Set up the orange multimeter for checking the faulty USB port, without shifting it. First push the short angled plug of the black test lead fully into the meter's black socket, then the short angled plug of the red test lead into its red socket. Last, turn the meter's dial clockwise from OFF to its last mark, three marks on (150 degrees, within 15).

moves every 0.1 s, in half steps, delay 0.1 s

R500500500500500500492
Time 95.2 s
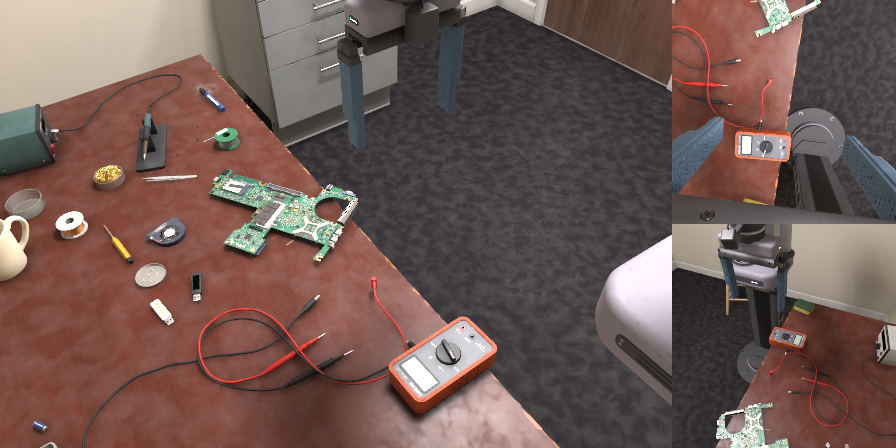C545 R513611405501600500586500551128e583545374

R500510496
R500528488500500500484
R500550478500502500500
R502568470500502500481
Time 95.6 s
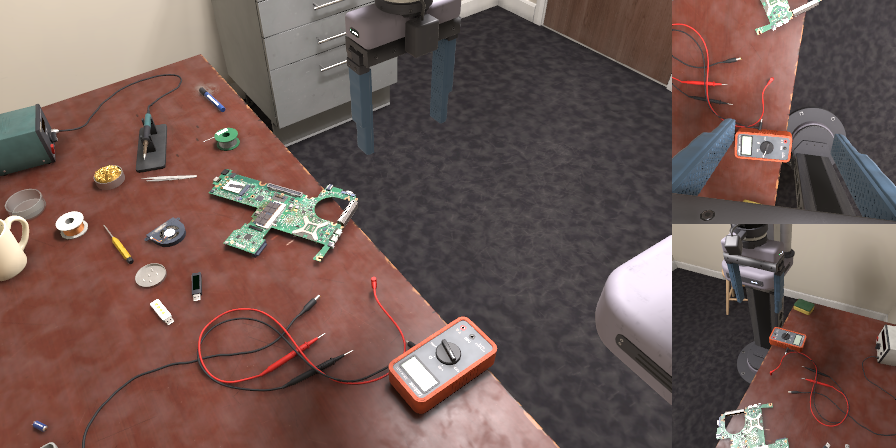C545 R513616404501600500586500551104e583545373

R502582462500502500500
R501592458500502502481
R501600456500502502500
R501602456500504500481
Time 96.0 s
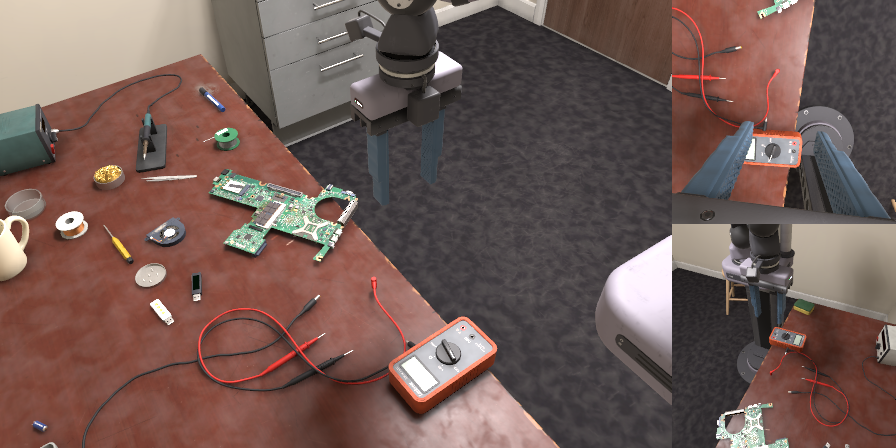C545 R514632396501600500587500550066e584544371

R499602456
R499600456500502502478
R501600458500502502500
R502602462
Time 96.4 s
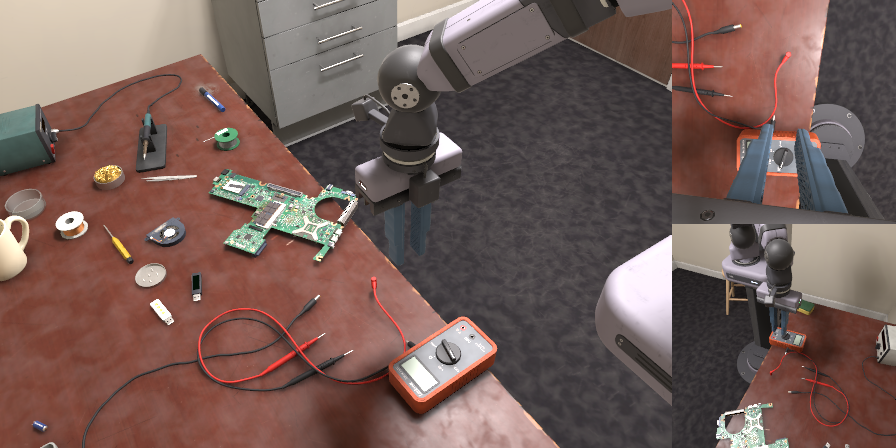C545 R514657386500600500588499547025e579546369

R502598468498502500497
R500590478
R500576486500502502500
R500562492
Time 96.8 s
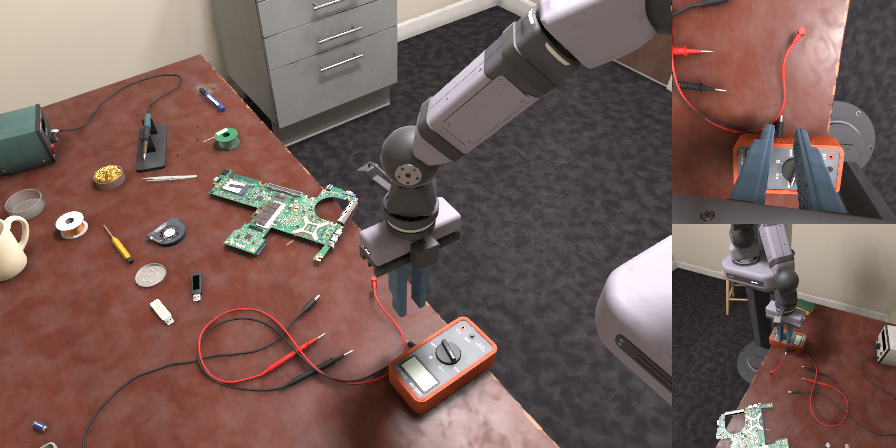C545 R515678379501600500589499546022e569552369

R500546496
R500532498
R500516500
R500506500
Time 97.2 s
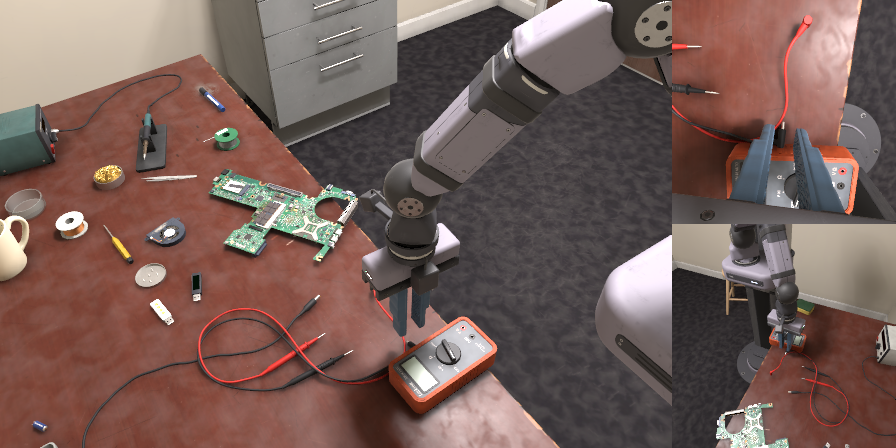C545 R515687379500600500589500546022e563557369

hold
hold
R500502500
R500512498
R502524498500500500497
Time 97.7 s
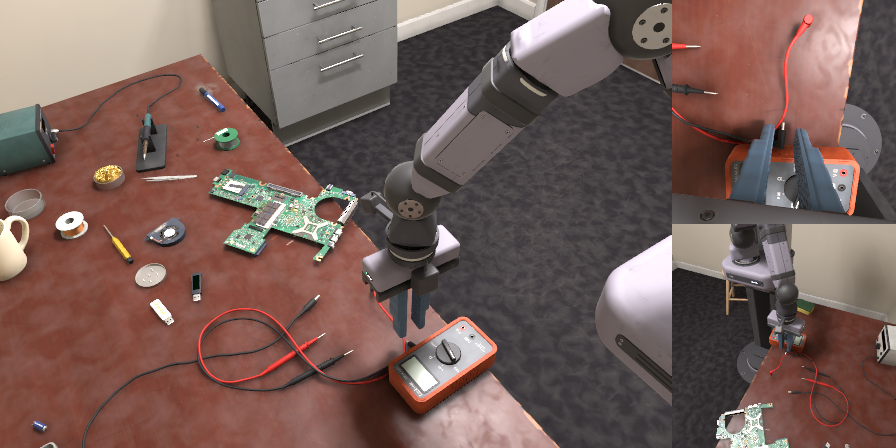C545 R515688379500600500589500546022e563558370

R500530498
R500530498
R500526498
R502522500
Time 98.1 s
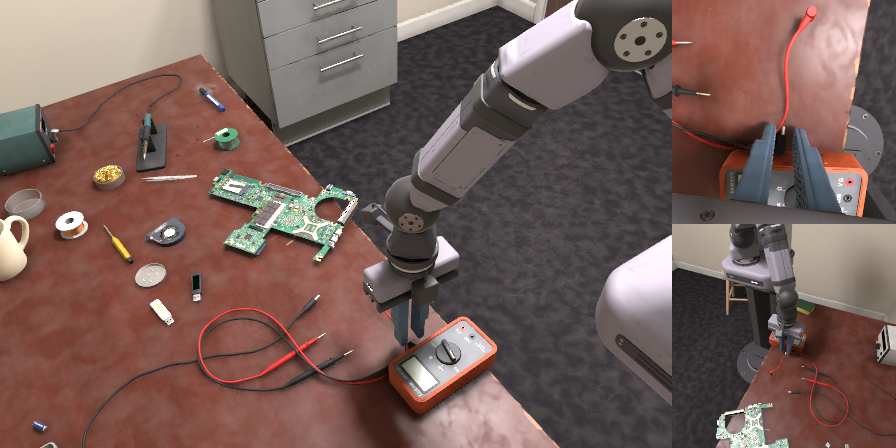C545 R515694378500600500589500546019e560561370

R500514500
R500510500
hold
hold
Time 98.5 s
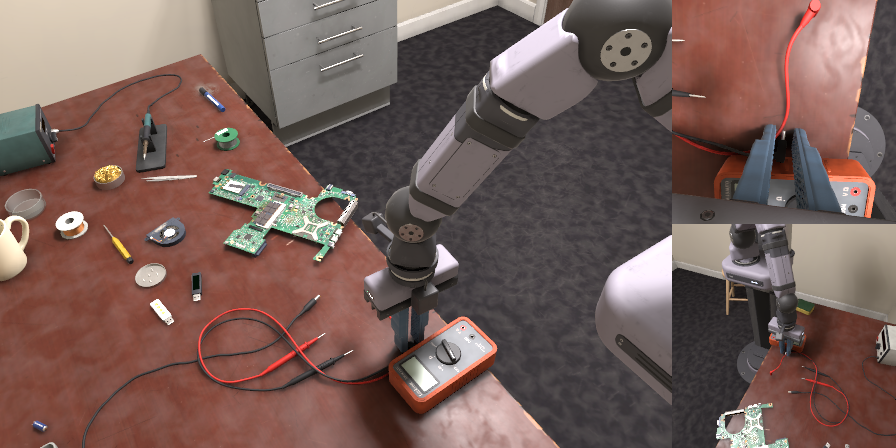C545 R515697378500600500589500546019e558563370

R500500500500500500481
hold
hold
hold
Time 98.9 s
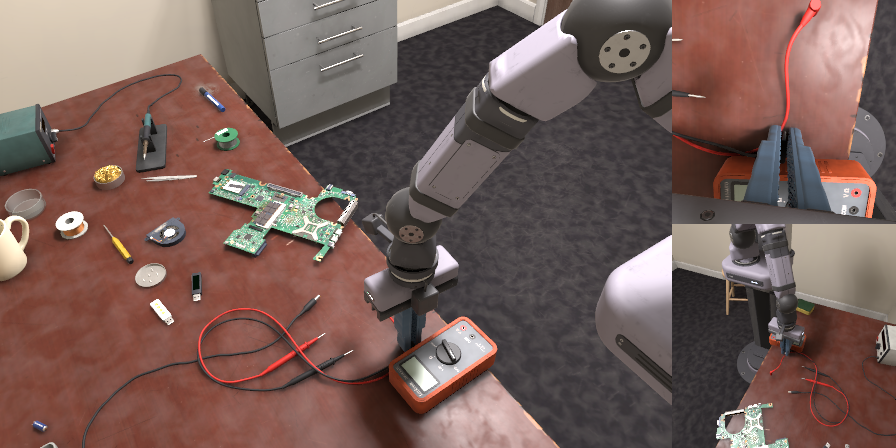C545 R515697378500600500589500546008e558563370

hold
hold
R498488508500498500500
R500478520502496500500
R508480538508490506500
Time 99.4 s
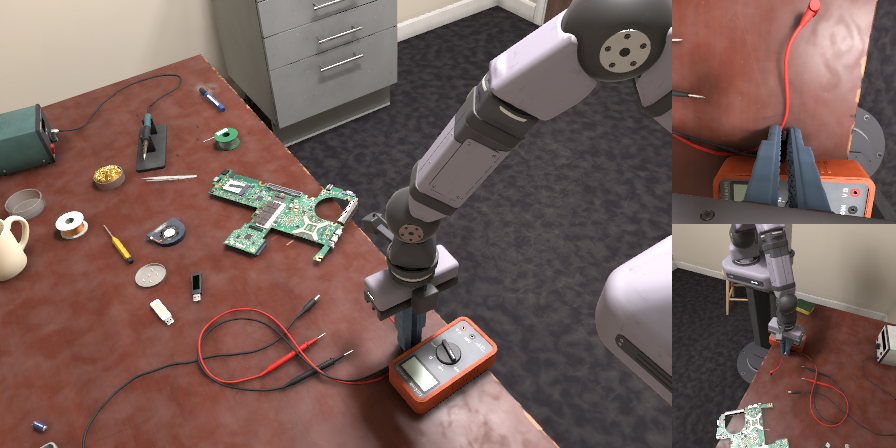C545 R515697378500600500589500546008e558563370

R517492550516484510500
R517498550518484512500
R515504542518486510500
R510510530512490506500
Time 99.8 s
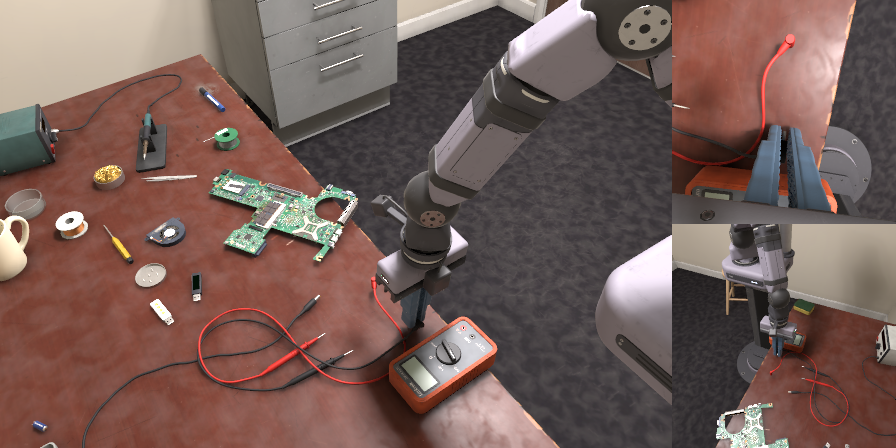C545 R517694388493599509583501555008e562559372

R506514520506494502500
R504514512
R502512506
hold
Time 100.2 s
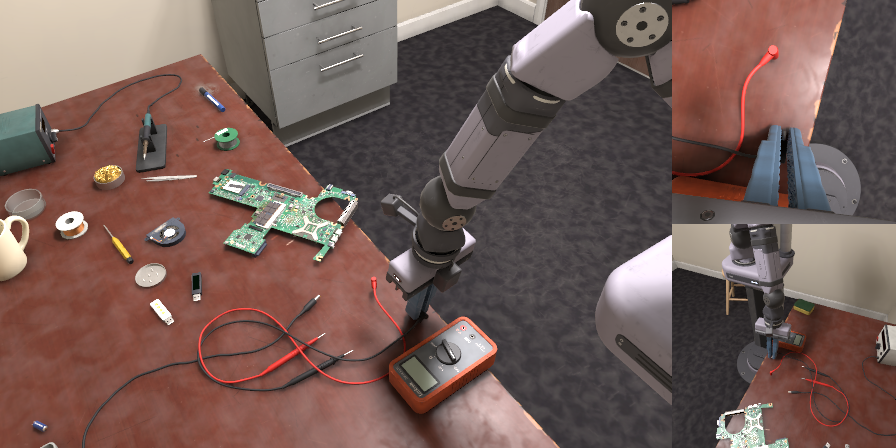C545 R519697393490599514580500560008e562559374

R500502500
hold
hold
R500500500500500500510
R500500500500500500508
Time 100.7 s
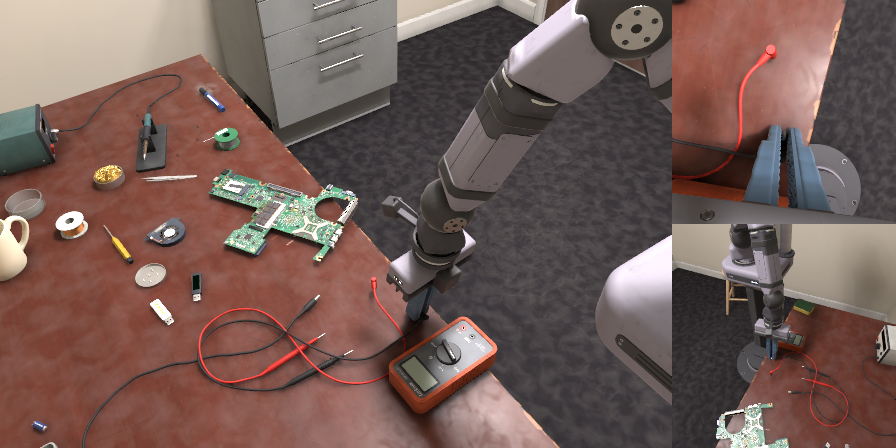C545 R519698393490599514580500559008e561560374

hold
hold
hold
hold
R502482498500496500500
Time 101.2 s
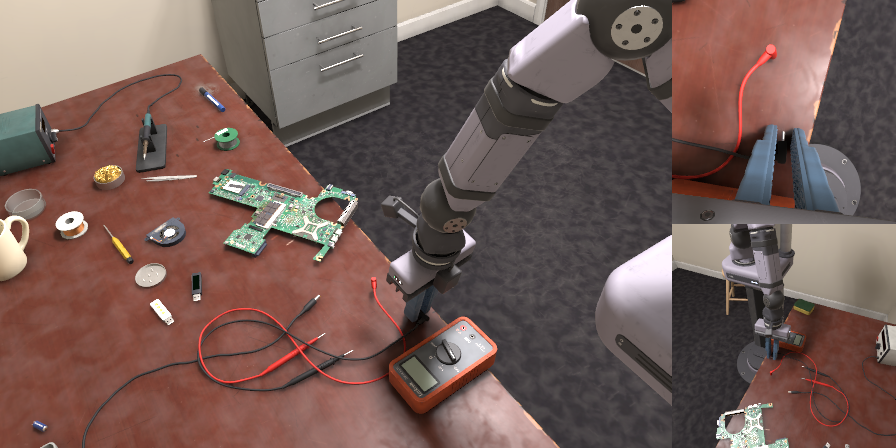C545 R519698393490599514580500559016e561560374

R504466494502488498503
R504468492504468496500
R502482490508448492500
R498492490510432488500
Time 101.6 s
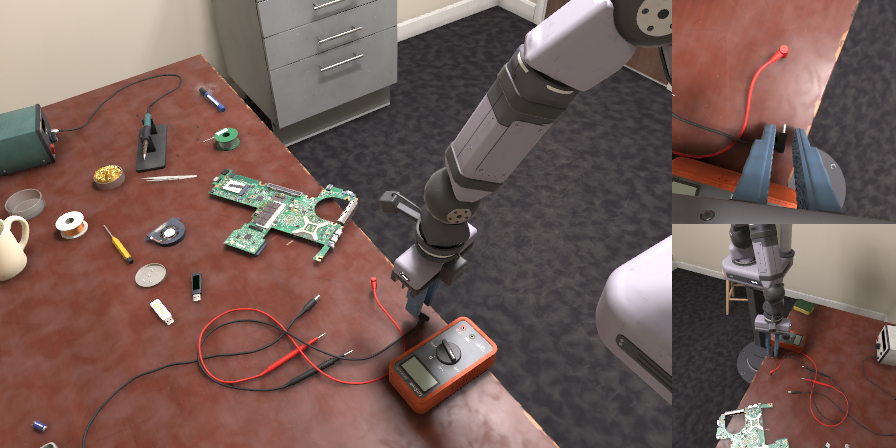C545 R520692392490598514569497572019e565556372

R498496488512424484500
R498500488512422484500
R498502488512422484500
R498502488510424484500
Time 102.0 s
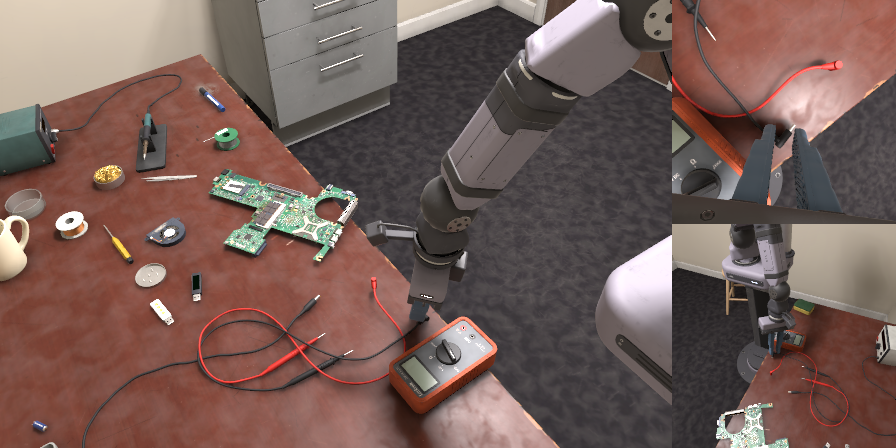C545 R519691389492598517518484597019e565556370

R498500488510426484500
R498500490510430486500
R498502492508438486500
R500504494506450488500
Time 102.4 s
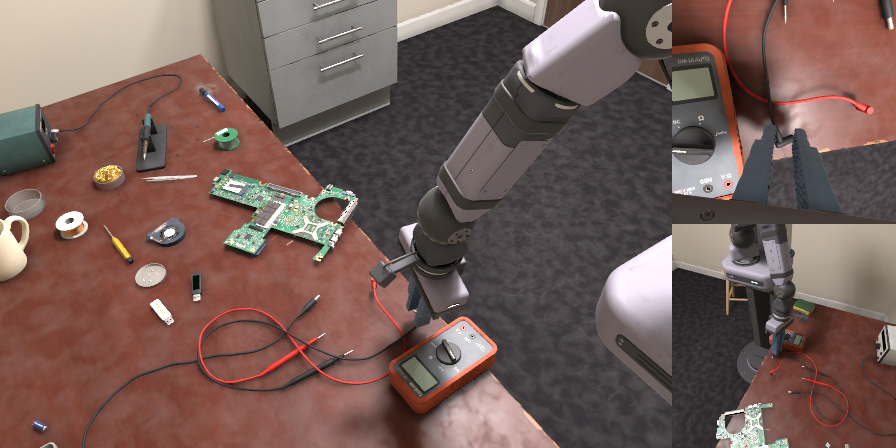C545 R519691387492598520463478590019e564556367

R498504496504460492500
R498504498504472494500
R500502500502482496500
R500502500502490498500
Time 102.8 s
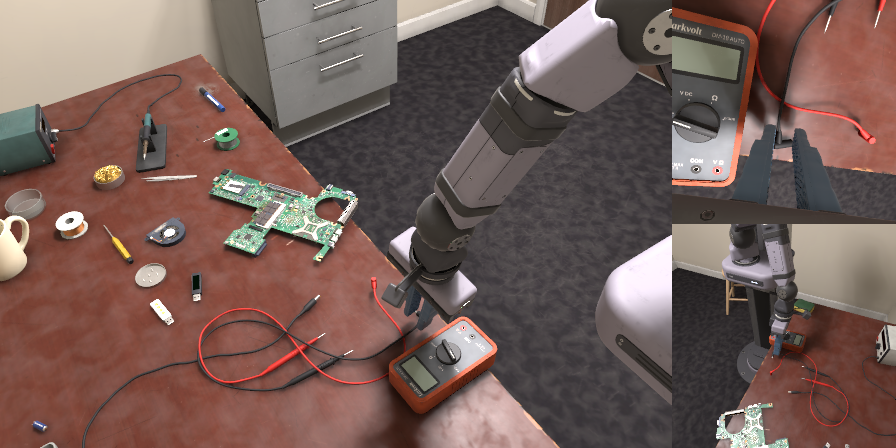C545 R519692386493597521438479576019e563557366

hold
hold
hold
R500508500500500500497
R500518500
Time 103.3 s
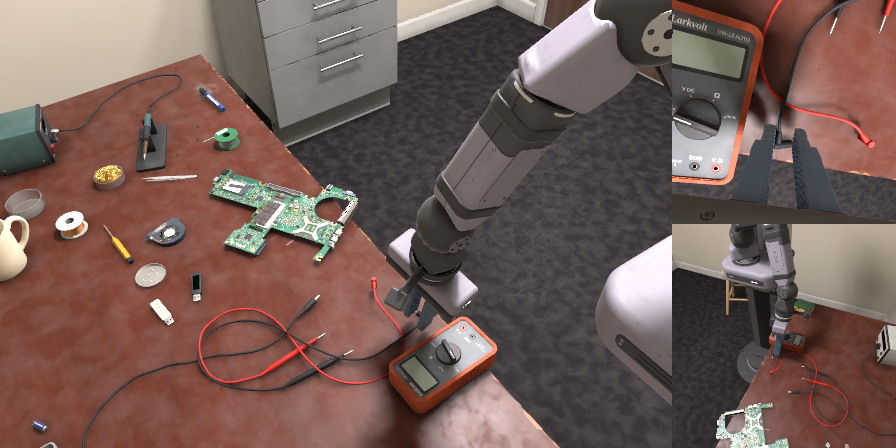C545 R519692386493597522436479574019e563557366

R498522500
R498518500
R500514500
R500512500
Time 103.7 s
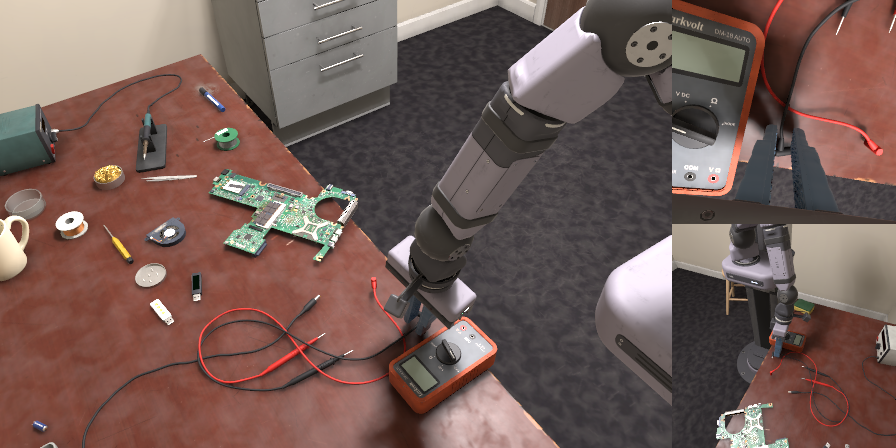C545 R519696386493597522436479574016e560560366

R500510500
R500512500
hold
hold
R500506502
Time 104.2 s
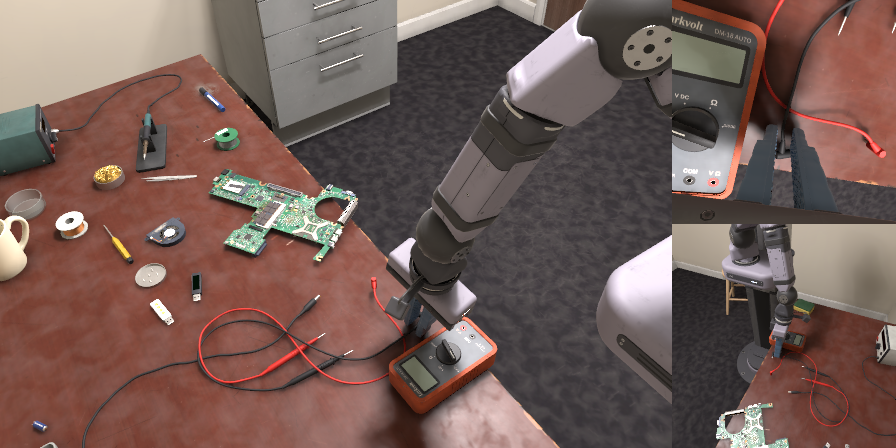C545 R519697386493597522436479574015e559561367

R500502502500502500485
R502500500
R500500502500500500500
hold
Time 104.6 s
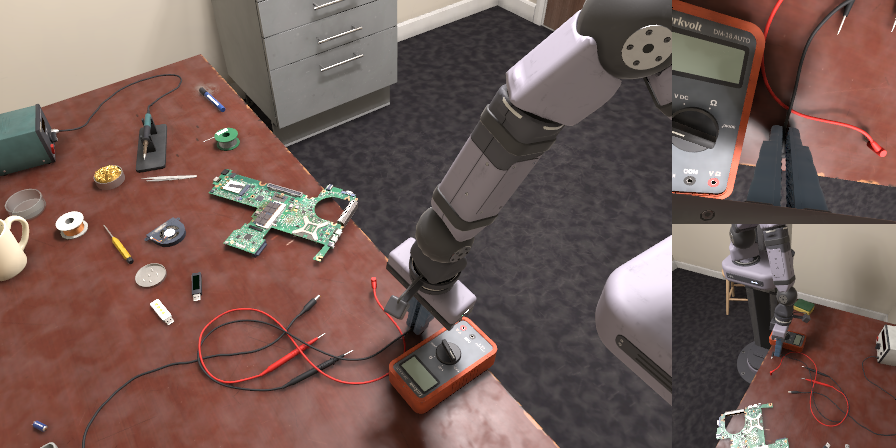C545 R519697386493597521437479574005e560560367

R500496500
R500482500498502500500
R502462500494506502500
R506440498486514504500
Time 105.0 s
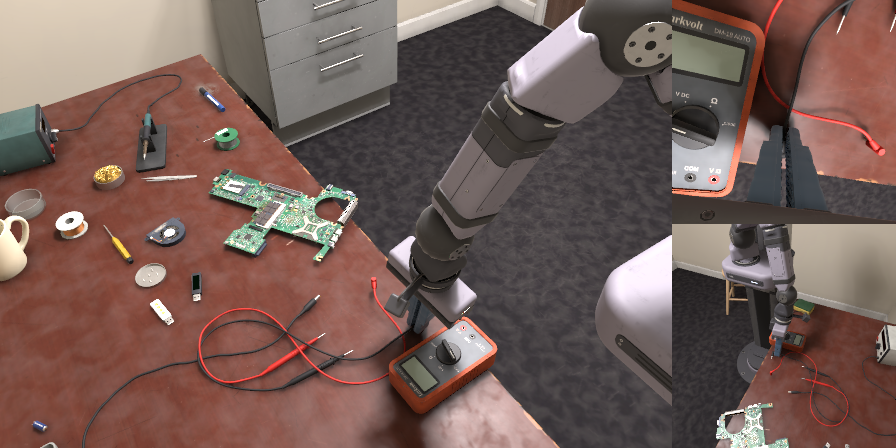C545 R519697386493597521436479574005e561559367

R510428496476522504500
R514442492466526502500
R514462486460526502500
R516476484456528503500
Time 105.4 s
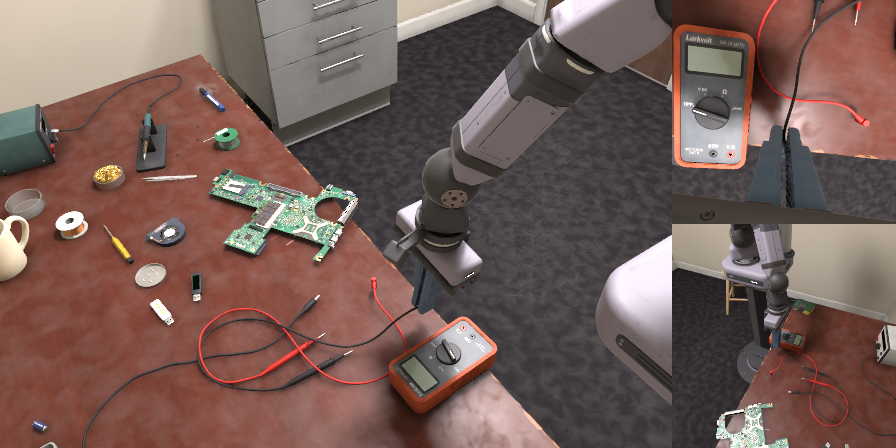C545 R520683386492599509447488584005e571551370

R520484482450532501500
R522488480446536497500
R522492480446538493500
R522494480446536491500
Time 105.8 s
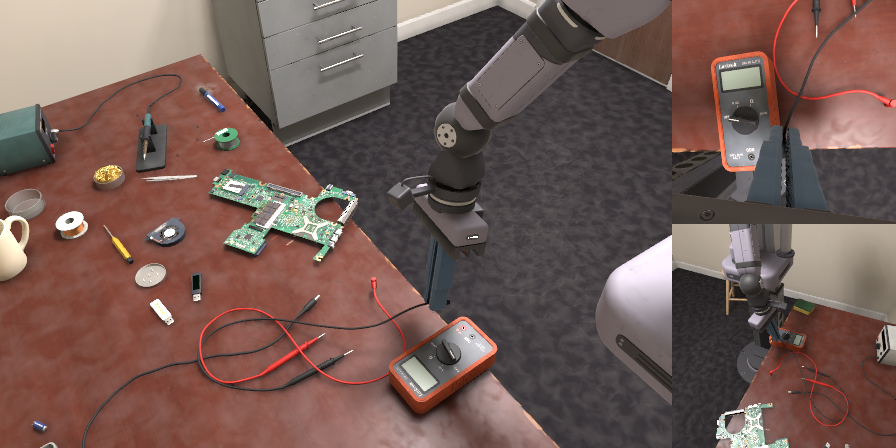C545 R525678381490595472472524593005e575551380

R524496480446534487500
R524498482448530485500
R520500484452524485500
R516502486458518485500
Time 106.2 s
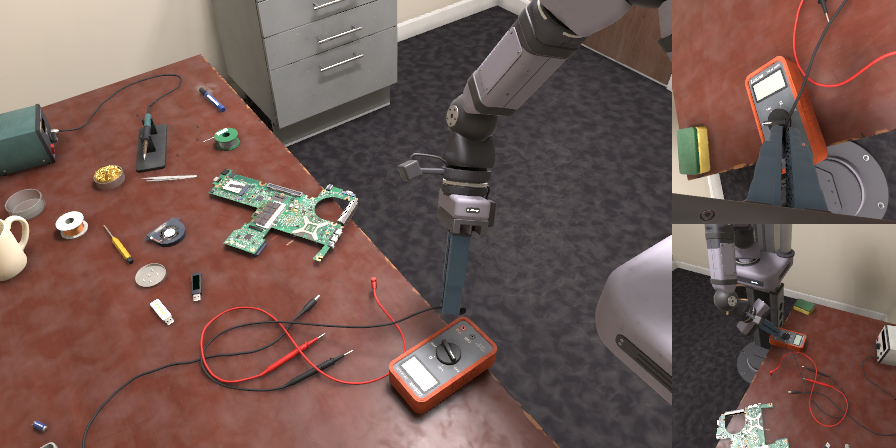C545 R530677377486579440499561579005e573558393

R514506490468514486500
R512510494478510490500
R508516496490506492500
R504518498498504494500
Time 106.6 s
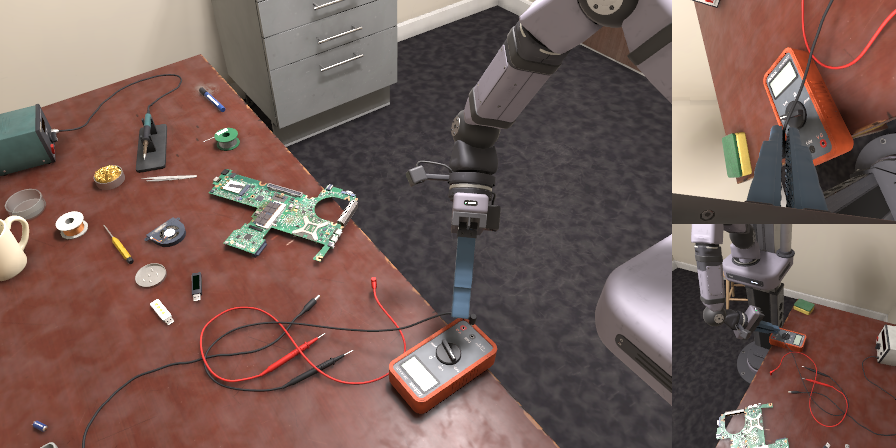C545 R533678375485562423514578561005e571568402

hold
hold
hold
R500502500500500500508
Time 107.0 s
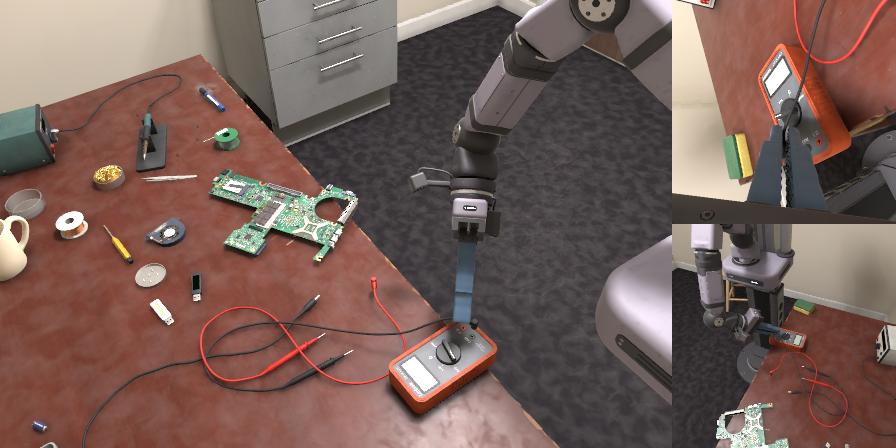C545 R534680375486562423517578560005e570569403

R500504498
R500506498
R500508498
R498508498
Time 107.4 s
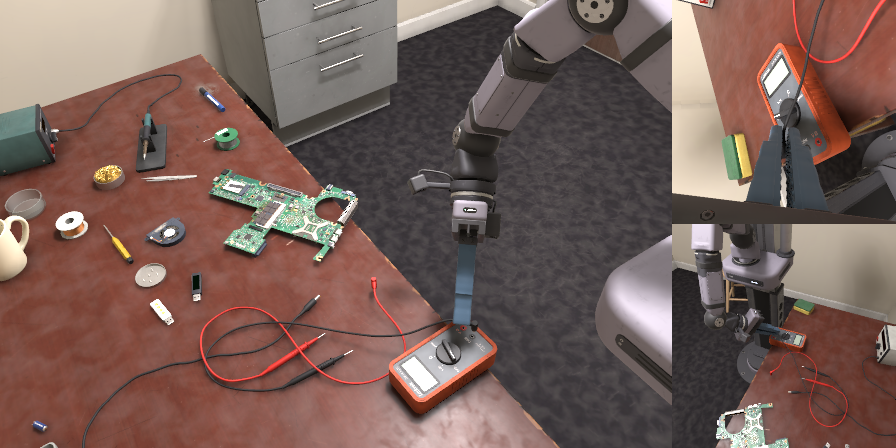C545 R534681374486562423517578560006e570570404

R498506498
R498506498
R500508498
R500508500
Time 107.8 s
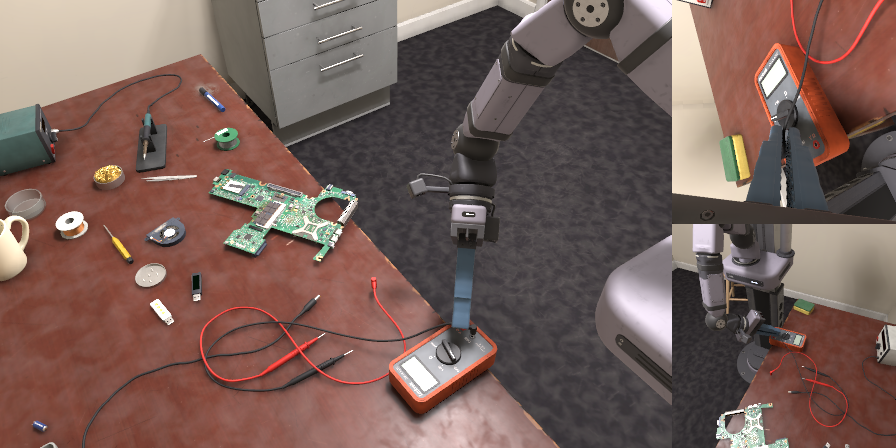C545 R533683374486562423517578560006e569571404

R500508500
R500508500
R500506500
R500498500
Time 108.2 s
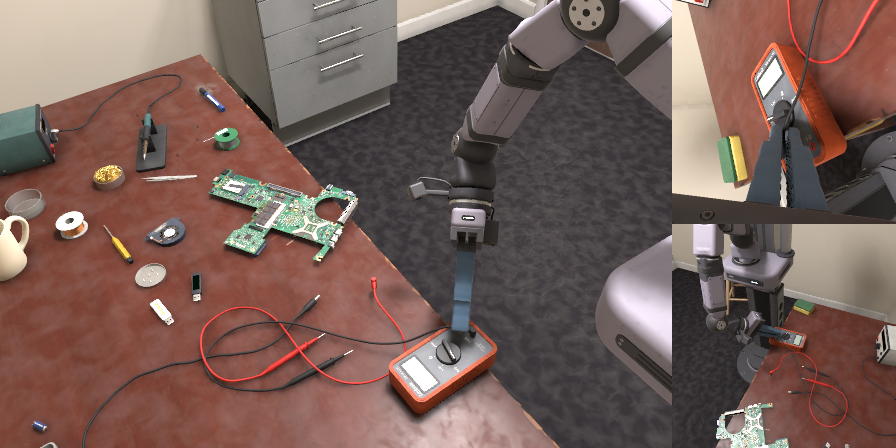C545 R533684374486562423517579559006e569572404

hold
hold
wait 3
R502502502500500500509
hold
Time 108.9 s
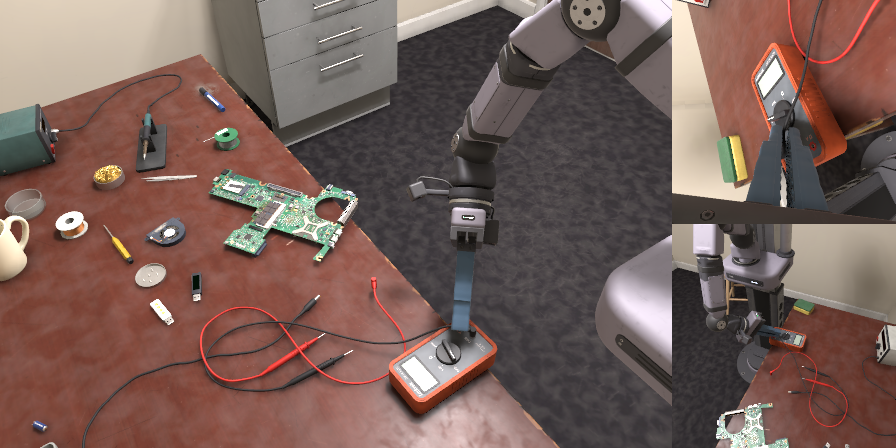C545 R533684374486562423517578560006e569572404

R502502504506500500500
R502502506514502500500
R502502504524502498500
R502502506534504496500
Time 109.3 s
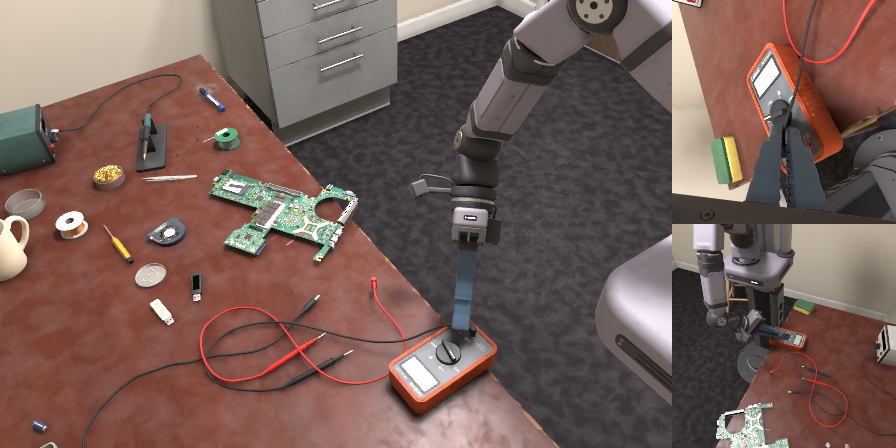C545 R533684374485567427518574565006e570570403

R502502504540506496500
R502500502542506495509
R502500502540504496500
R500500502536504498500
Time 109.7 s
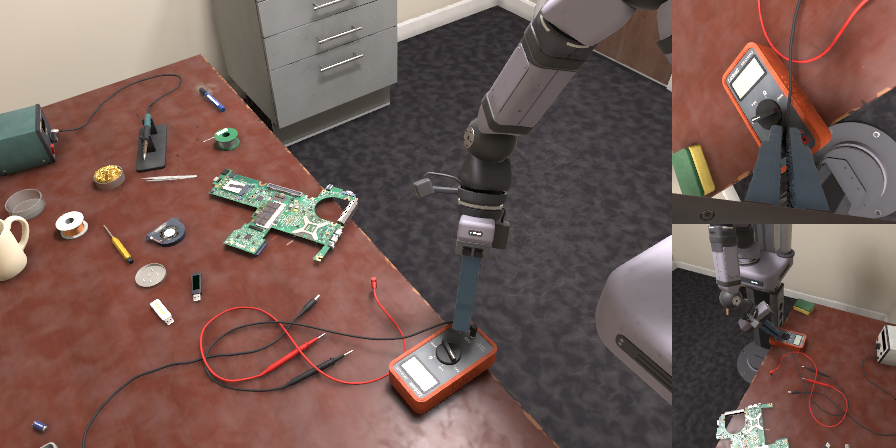C545 R534685375485586452523551583007e573557391

R500500502526504498500
R500498500516502498500
R500498500508502500500
R498500500
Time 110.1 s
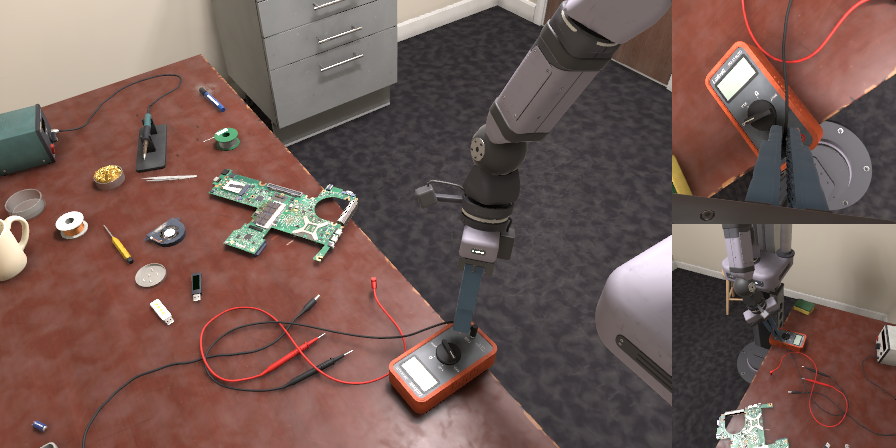C545 R534685375486594468525535590006e576551381

R498500500500500500500
hold
hold
hold
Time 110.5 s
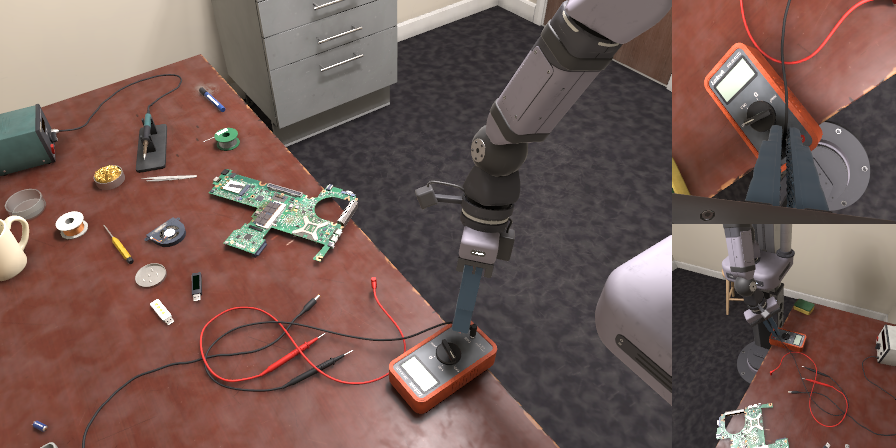C545 R534685376486594469526534590006e576550381

R500500500500500500490
hold
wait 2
R502502500
R502506498
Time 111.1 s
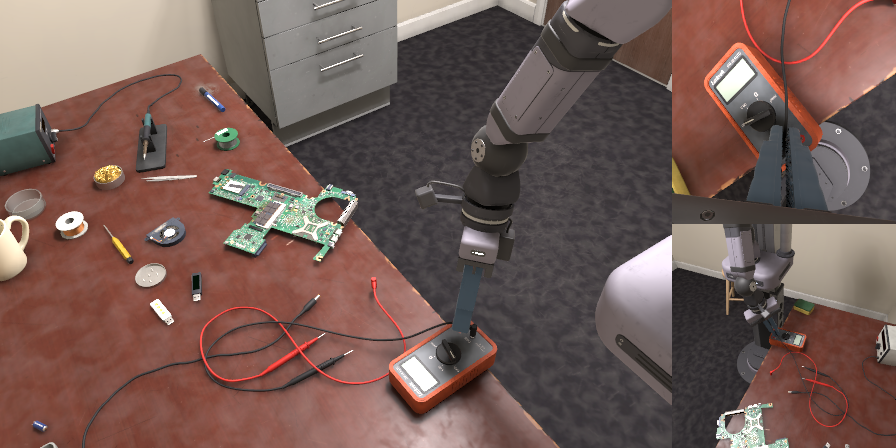C545 R534685376486594469526534590005e576550381

R504510498
R504514498
R506516498
R506518498
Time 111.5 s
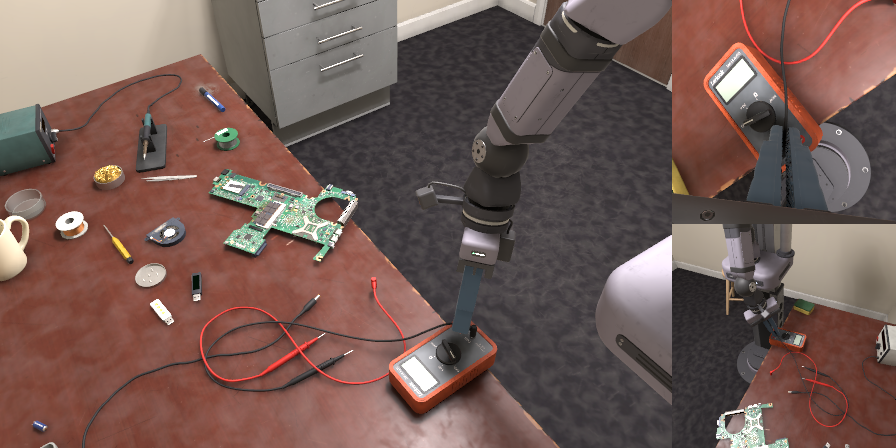C545 R534685375485594468526535590005e576551381

R508518498
R508516498
hold
R508514498
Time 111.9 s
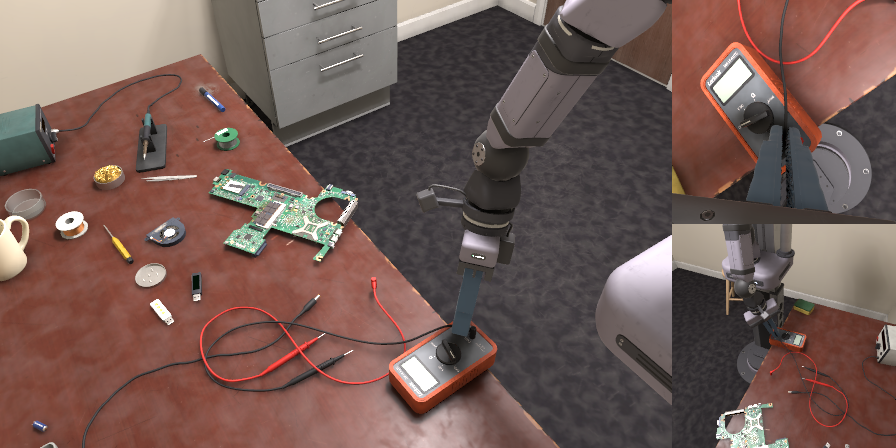C545 R534687376485594468526535590006e575552382

R506510498
R506506498
R504500498
R502498500
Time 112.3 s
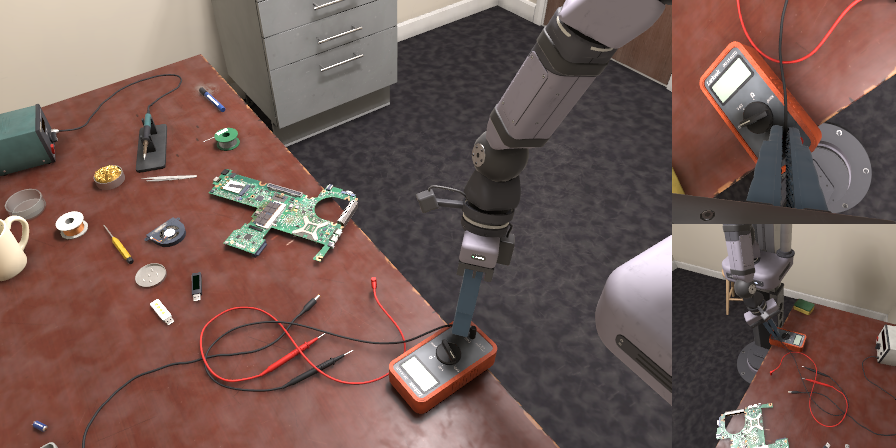C545 R534687375485594468526535590005e575552382

hold
R500498500
hold
hold
R500498500500500500510
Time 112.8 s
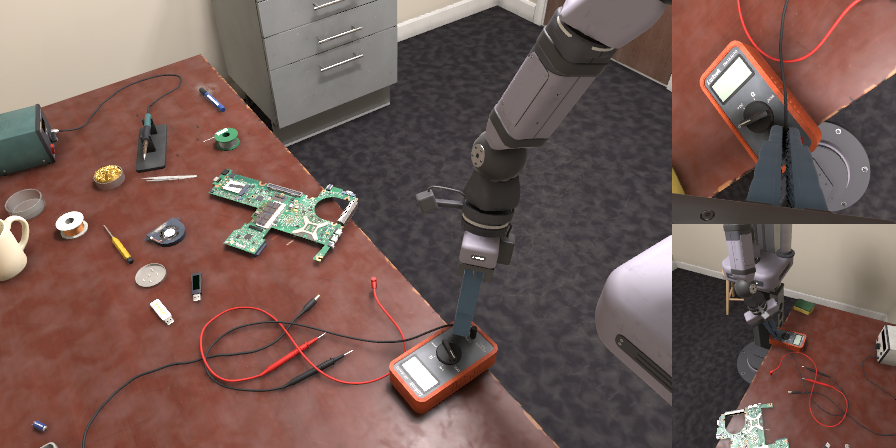C545 R534687375486594469526534590005e575552381

R500498500500500500508
hold
hold
hold
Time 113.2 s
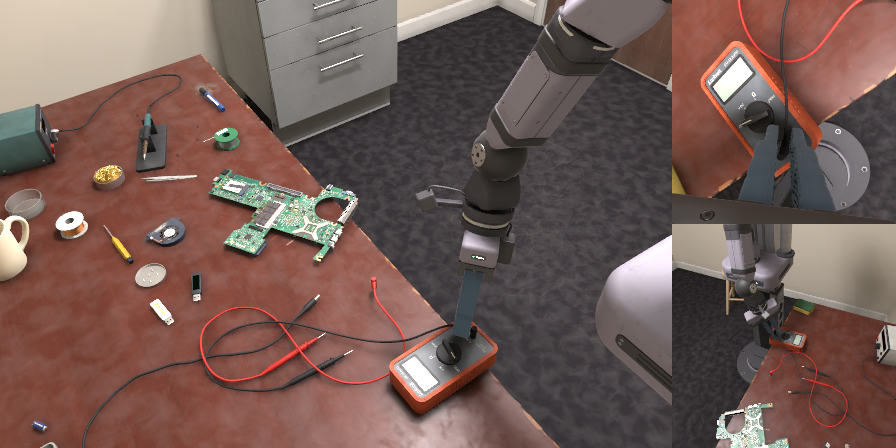C545 R534686375486594469526534590013e575551381

hold
R502494502
R502488504
R502484506
R502482506
R502474504500498500500
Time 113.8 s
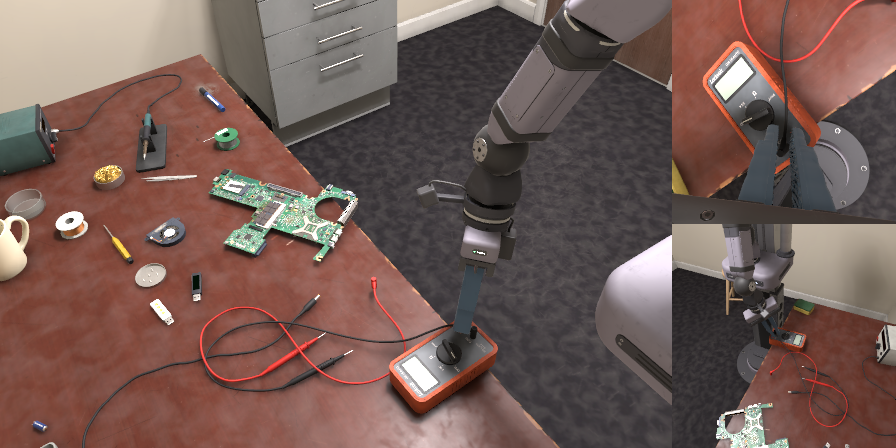C545 R534684376486594469526534590013e577550381

R498464506500494502505
R486460514504478508500
R474464524508460512505
R466480530514446512500
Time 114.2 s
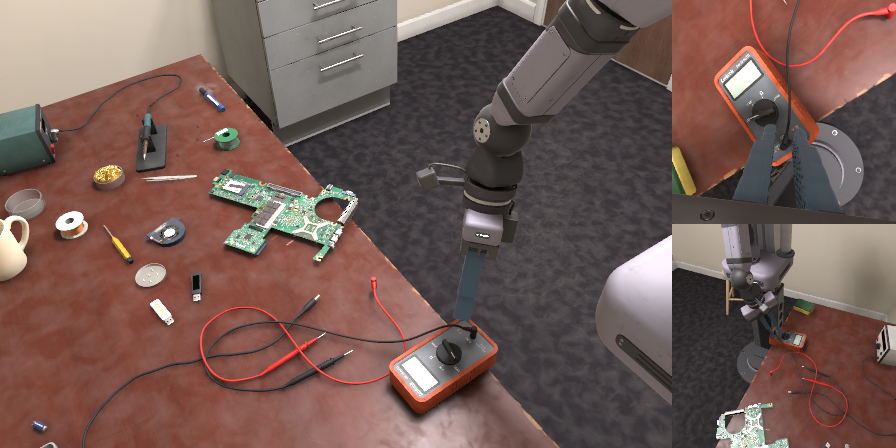C545 R533677378485594469518534593018e581547379

R462494534522440510500
R460504534524436510500
R458510537522434510504
R458514537520434508500
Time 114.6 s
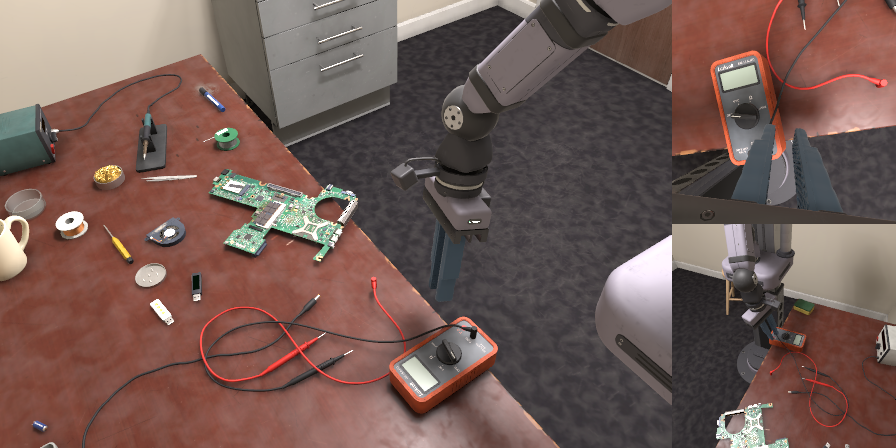C545 R526675385490597476473520594020e578549379

R458516535518434508500
R458516535518434506500
R458516535518434504500
R458516535516434504500
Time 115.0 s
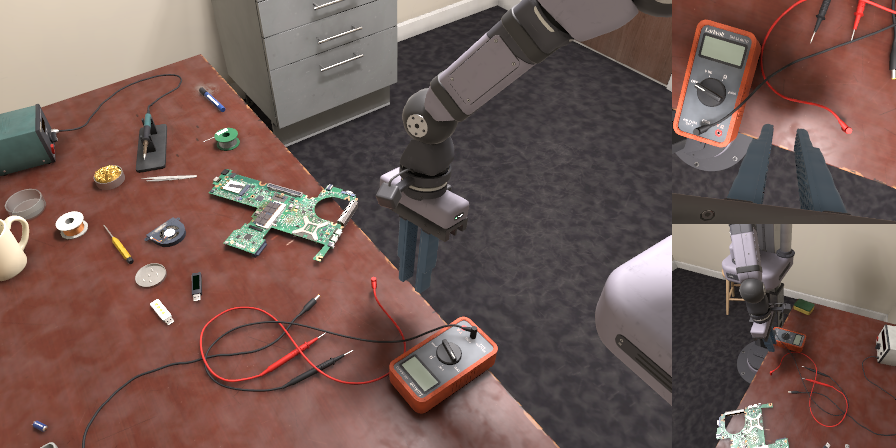C545 R516678393494599486429506570024e570554380

R460516532514436502503
R464514530512440500500
R468514526512446500500
R474512522510458500500
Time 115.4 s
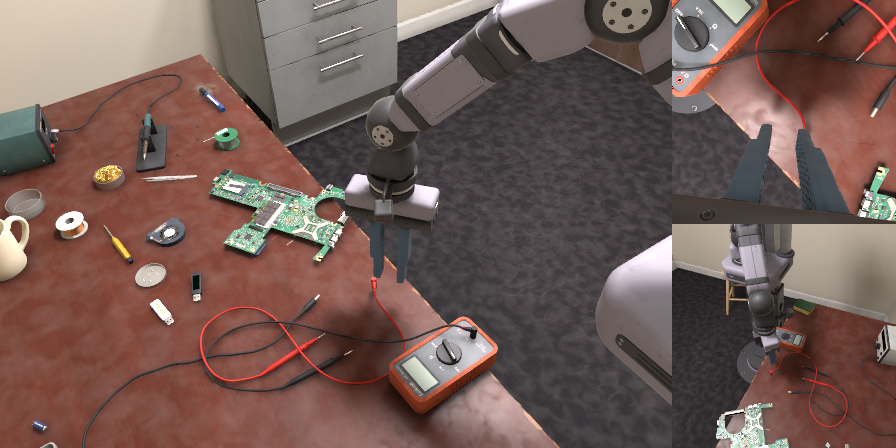C545 R508681400499600494404500528027e563561382

R480508518506468500500
R484504512504476500500
R490504508504484500500
R496502504
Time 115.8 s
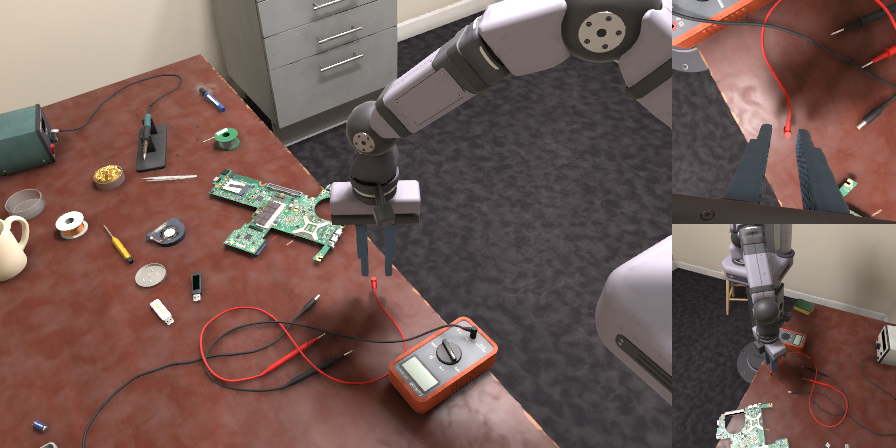C545 R503683404500600499400500502027e559565382

R498500502500498500500
R500500500
hold
R500502500
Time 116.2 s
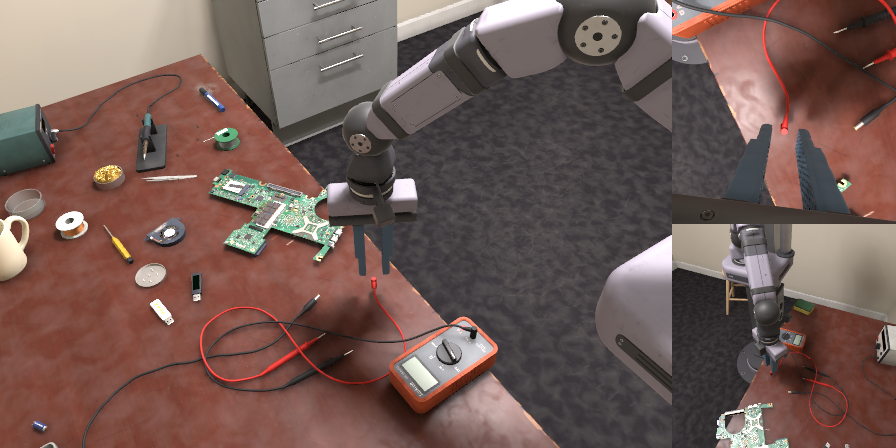C545 R502684405500600500400500498027e559566382

R498514500
R500526498500500500497
R500532498
R500530500
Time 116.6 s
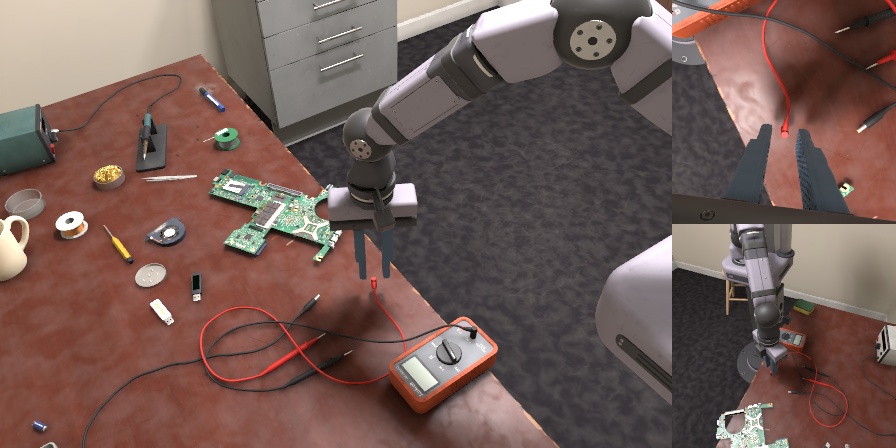C545 R503686405500600500400500498027e558568383

R498526500
R498522500
R500516500500498500500
R500510500500498500476
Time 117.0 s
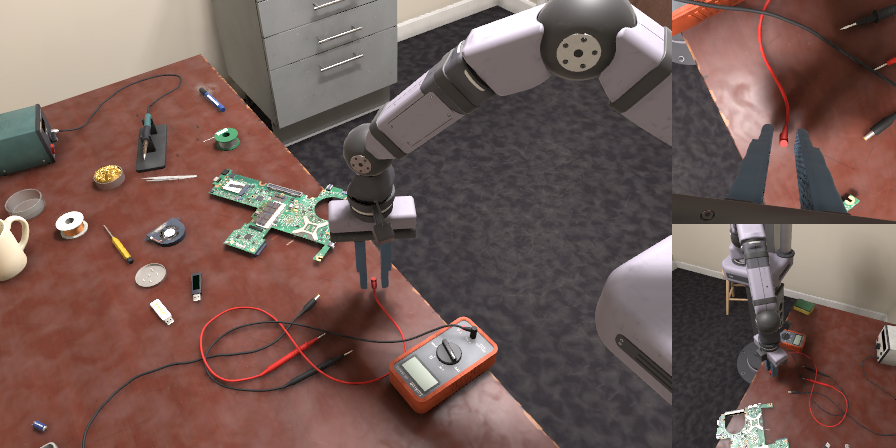C545 R502692405500600500400500498024e556571383

hold
hold
hold
R500498500
R502482500
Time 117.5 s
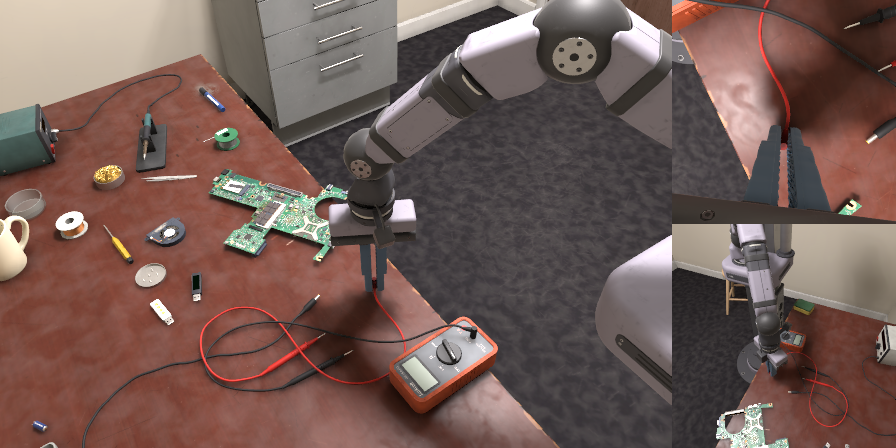C545 R502694405500600500400500497008e555572384

R502462498500504500500
R508442494500520500500
R514436490500538500500
R520448486500554500500
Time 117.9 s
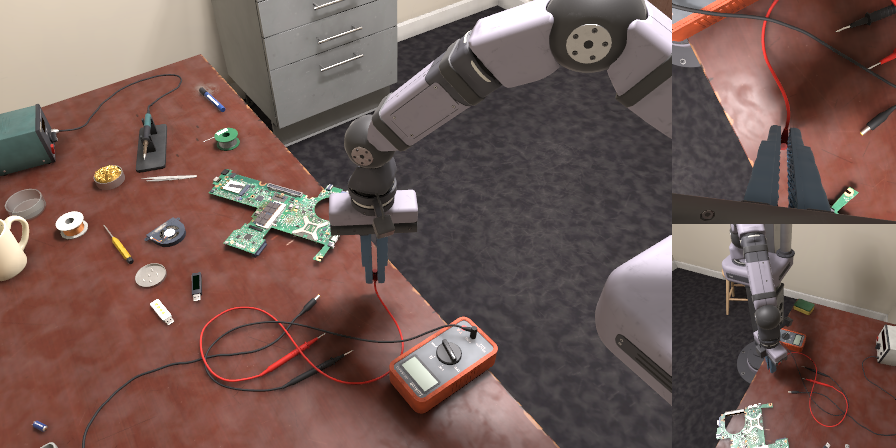C545 R503686404500600500400500504008e558567382

R524470484500566498500
R526486482498572498500
R526496482498574500500
R526500482500574500500
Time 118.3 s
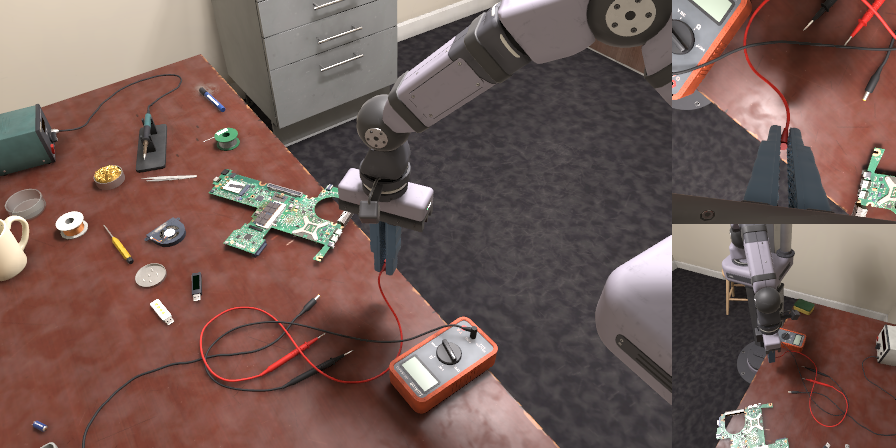C545 R508678401500600500413500549008e564559379

R526500482500574498500
R526500482498572498500
R526500482498572500500
R524500482500572500500
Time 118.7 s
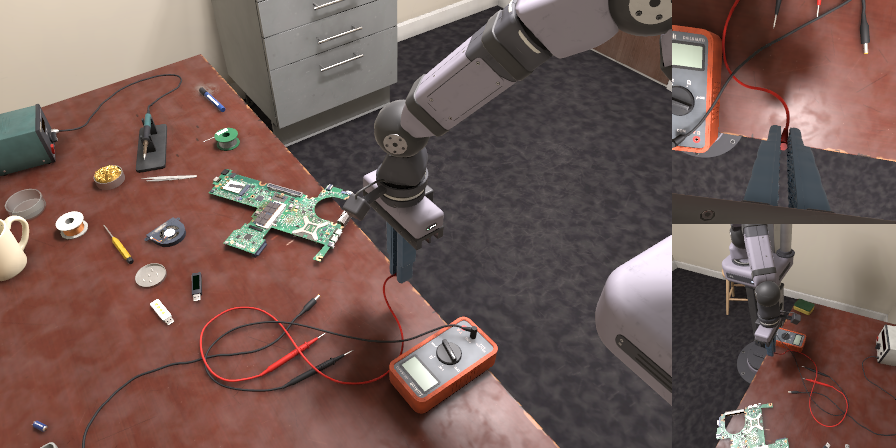C545 R514678397500600500452500588008e567556377

R526500482500572500500
R526500482500574500500
R526500482498574500500
R526500482498574500500
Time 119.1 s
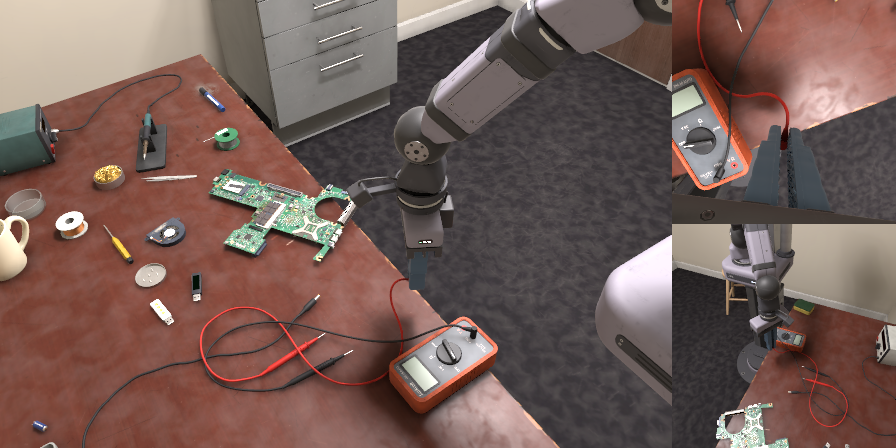C545 R519678393500600500506500600008e570553375

R526500482500574500500
R526500484500572500500
R526500482498572498500
R524500482498574500500
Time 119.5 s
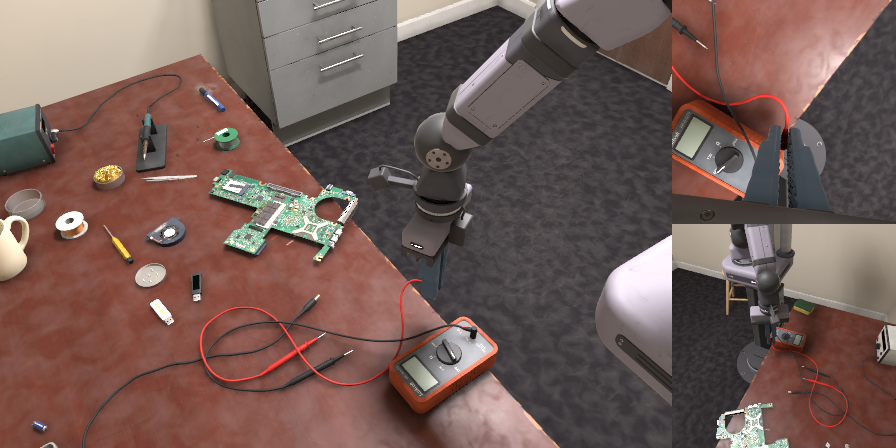C545 R525678389500600500557500582008e574550373

R526500482500574500500
R526500482500572500500
R526500482498572500500
R524502484498566500500
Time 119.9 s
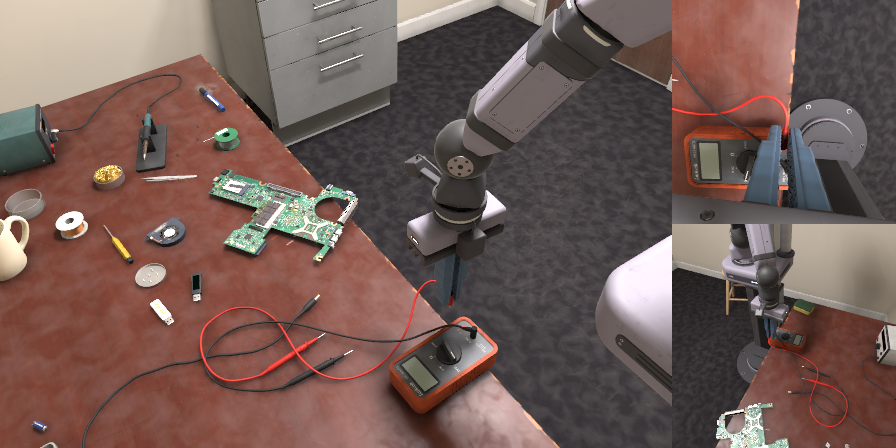C545 R531678385500600500592500539008e577548371

R520504486500558500500
R516504488500548498500
R514506490500538498500
R508510494500526500500
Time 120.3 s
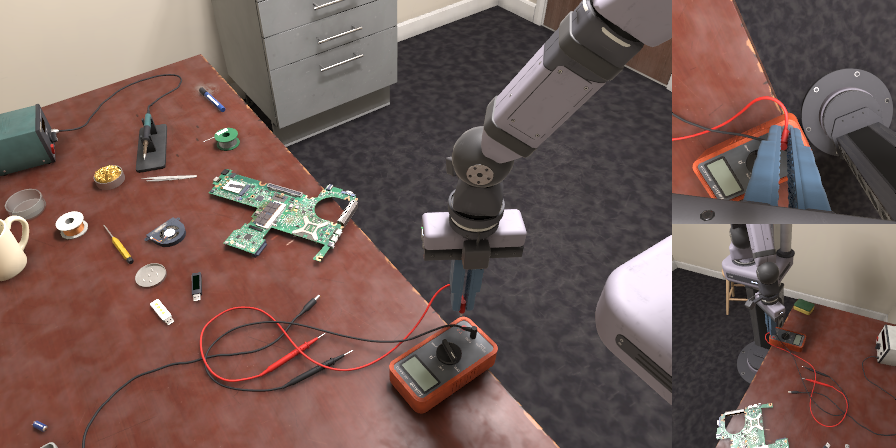C545 R535679382500600500600500495008e579546370

R506512498500514500500
R504508498500506500500
R500504500
hold
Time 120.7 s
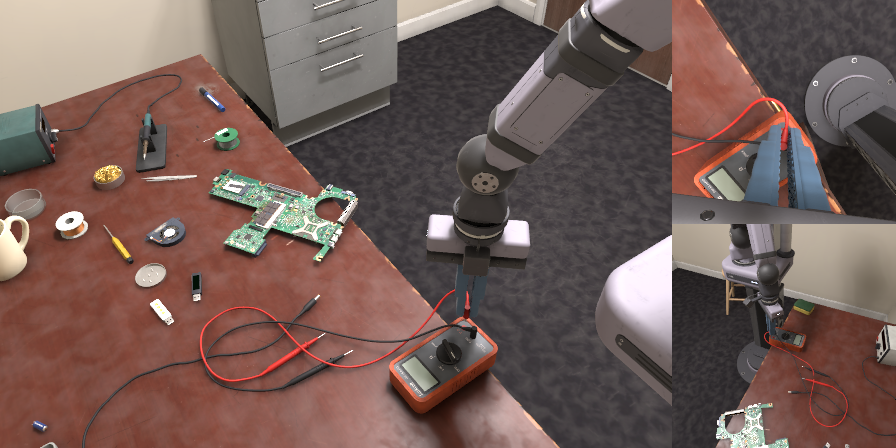C545 R537681381500600500598500482008e578547369

hold
hold
R500504500
R498508498
R498510498
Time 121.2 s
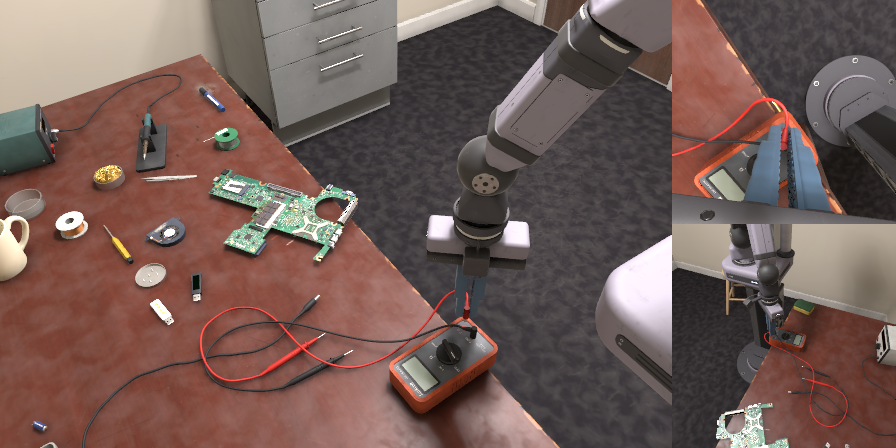C545 R537681381500600500598500482008e578547370

R498512498
R500512498
R500510498
R500510500
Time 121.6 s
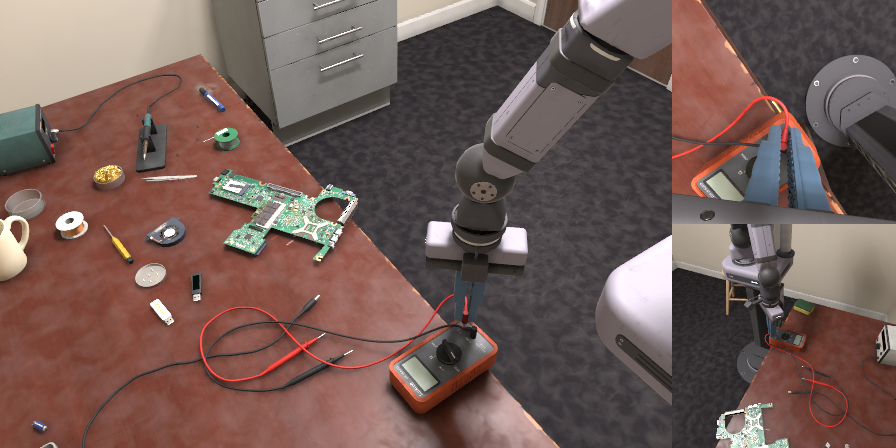C545 R536684380500600500598500482008e576548370

R500512500
R500512500
R500512500
R500514500
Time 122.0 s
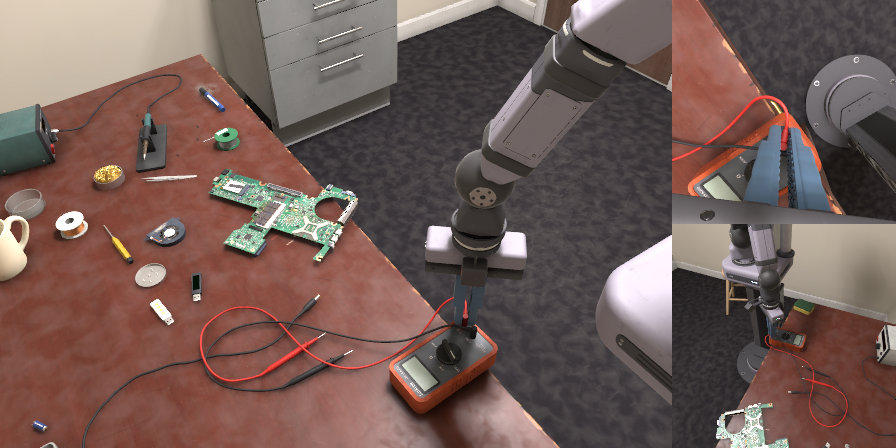C545 R536686380500600500598500482008e574549370

R500516500
R500518500
R500518500
hold
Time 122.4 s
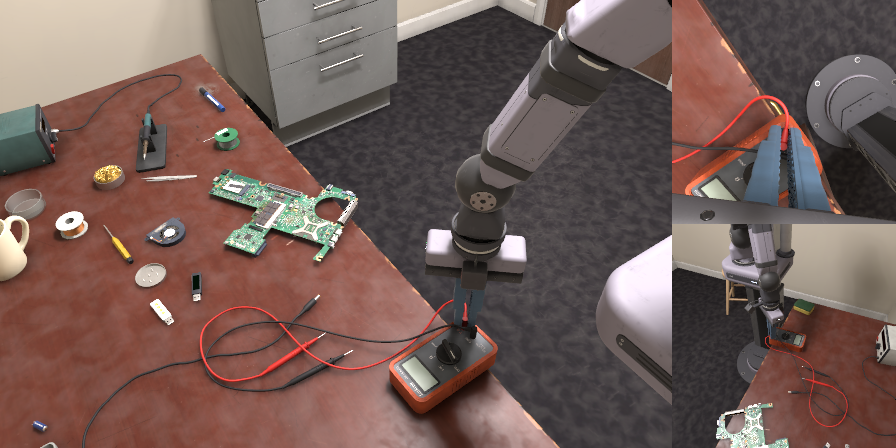C545 R536688380500600500598500482008e573550371

hold
R500508500
R500502500
R500498500
hold
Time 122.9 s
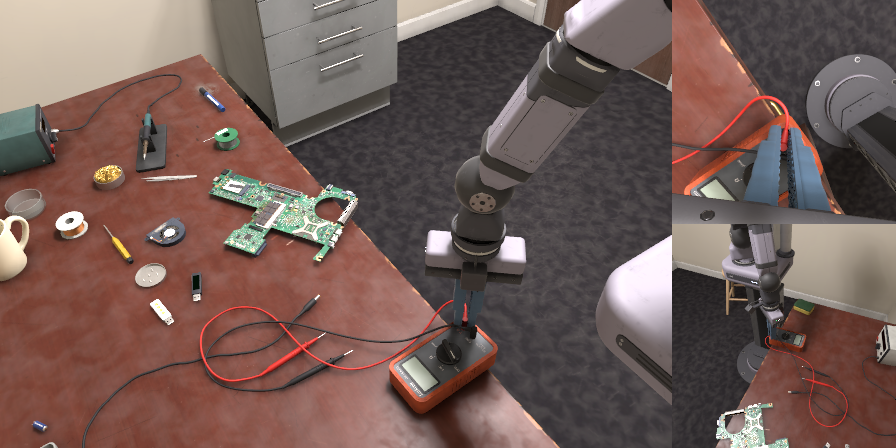C545 R536688380500600500598500482008e572550371

hold
R500498500500500500510
hold
hold
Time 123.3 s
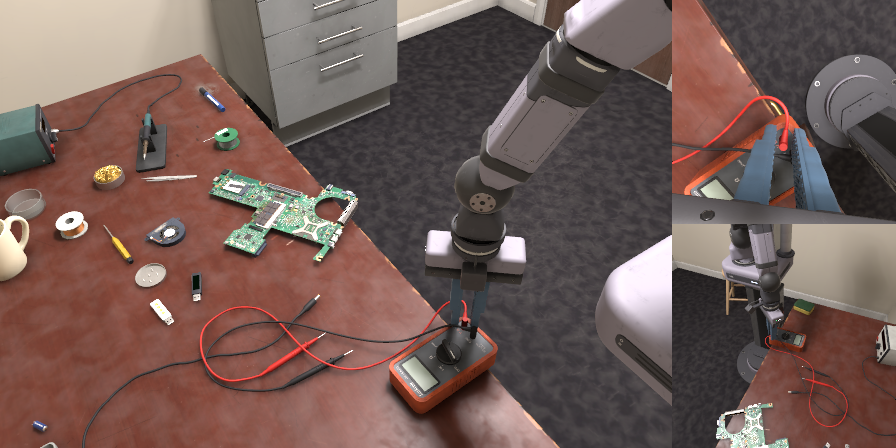C545 R536688380500600500598500482018e573550371

hold
R500482500
R500464500
R500462498500488500500
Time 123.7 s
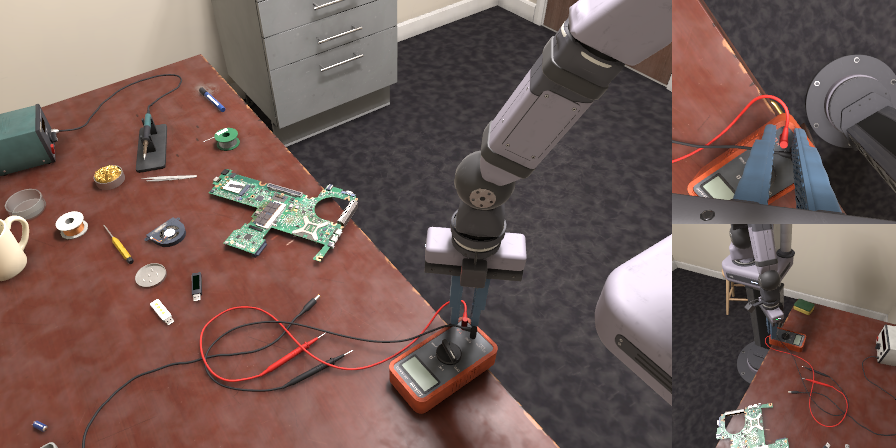C545 R536686380500600500598500482018e574549370

R498472496500474500500
R496480494500454500500
R494486494500434500503
R496492492500418500500
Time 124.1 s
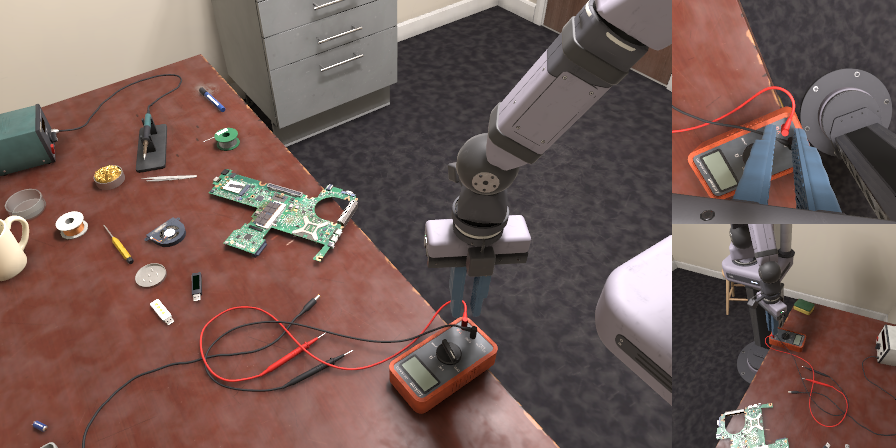C545 R536679379500600500600500509019e579546369

R494494490500410500500
R494496488500408500500
R494498488500406500500
R494498488502406500500
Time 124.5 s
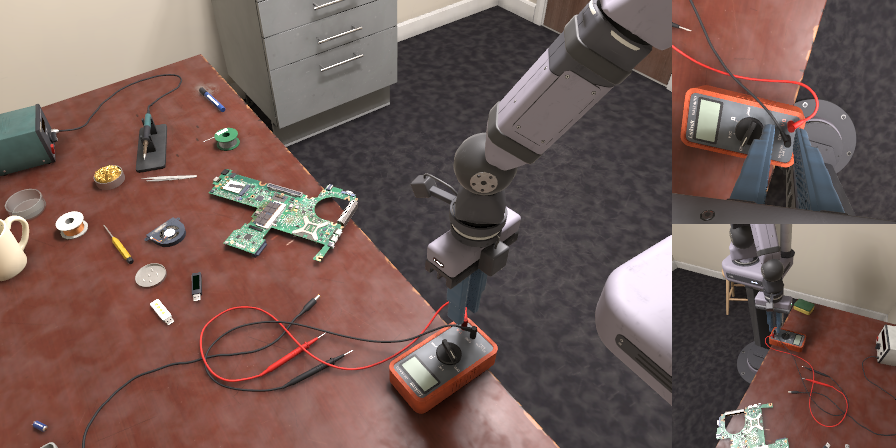C545 R534678377500600500578500563021e579545368

R494500488502406500500
R494500488500406500500
R494502490500406498500
R492504490500406500500
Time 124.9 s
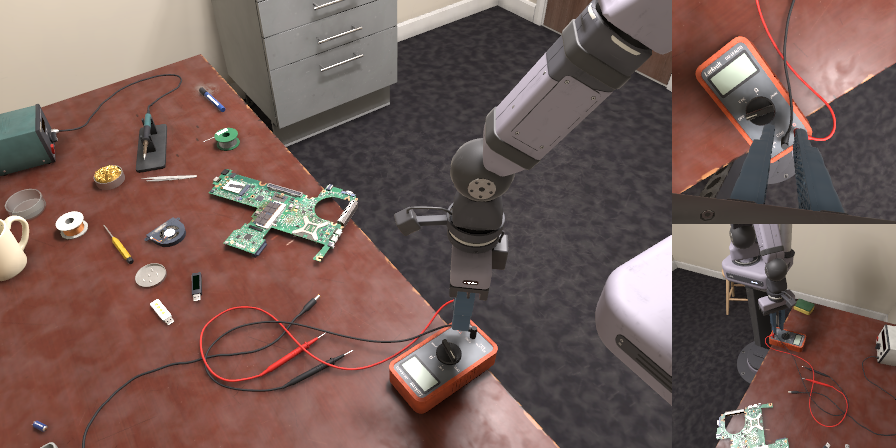C545 R533678375500600500518500598021e579546366

R492504488500406500500
R494506488502406500500
R494506488502406500500
R494506490500406500500
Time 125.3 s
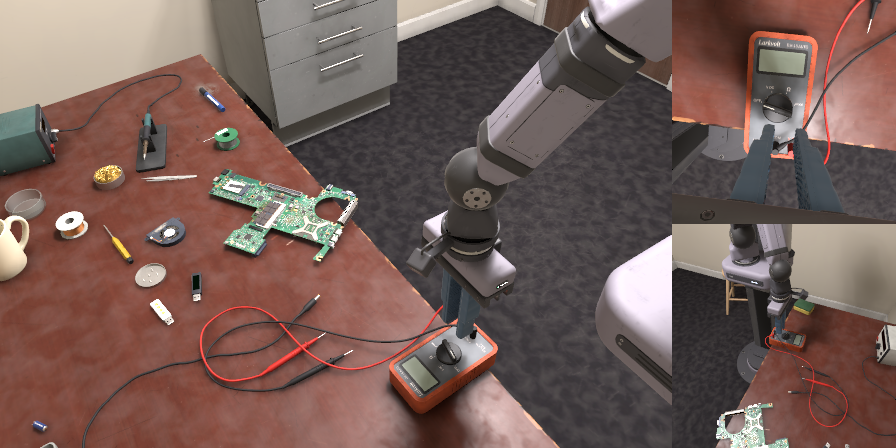C545 R531679372500600500441500581021e577547365

R494508490500408500500
R494508488500408500500
R494508488500408500500
R494508490500414500500
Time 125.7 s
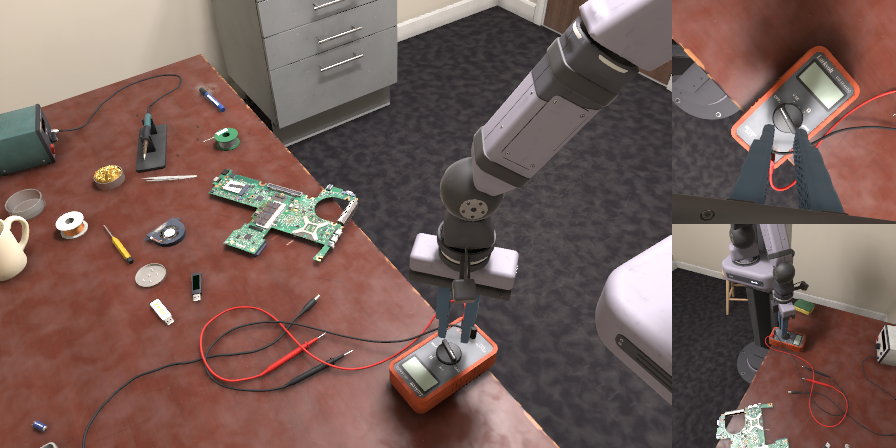C545 R530680370500600500405500532021e575548364

R494508492500422500500
R496506494500440500500
R498504496500462502500
R498502498500482502500
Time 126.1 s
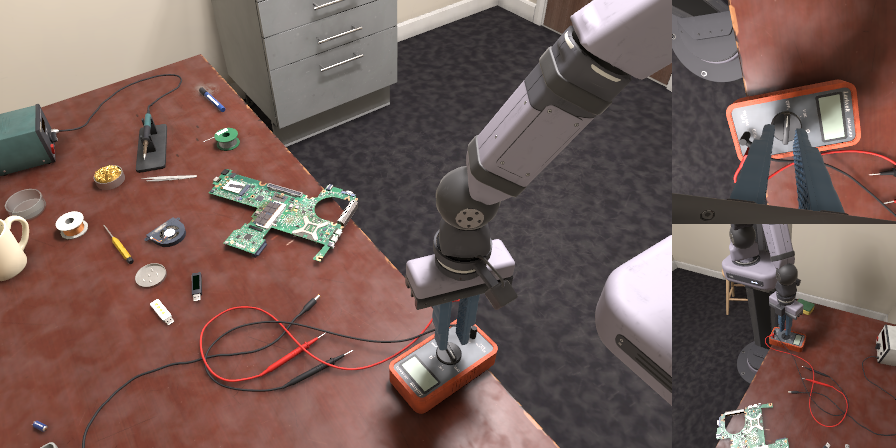C545 R529682368501600500403501476021e573549364

R500500498500494500500
hold
hold
R500510500500502500497
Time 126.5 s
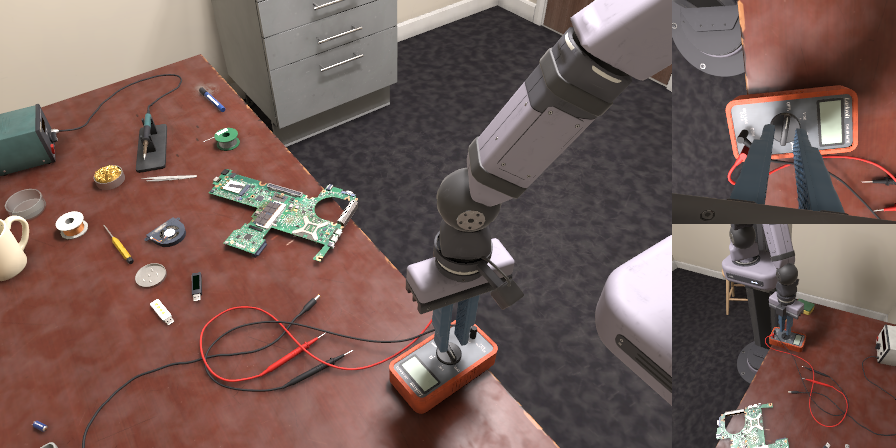C545 R529682368500600500406500467021e573549364

R500520500
R498522502500500500496
R498518502
R500514500
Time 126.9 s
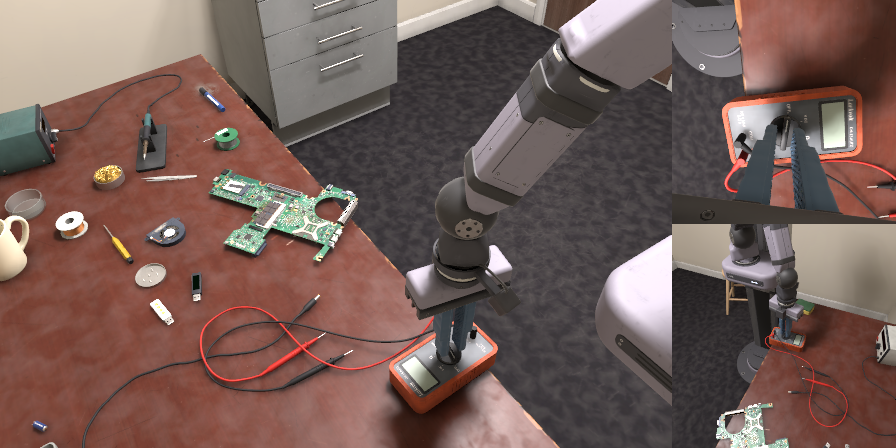C545 R529686368500600500405500468016e571550364

R500510500
hold
hold
R500500500500502500493
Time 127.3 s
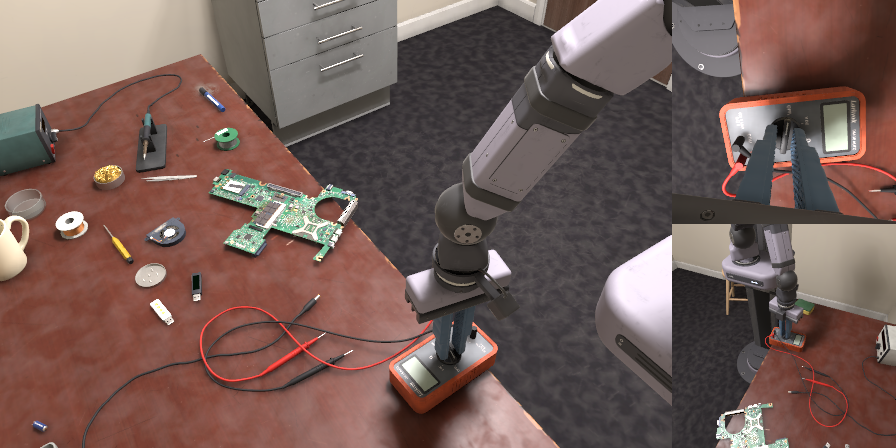C545 R529688368500600500405500468016e569552364

hold
hold
hold
R500500500500502500500
R500500500500522500500
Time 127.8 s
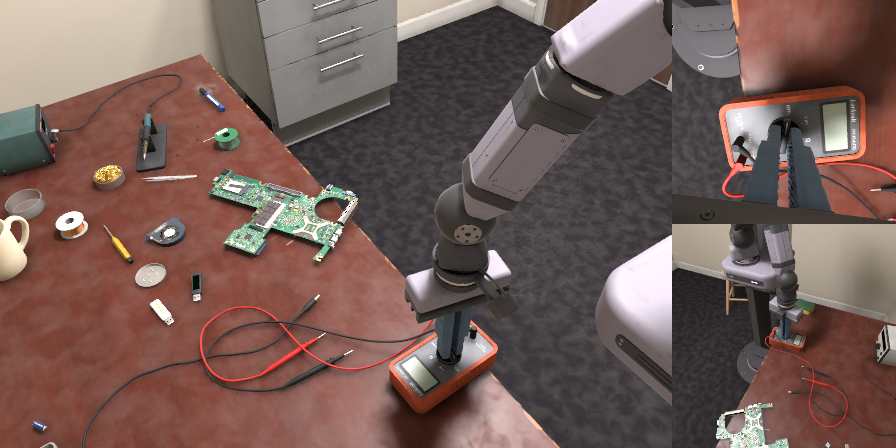C545 R529688368500600500405500468009e569552364

R500500500500546500500
R500500500500570500500
R502500500500588500497
R500500500498600500500
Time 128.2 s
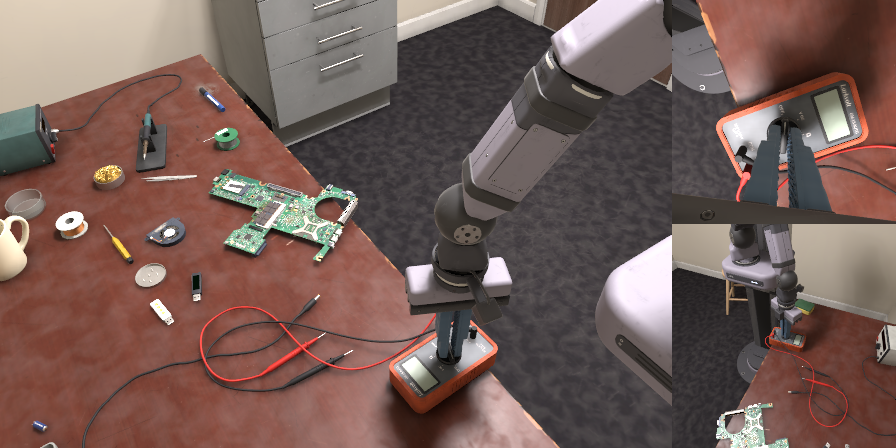C545 R529688368500600500400500492009e569552364

R500500500498604500500
R500500500500604500500
R500500500500604500500
R498500500500604500500
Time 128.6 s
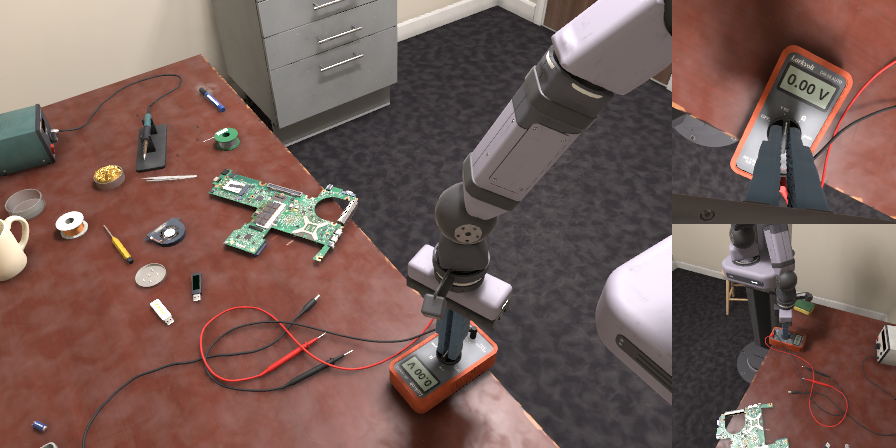C545 R529688368500600500428500570007e569552364

R498500500500604500505
R498500500500602500500
R500500500498598500497
R500500500498590500500
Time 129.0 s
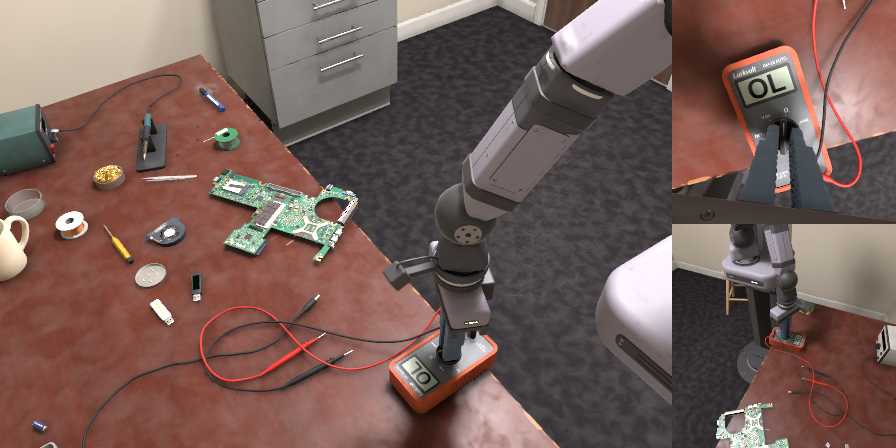C545 R529688368500600500489500599012e569552364

R500500502500580500496
R500500502500562500500
R500500500500546500500
R500500500500530500500
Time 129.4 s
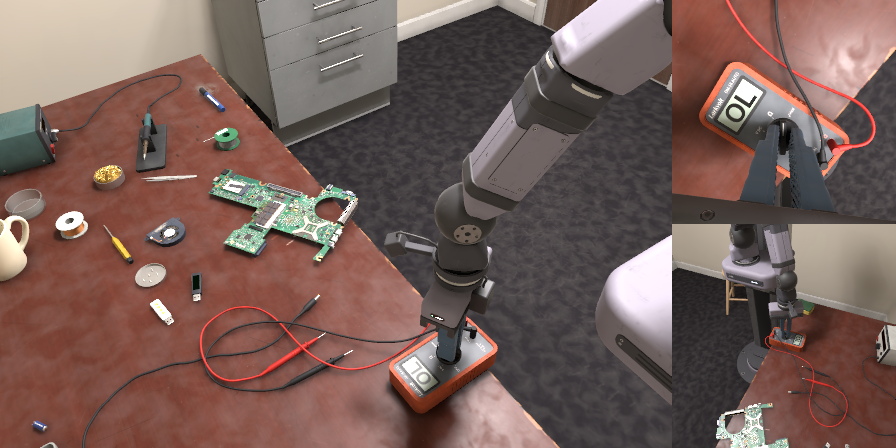C545 R529688368500600500554500584009e569552364

R502500500500518500500
hold
R502500500500502500500
hold
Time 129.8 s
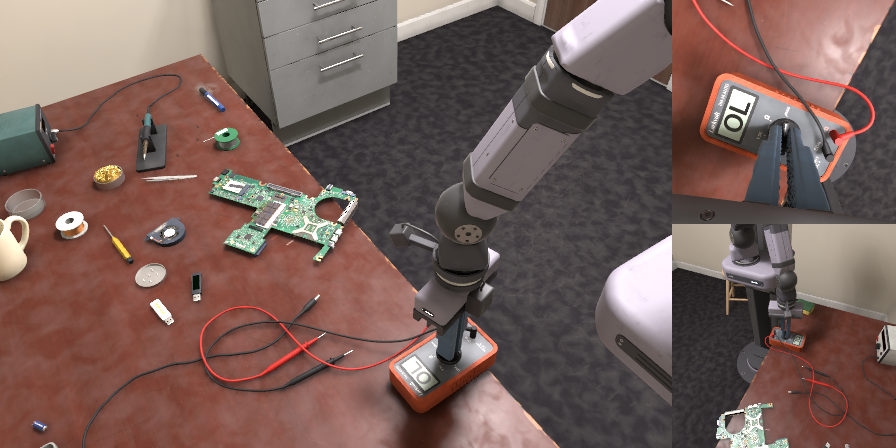C545 R529688368500600500567500574007e569552364

hold
R502500500500500500513
hold
hold
hold
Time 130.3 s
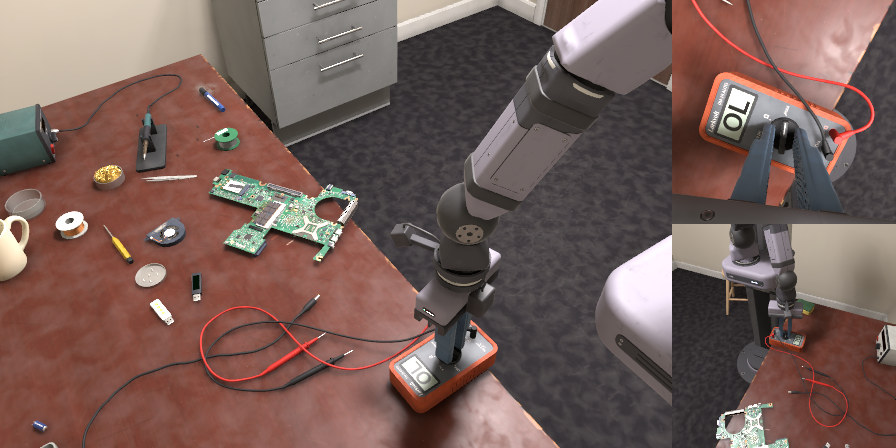C545 R529688368500600500567500574020e569552364

R498490500
R500474500
R504456500500500500523
R510438500
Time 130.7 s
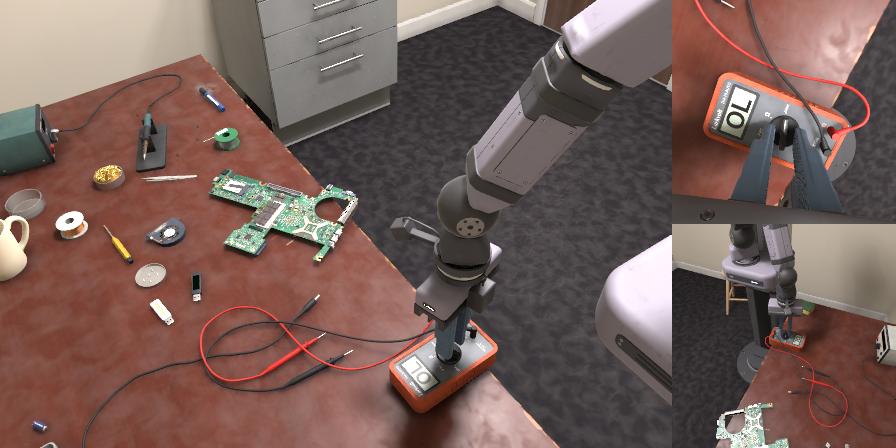C545 R529684368500600500567500574020e571550364

R514422498500500498540
R518412498500500498540
R518422498500500500540
R514442500500500500540
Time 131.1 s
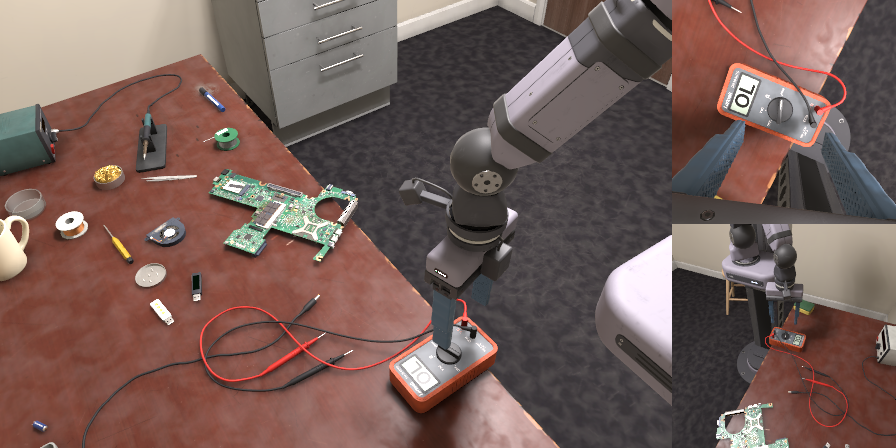C545 R532669367500600500567500574083e585543363

R510466500500500498520
R504486500
hold
hold
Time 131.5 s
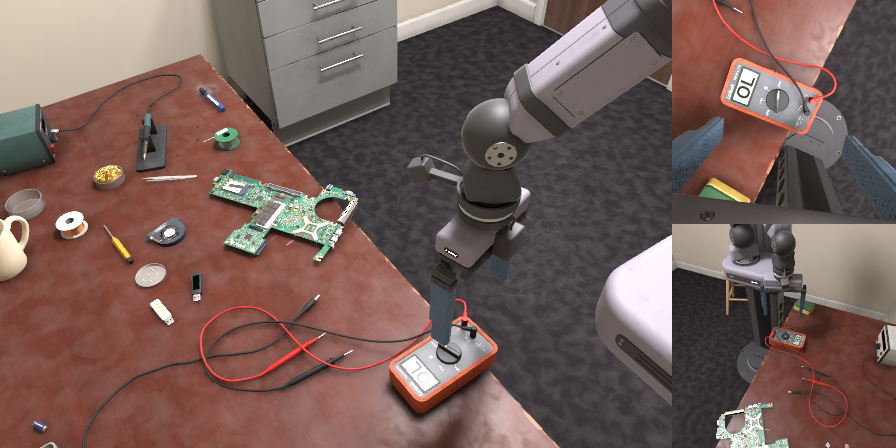C545 R534660367500600500567500574128e592540362

hold
hold
hold
hold
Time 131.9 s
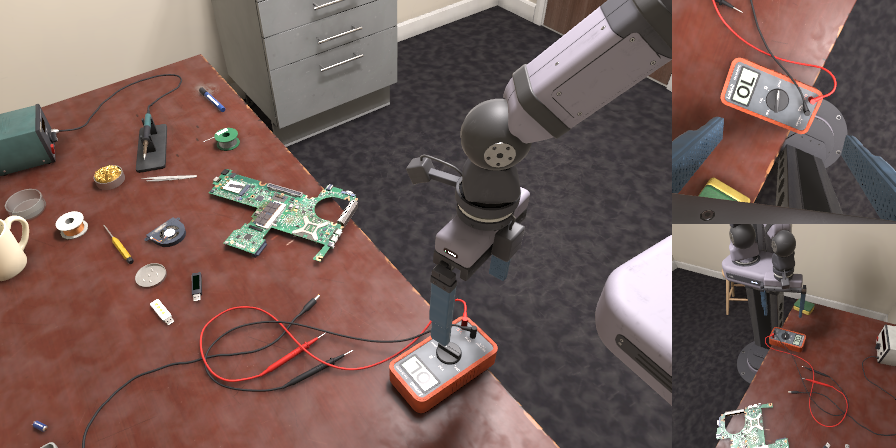C545 R534660367500600500567500574128e592540362

hold
hold
hold
hold
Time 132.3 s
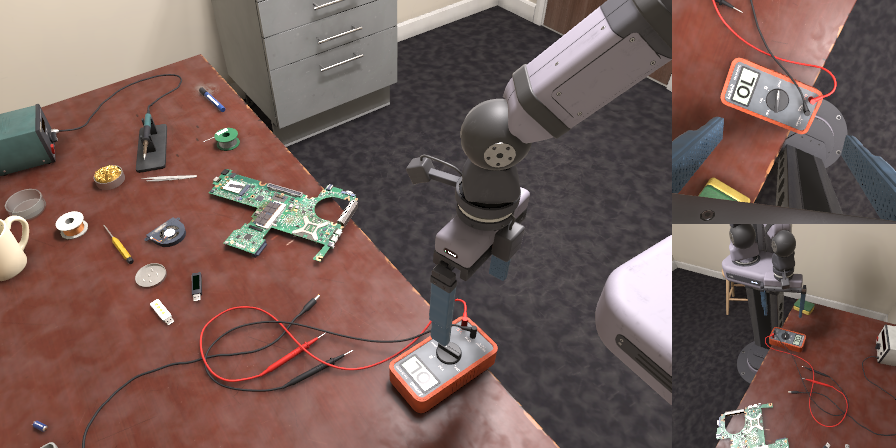C545 R534660367500600500567500574128e592540362

done
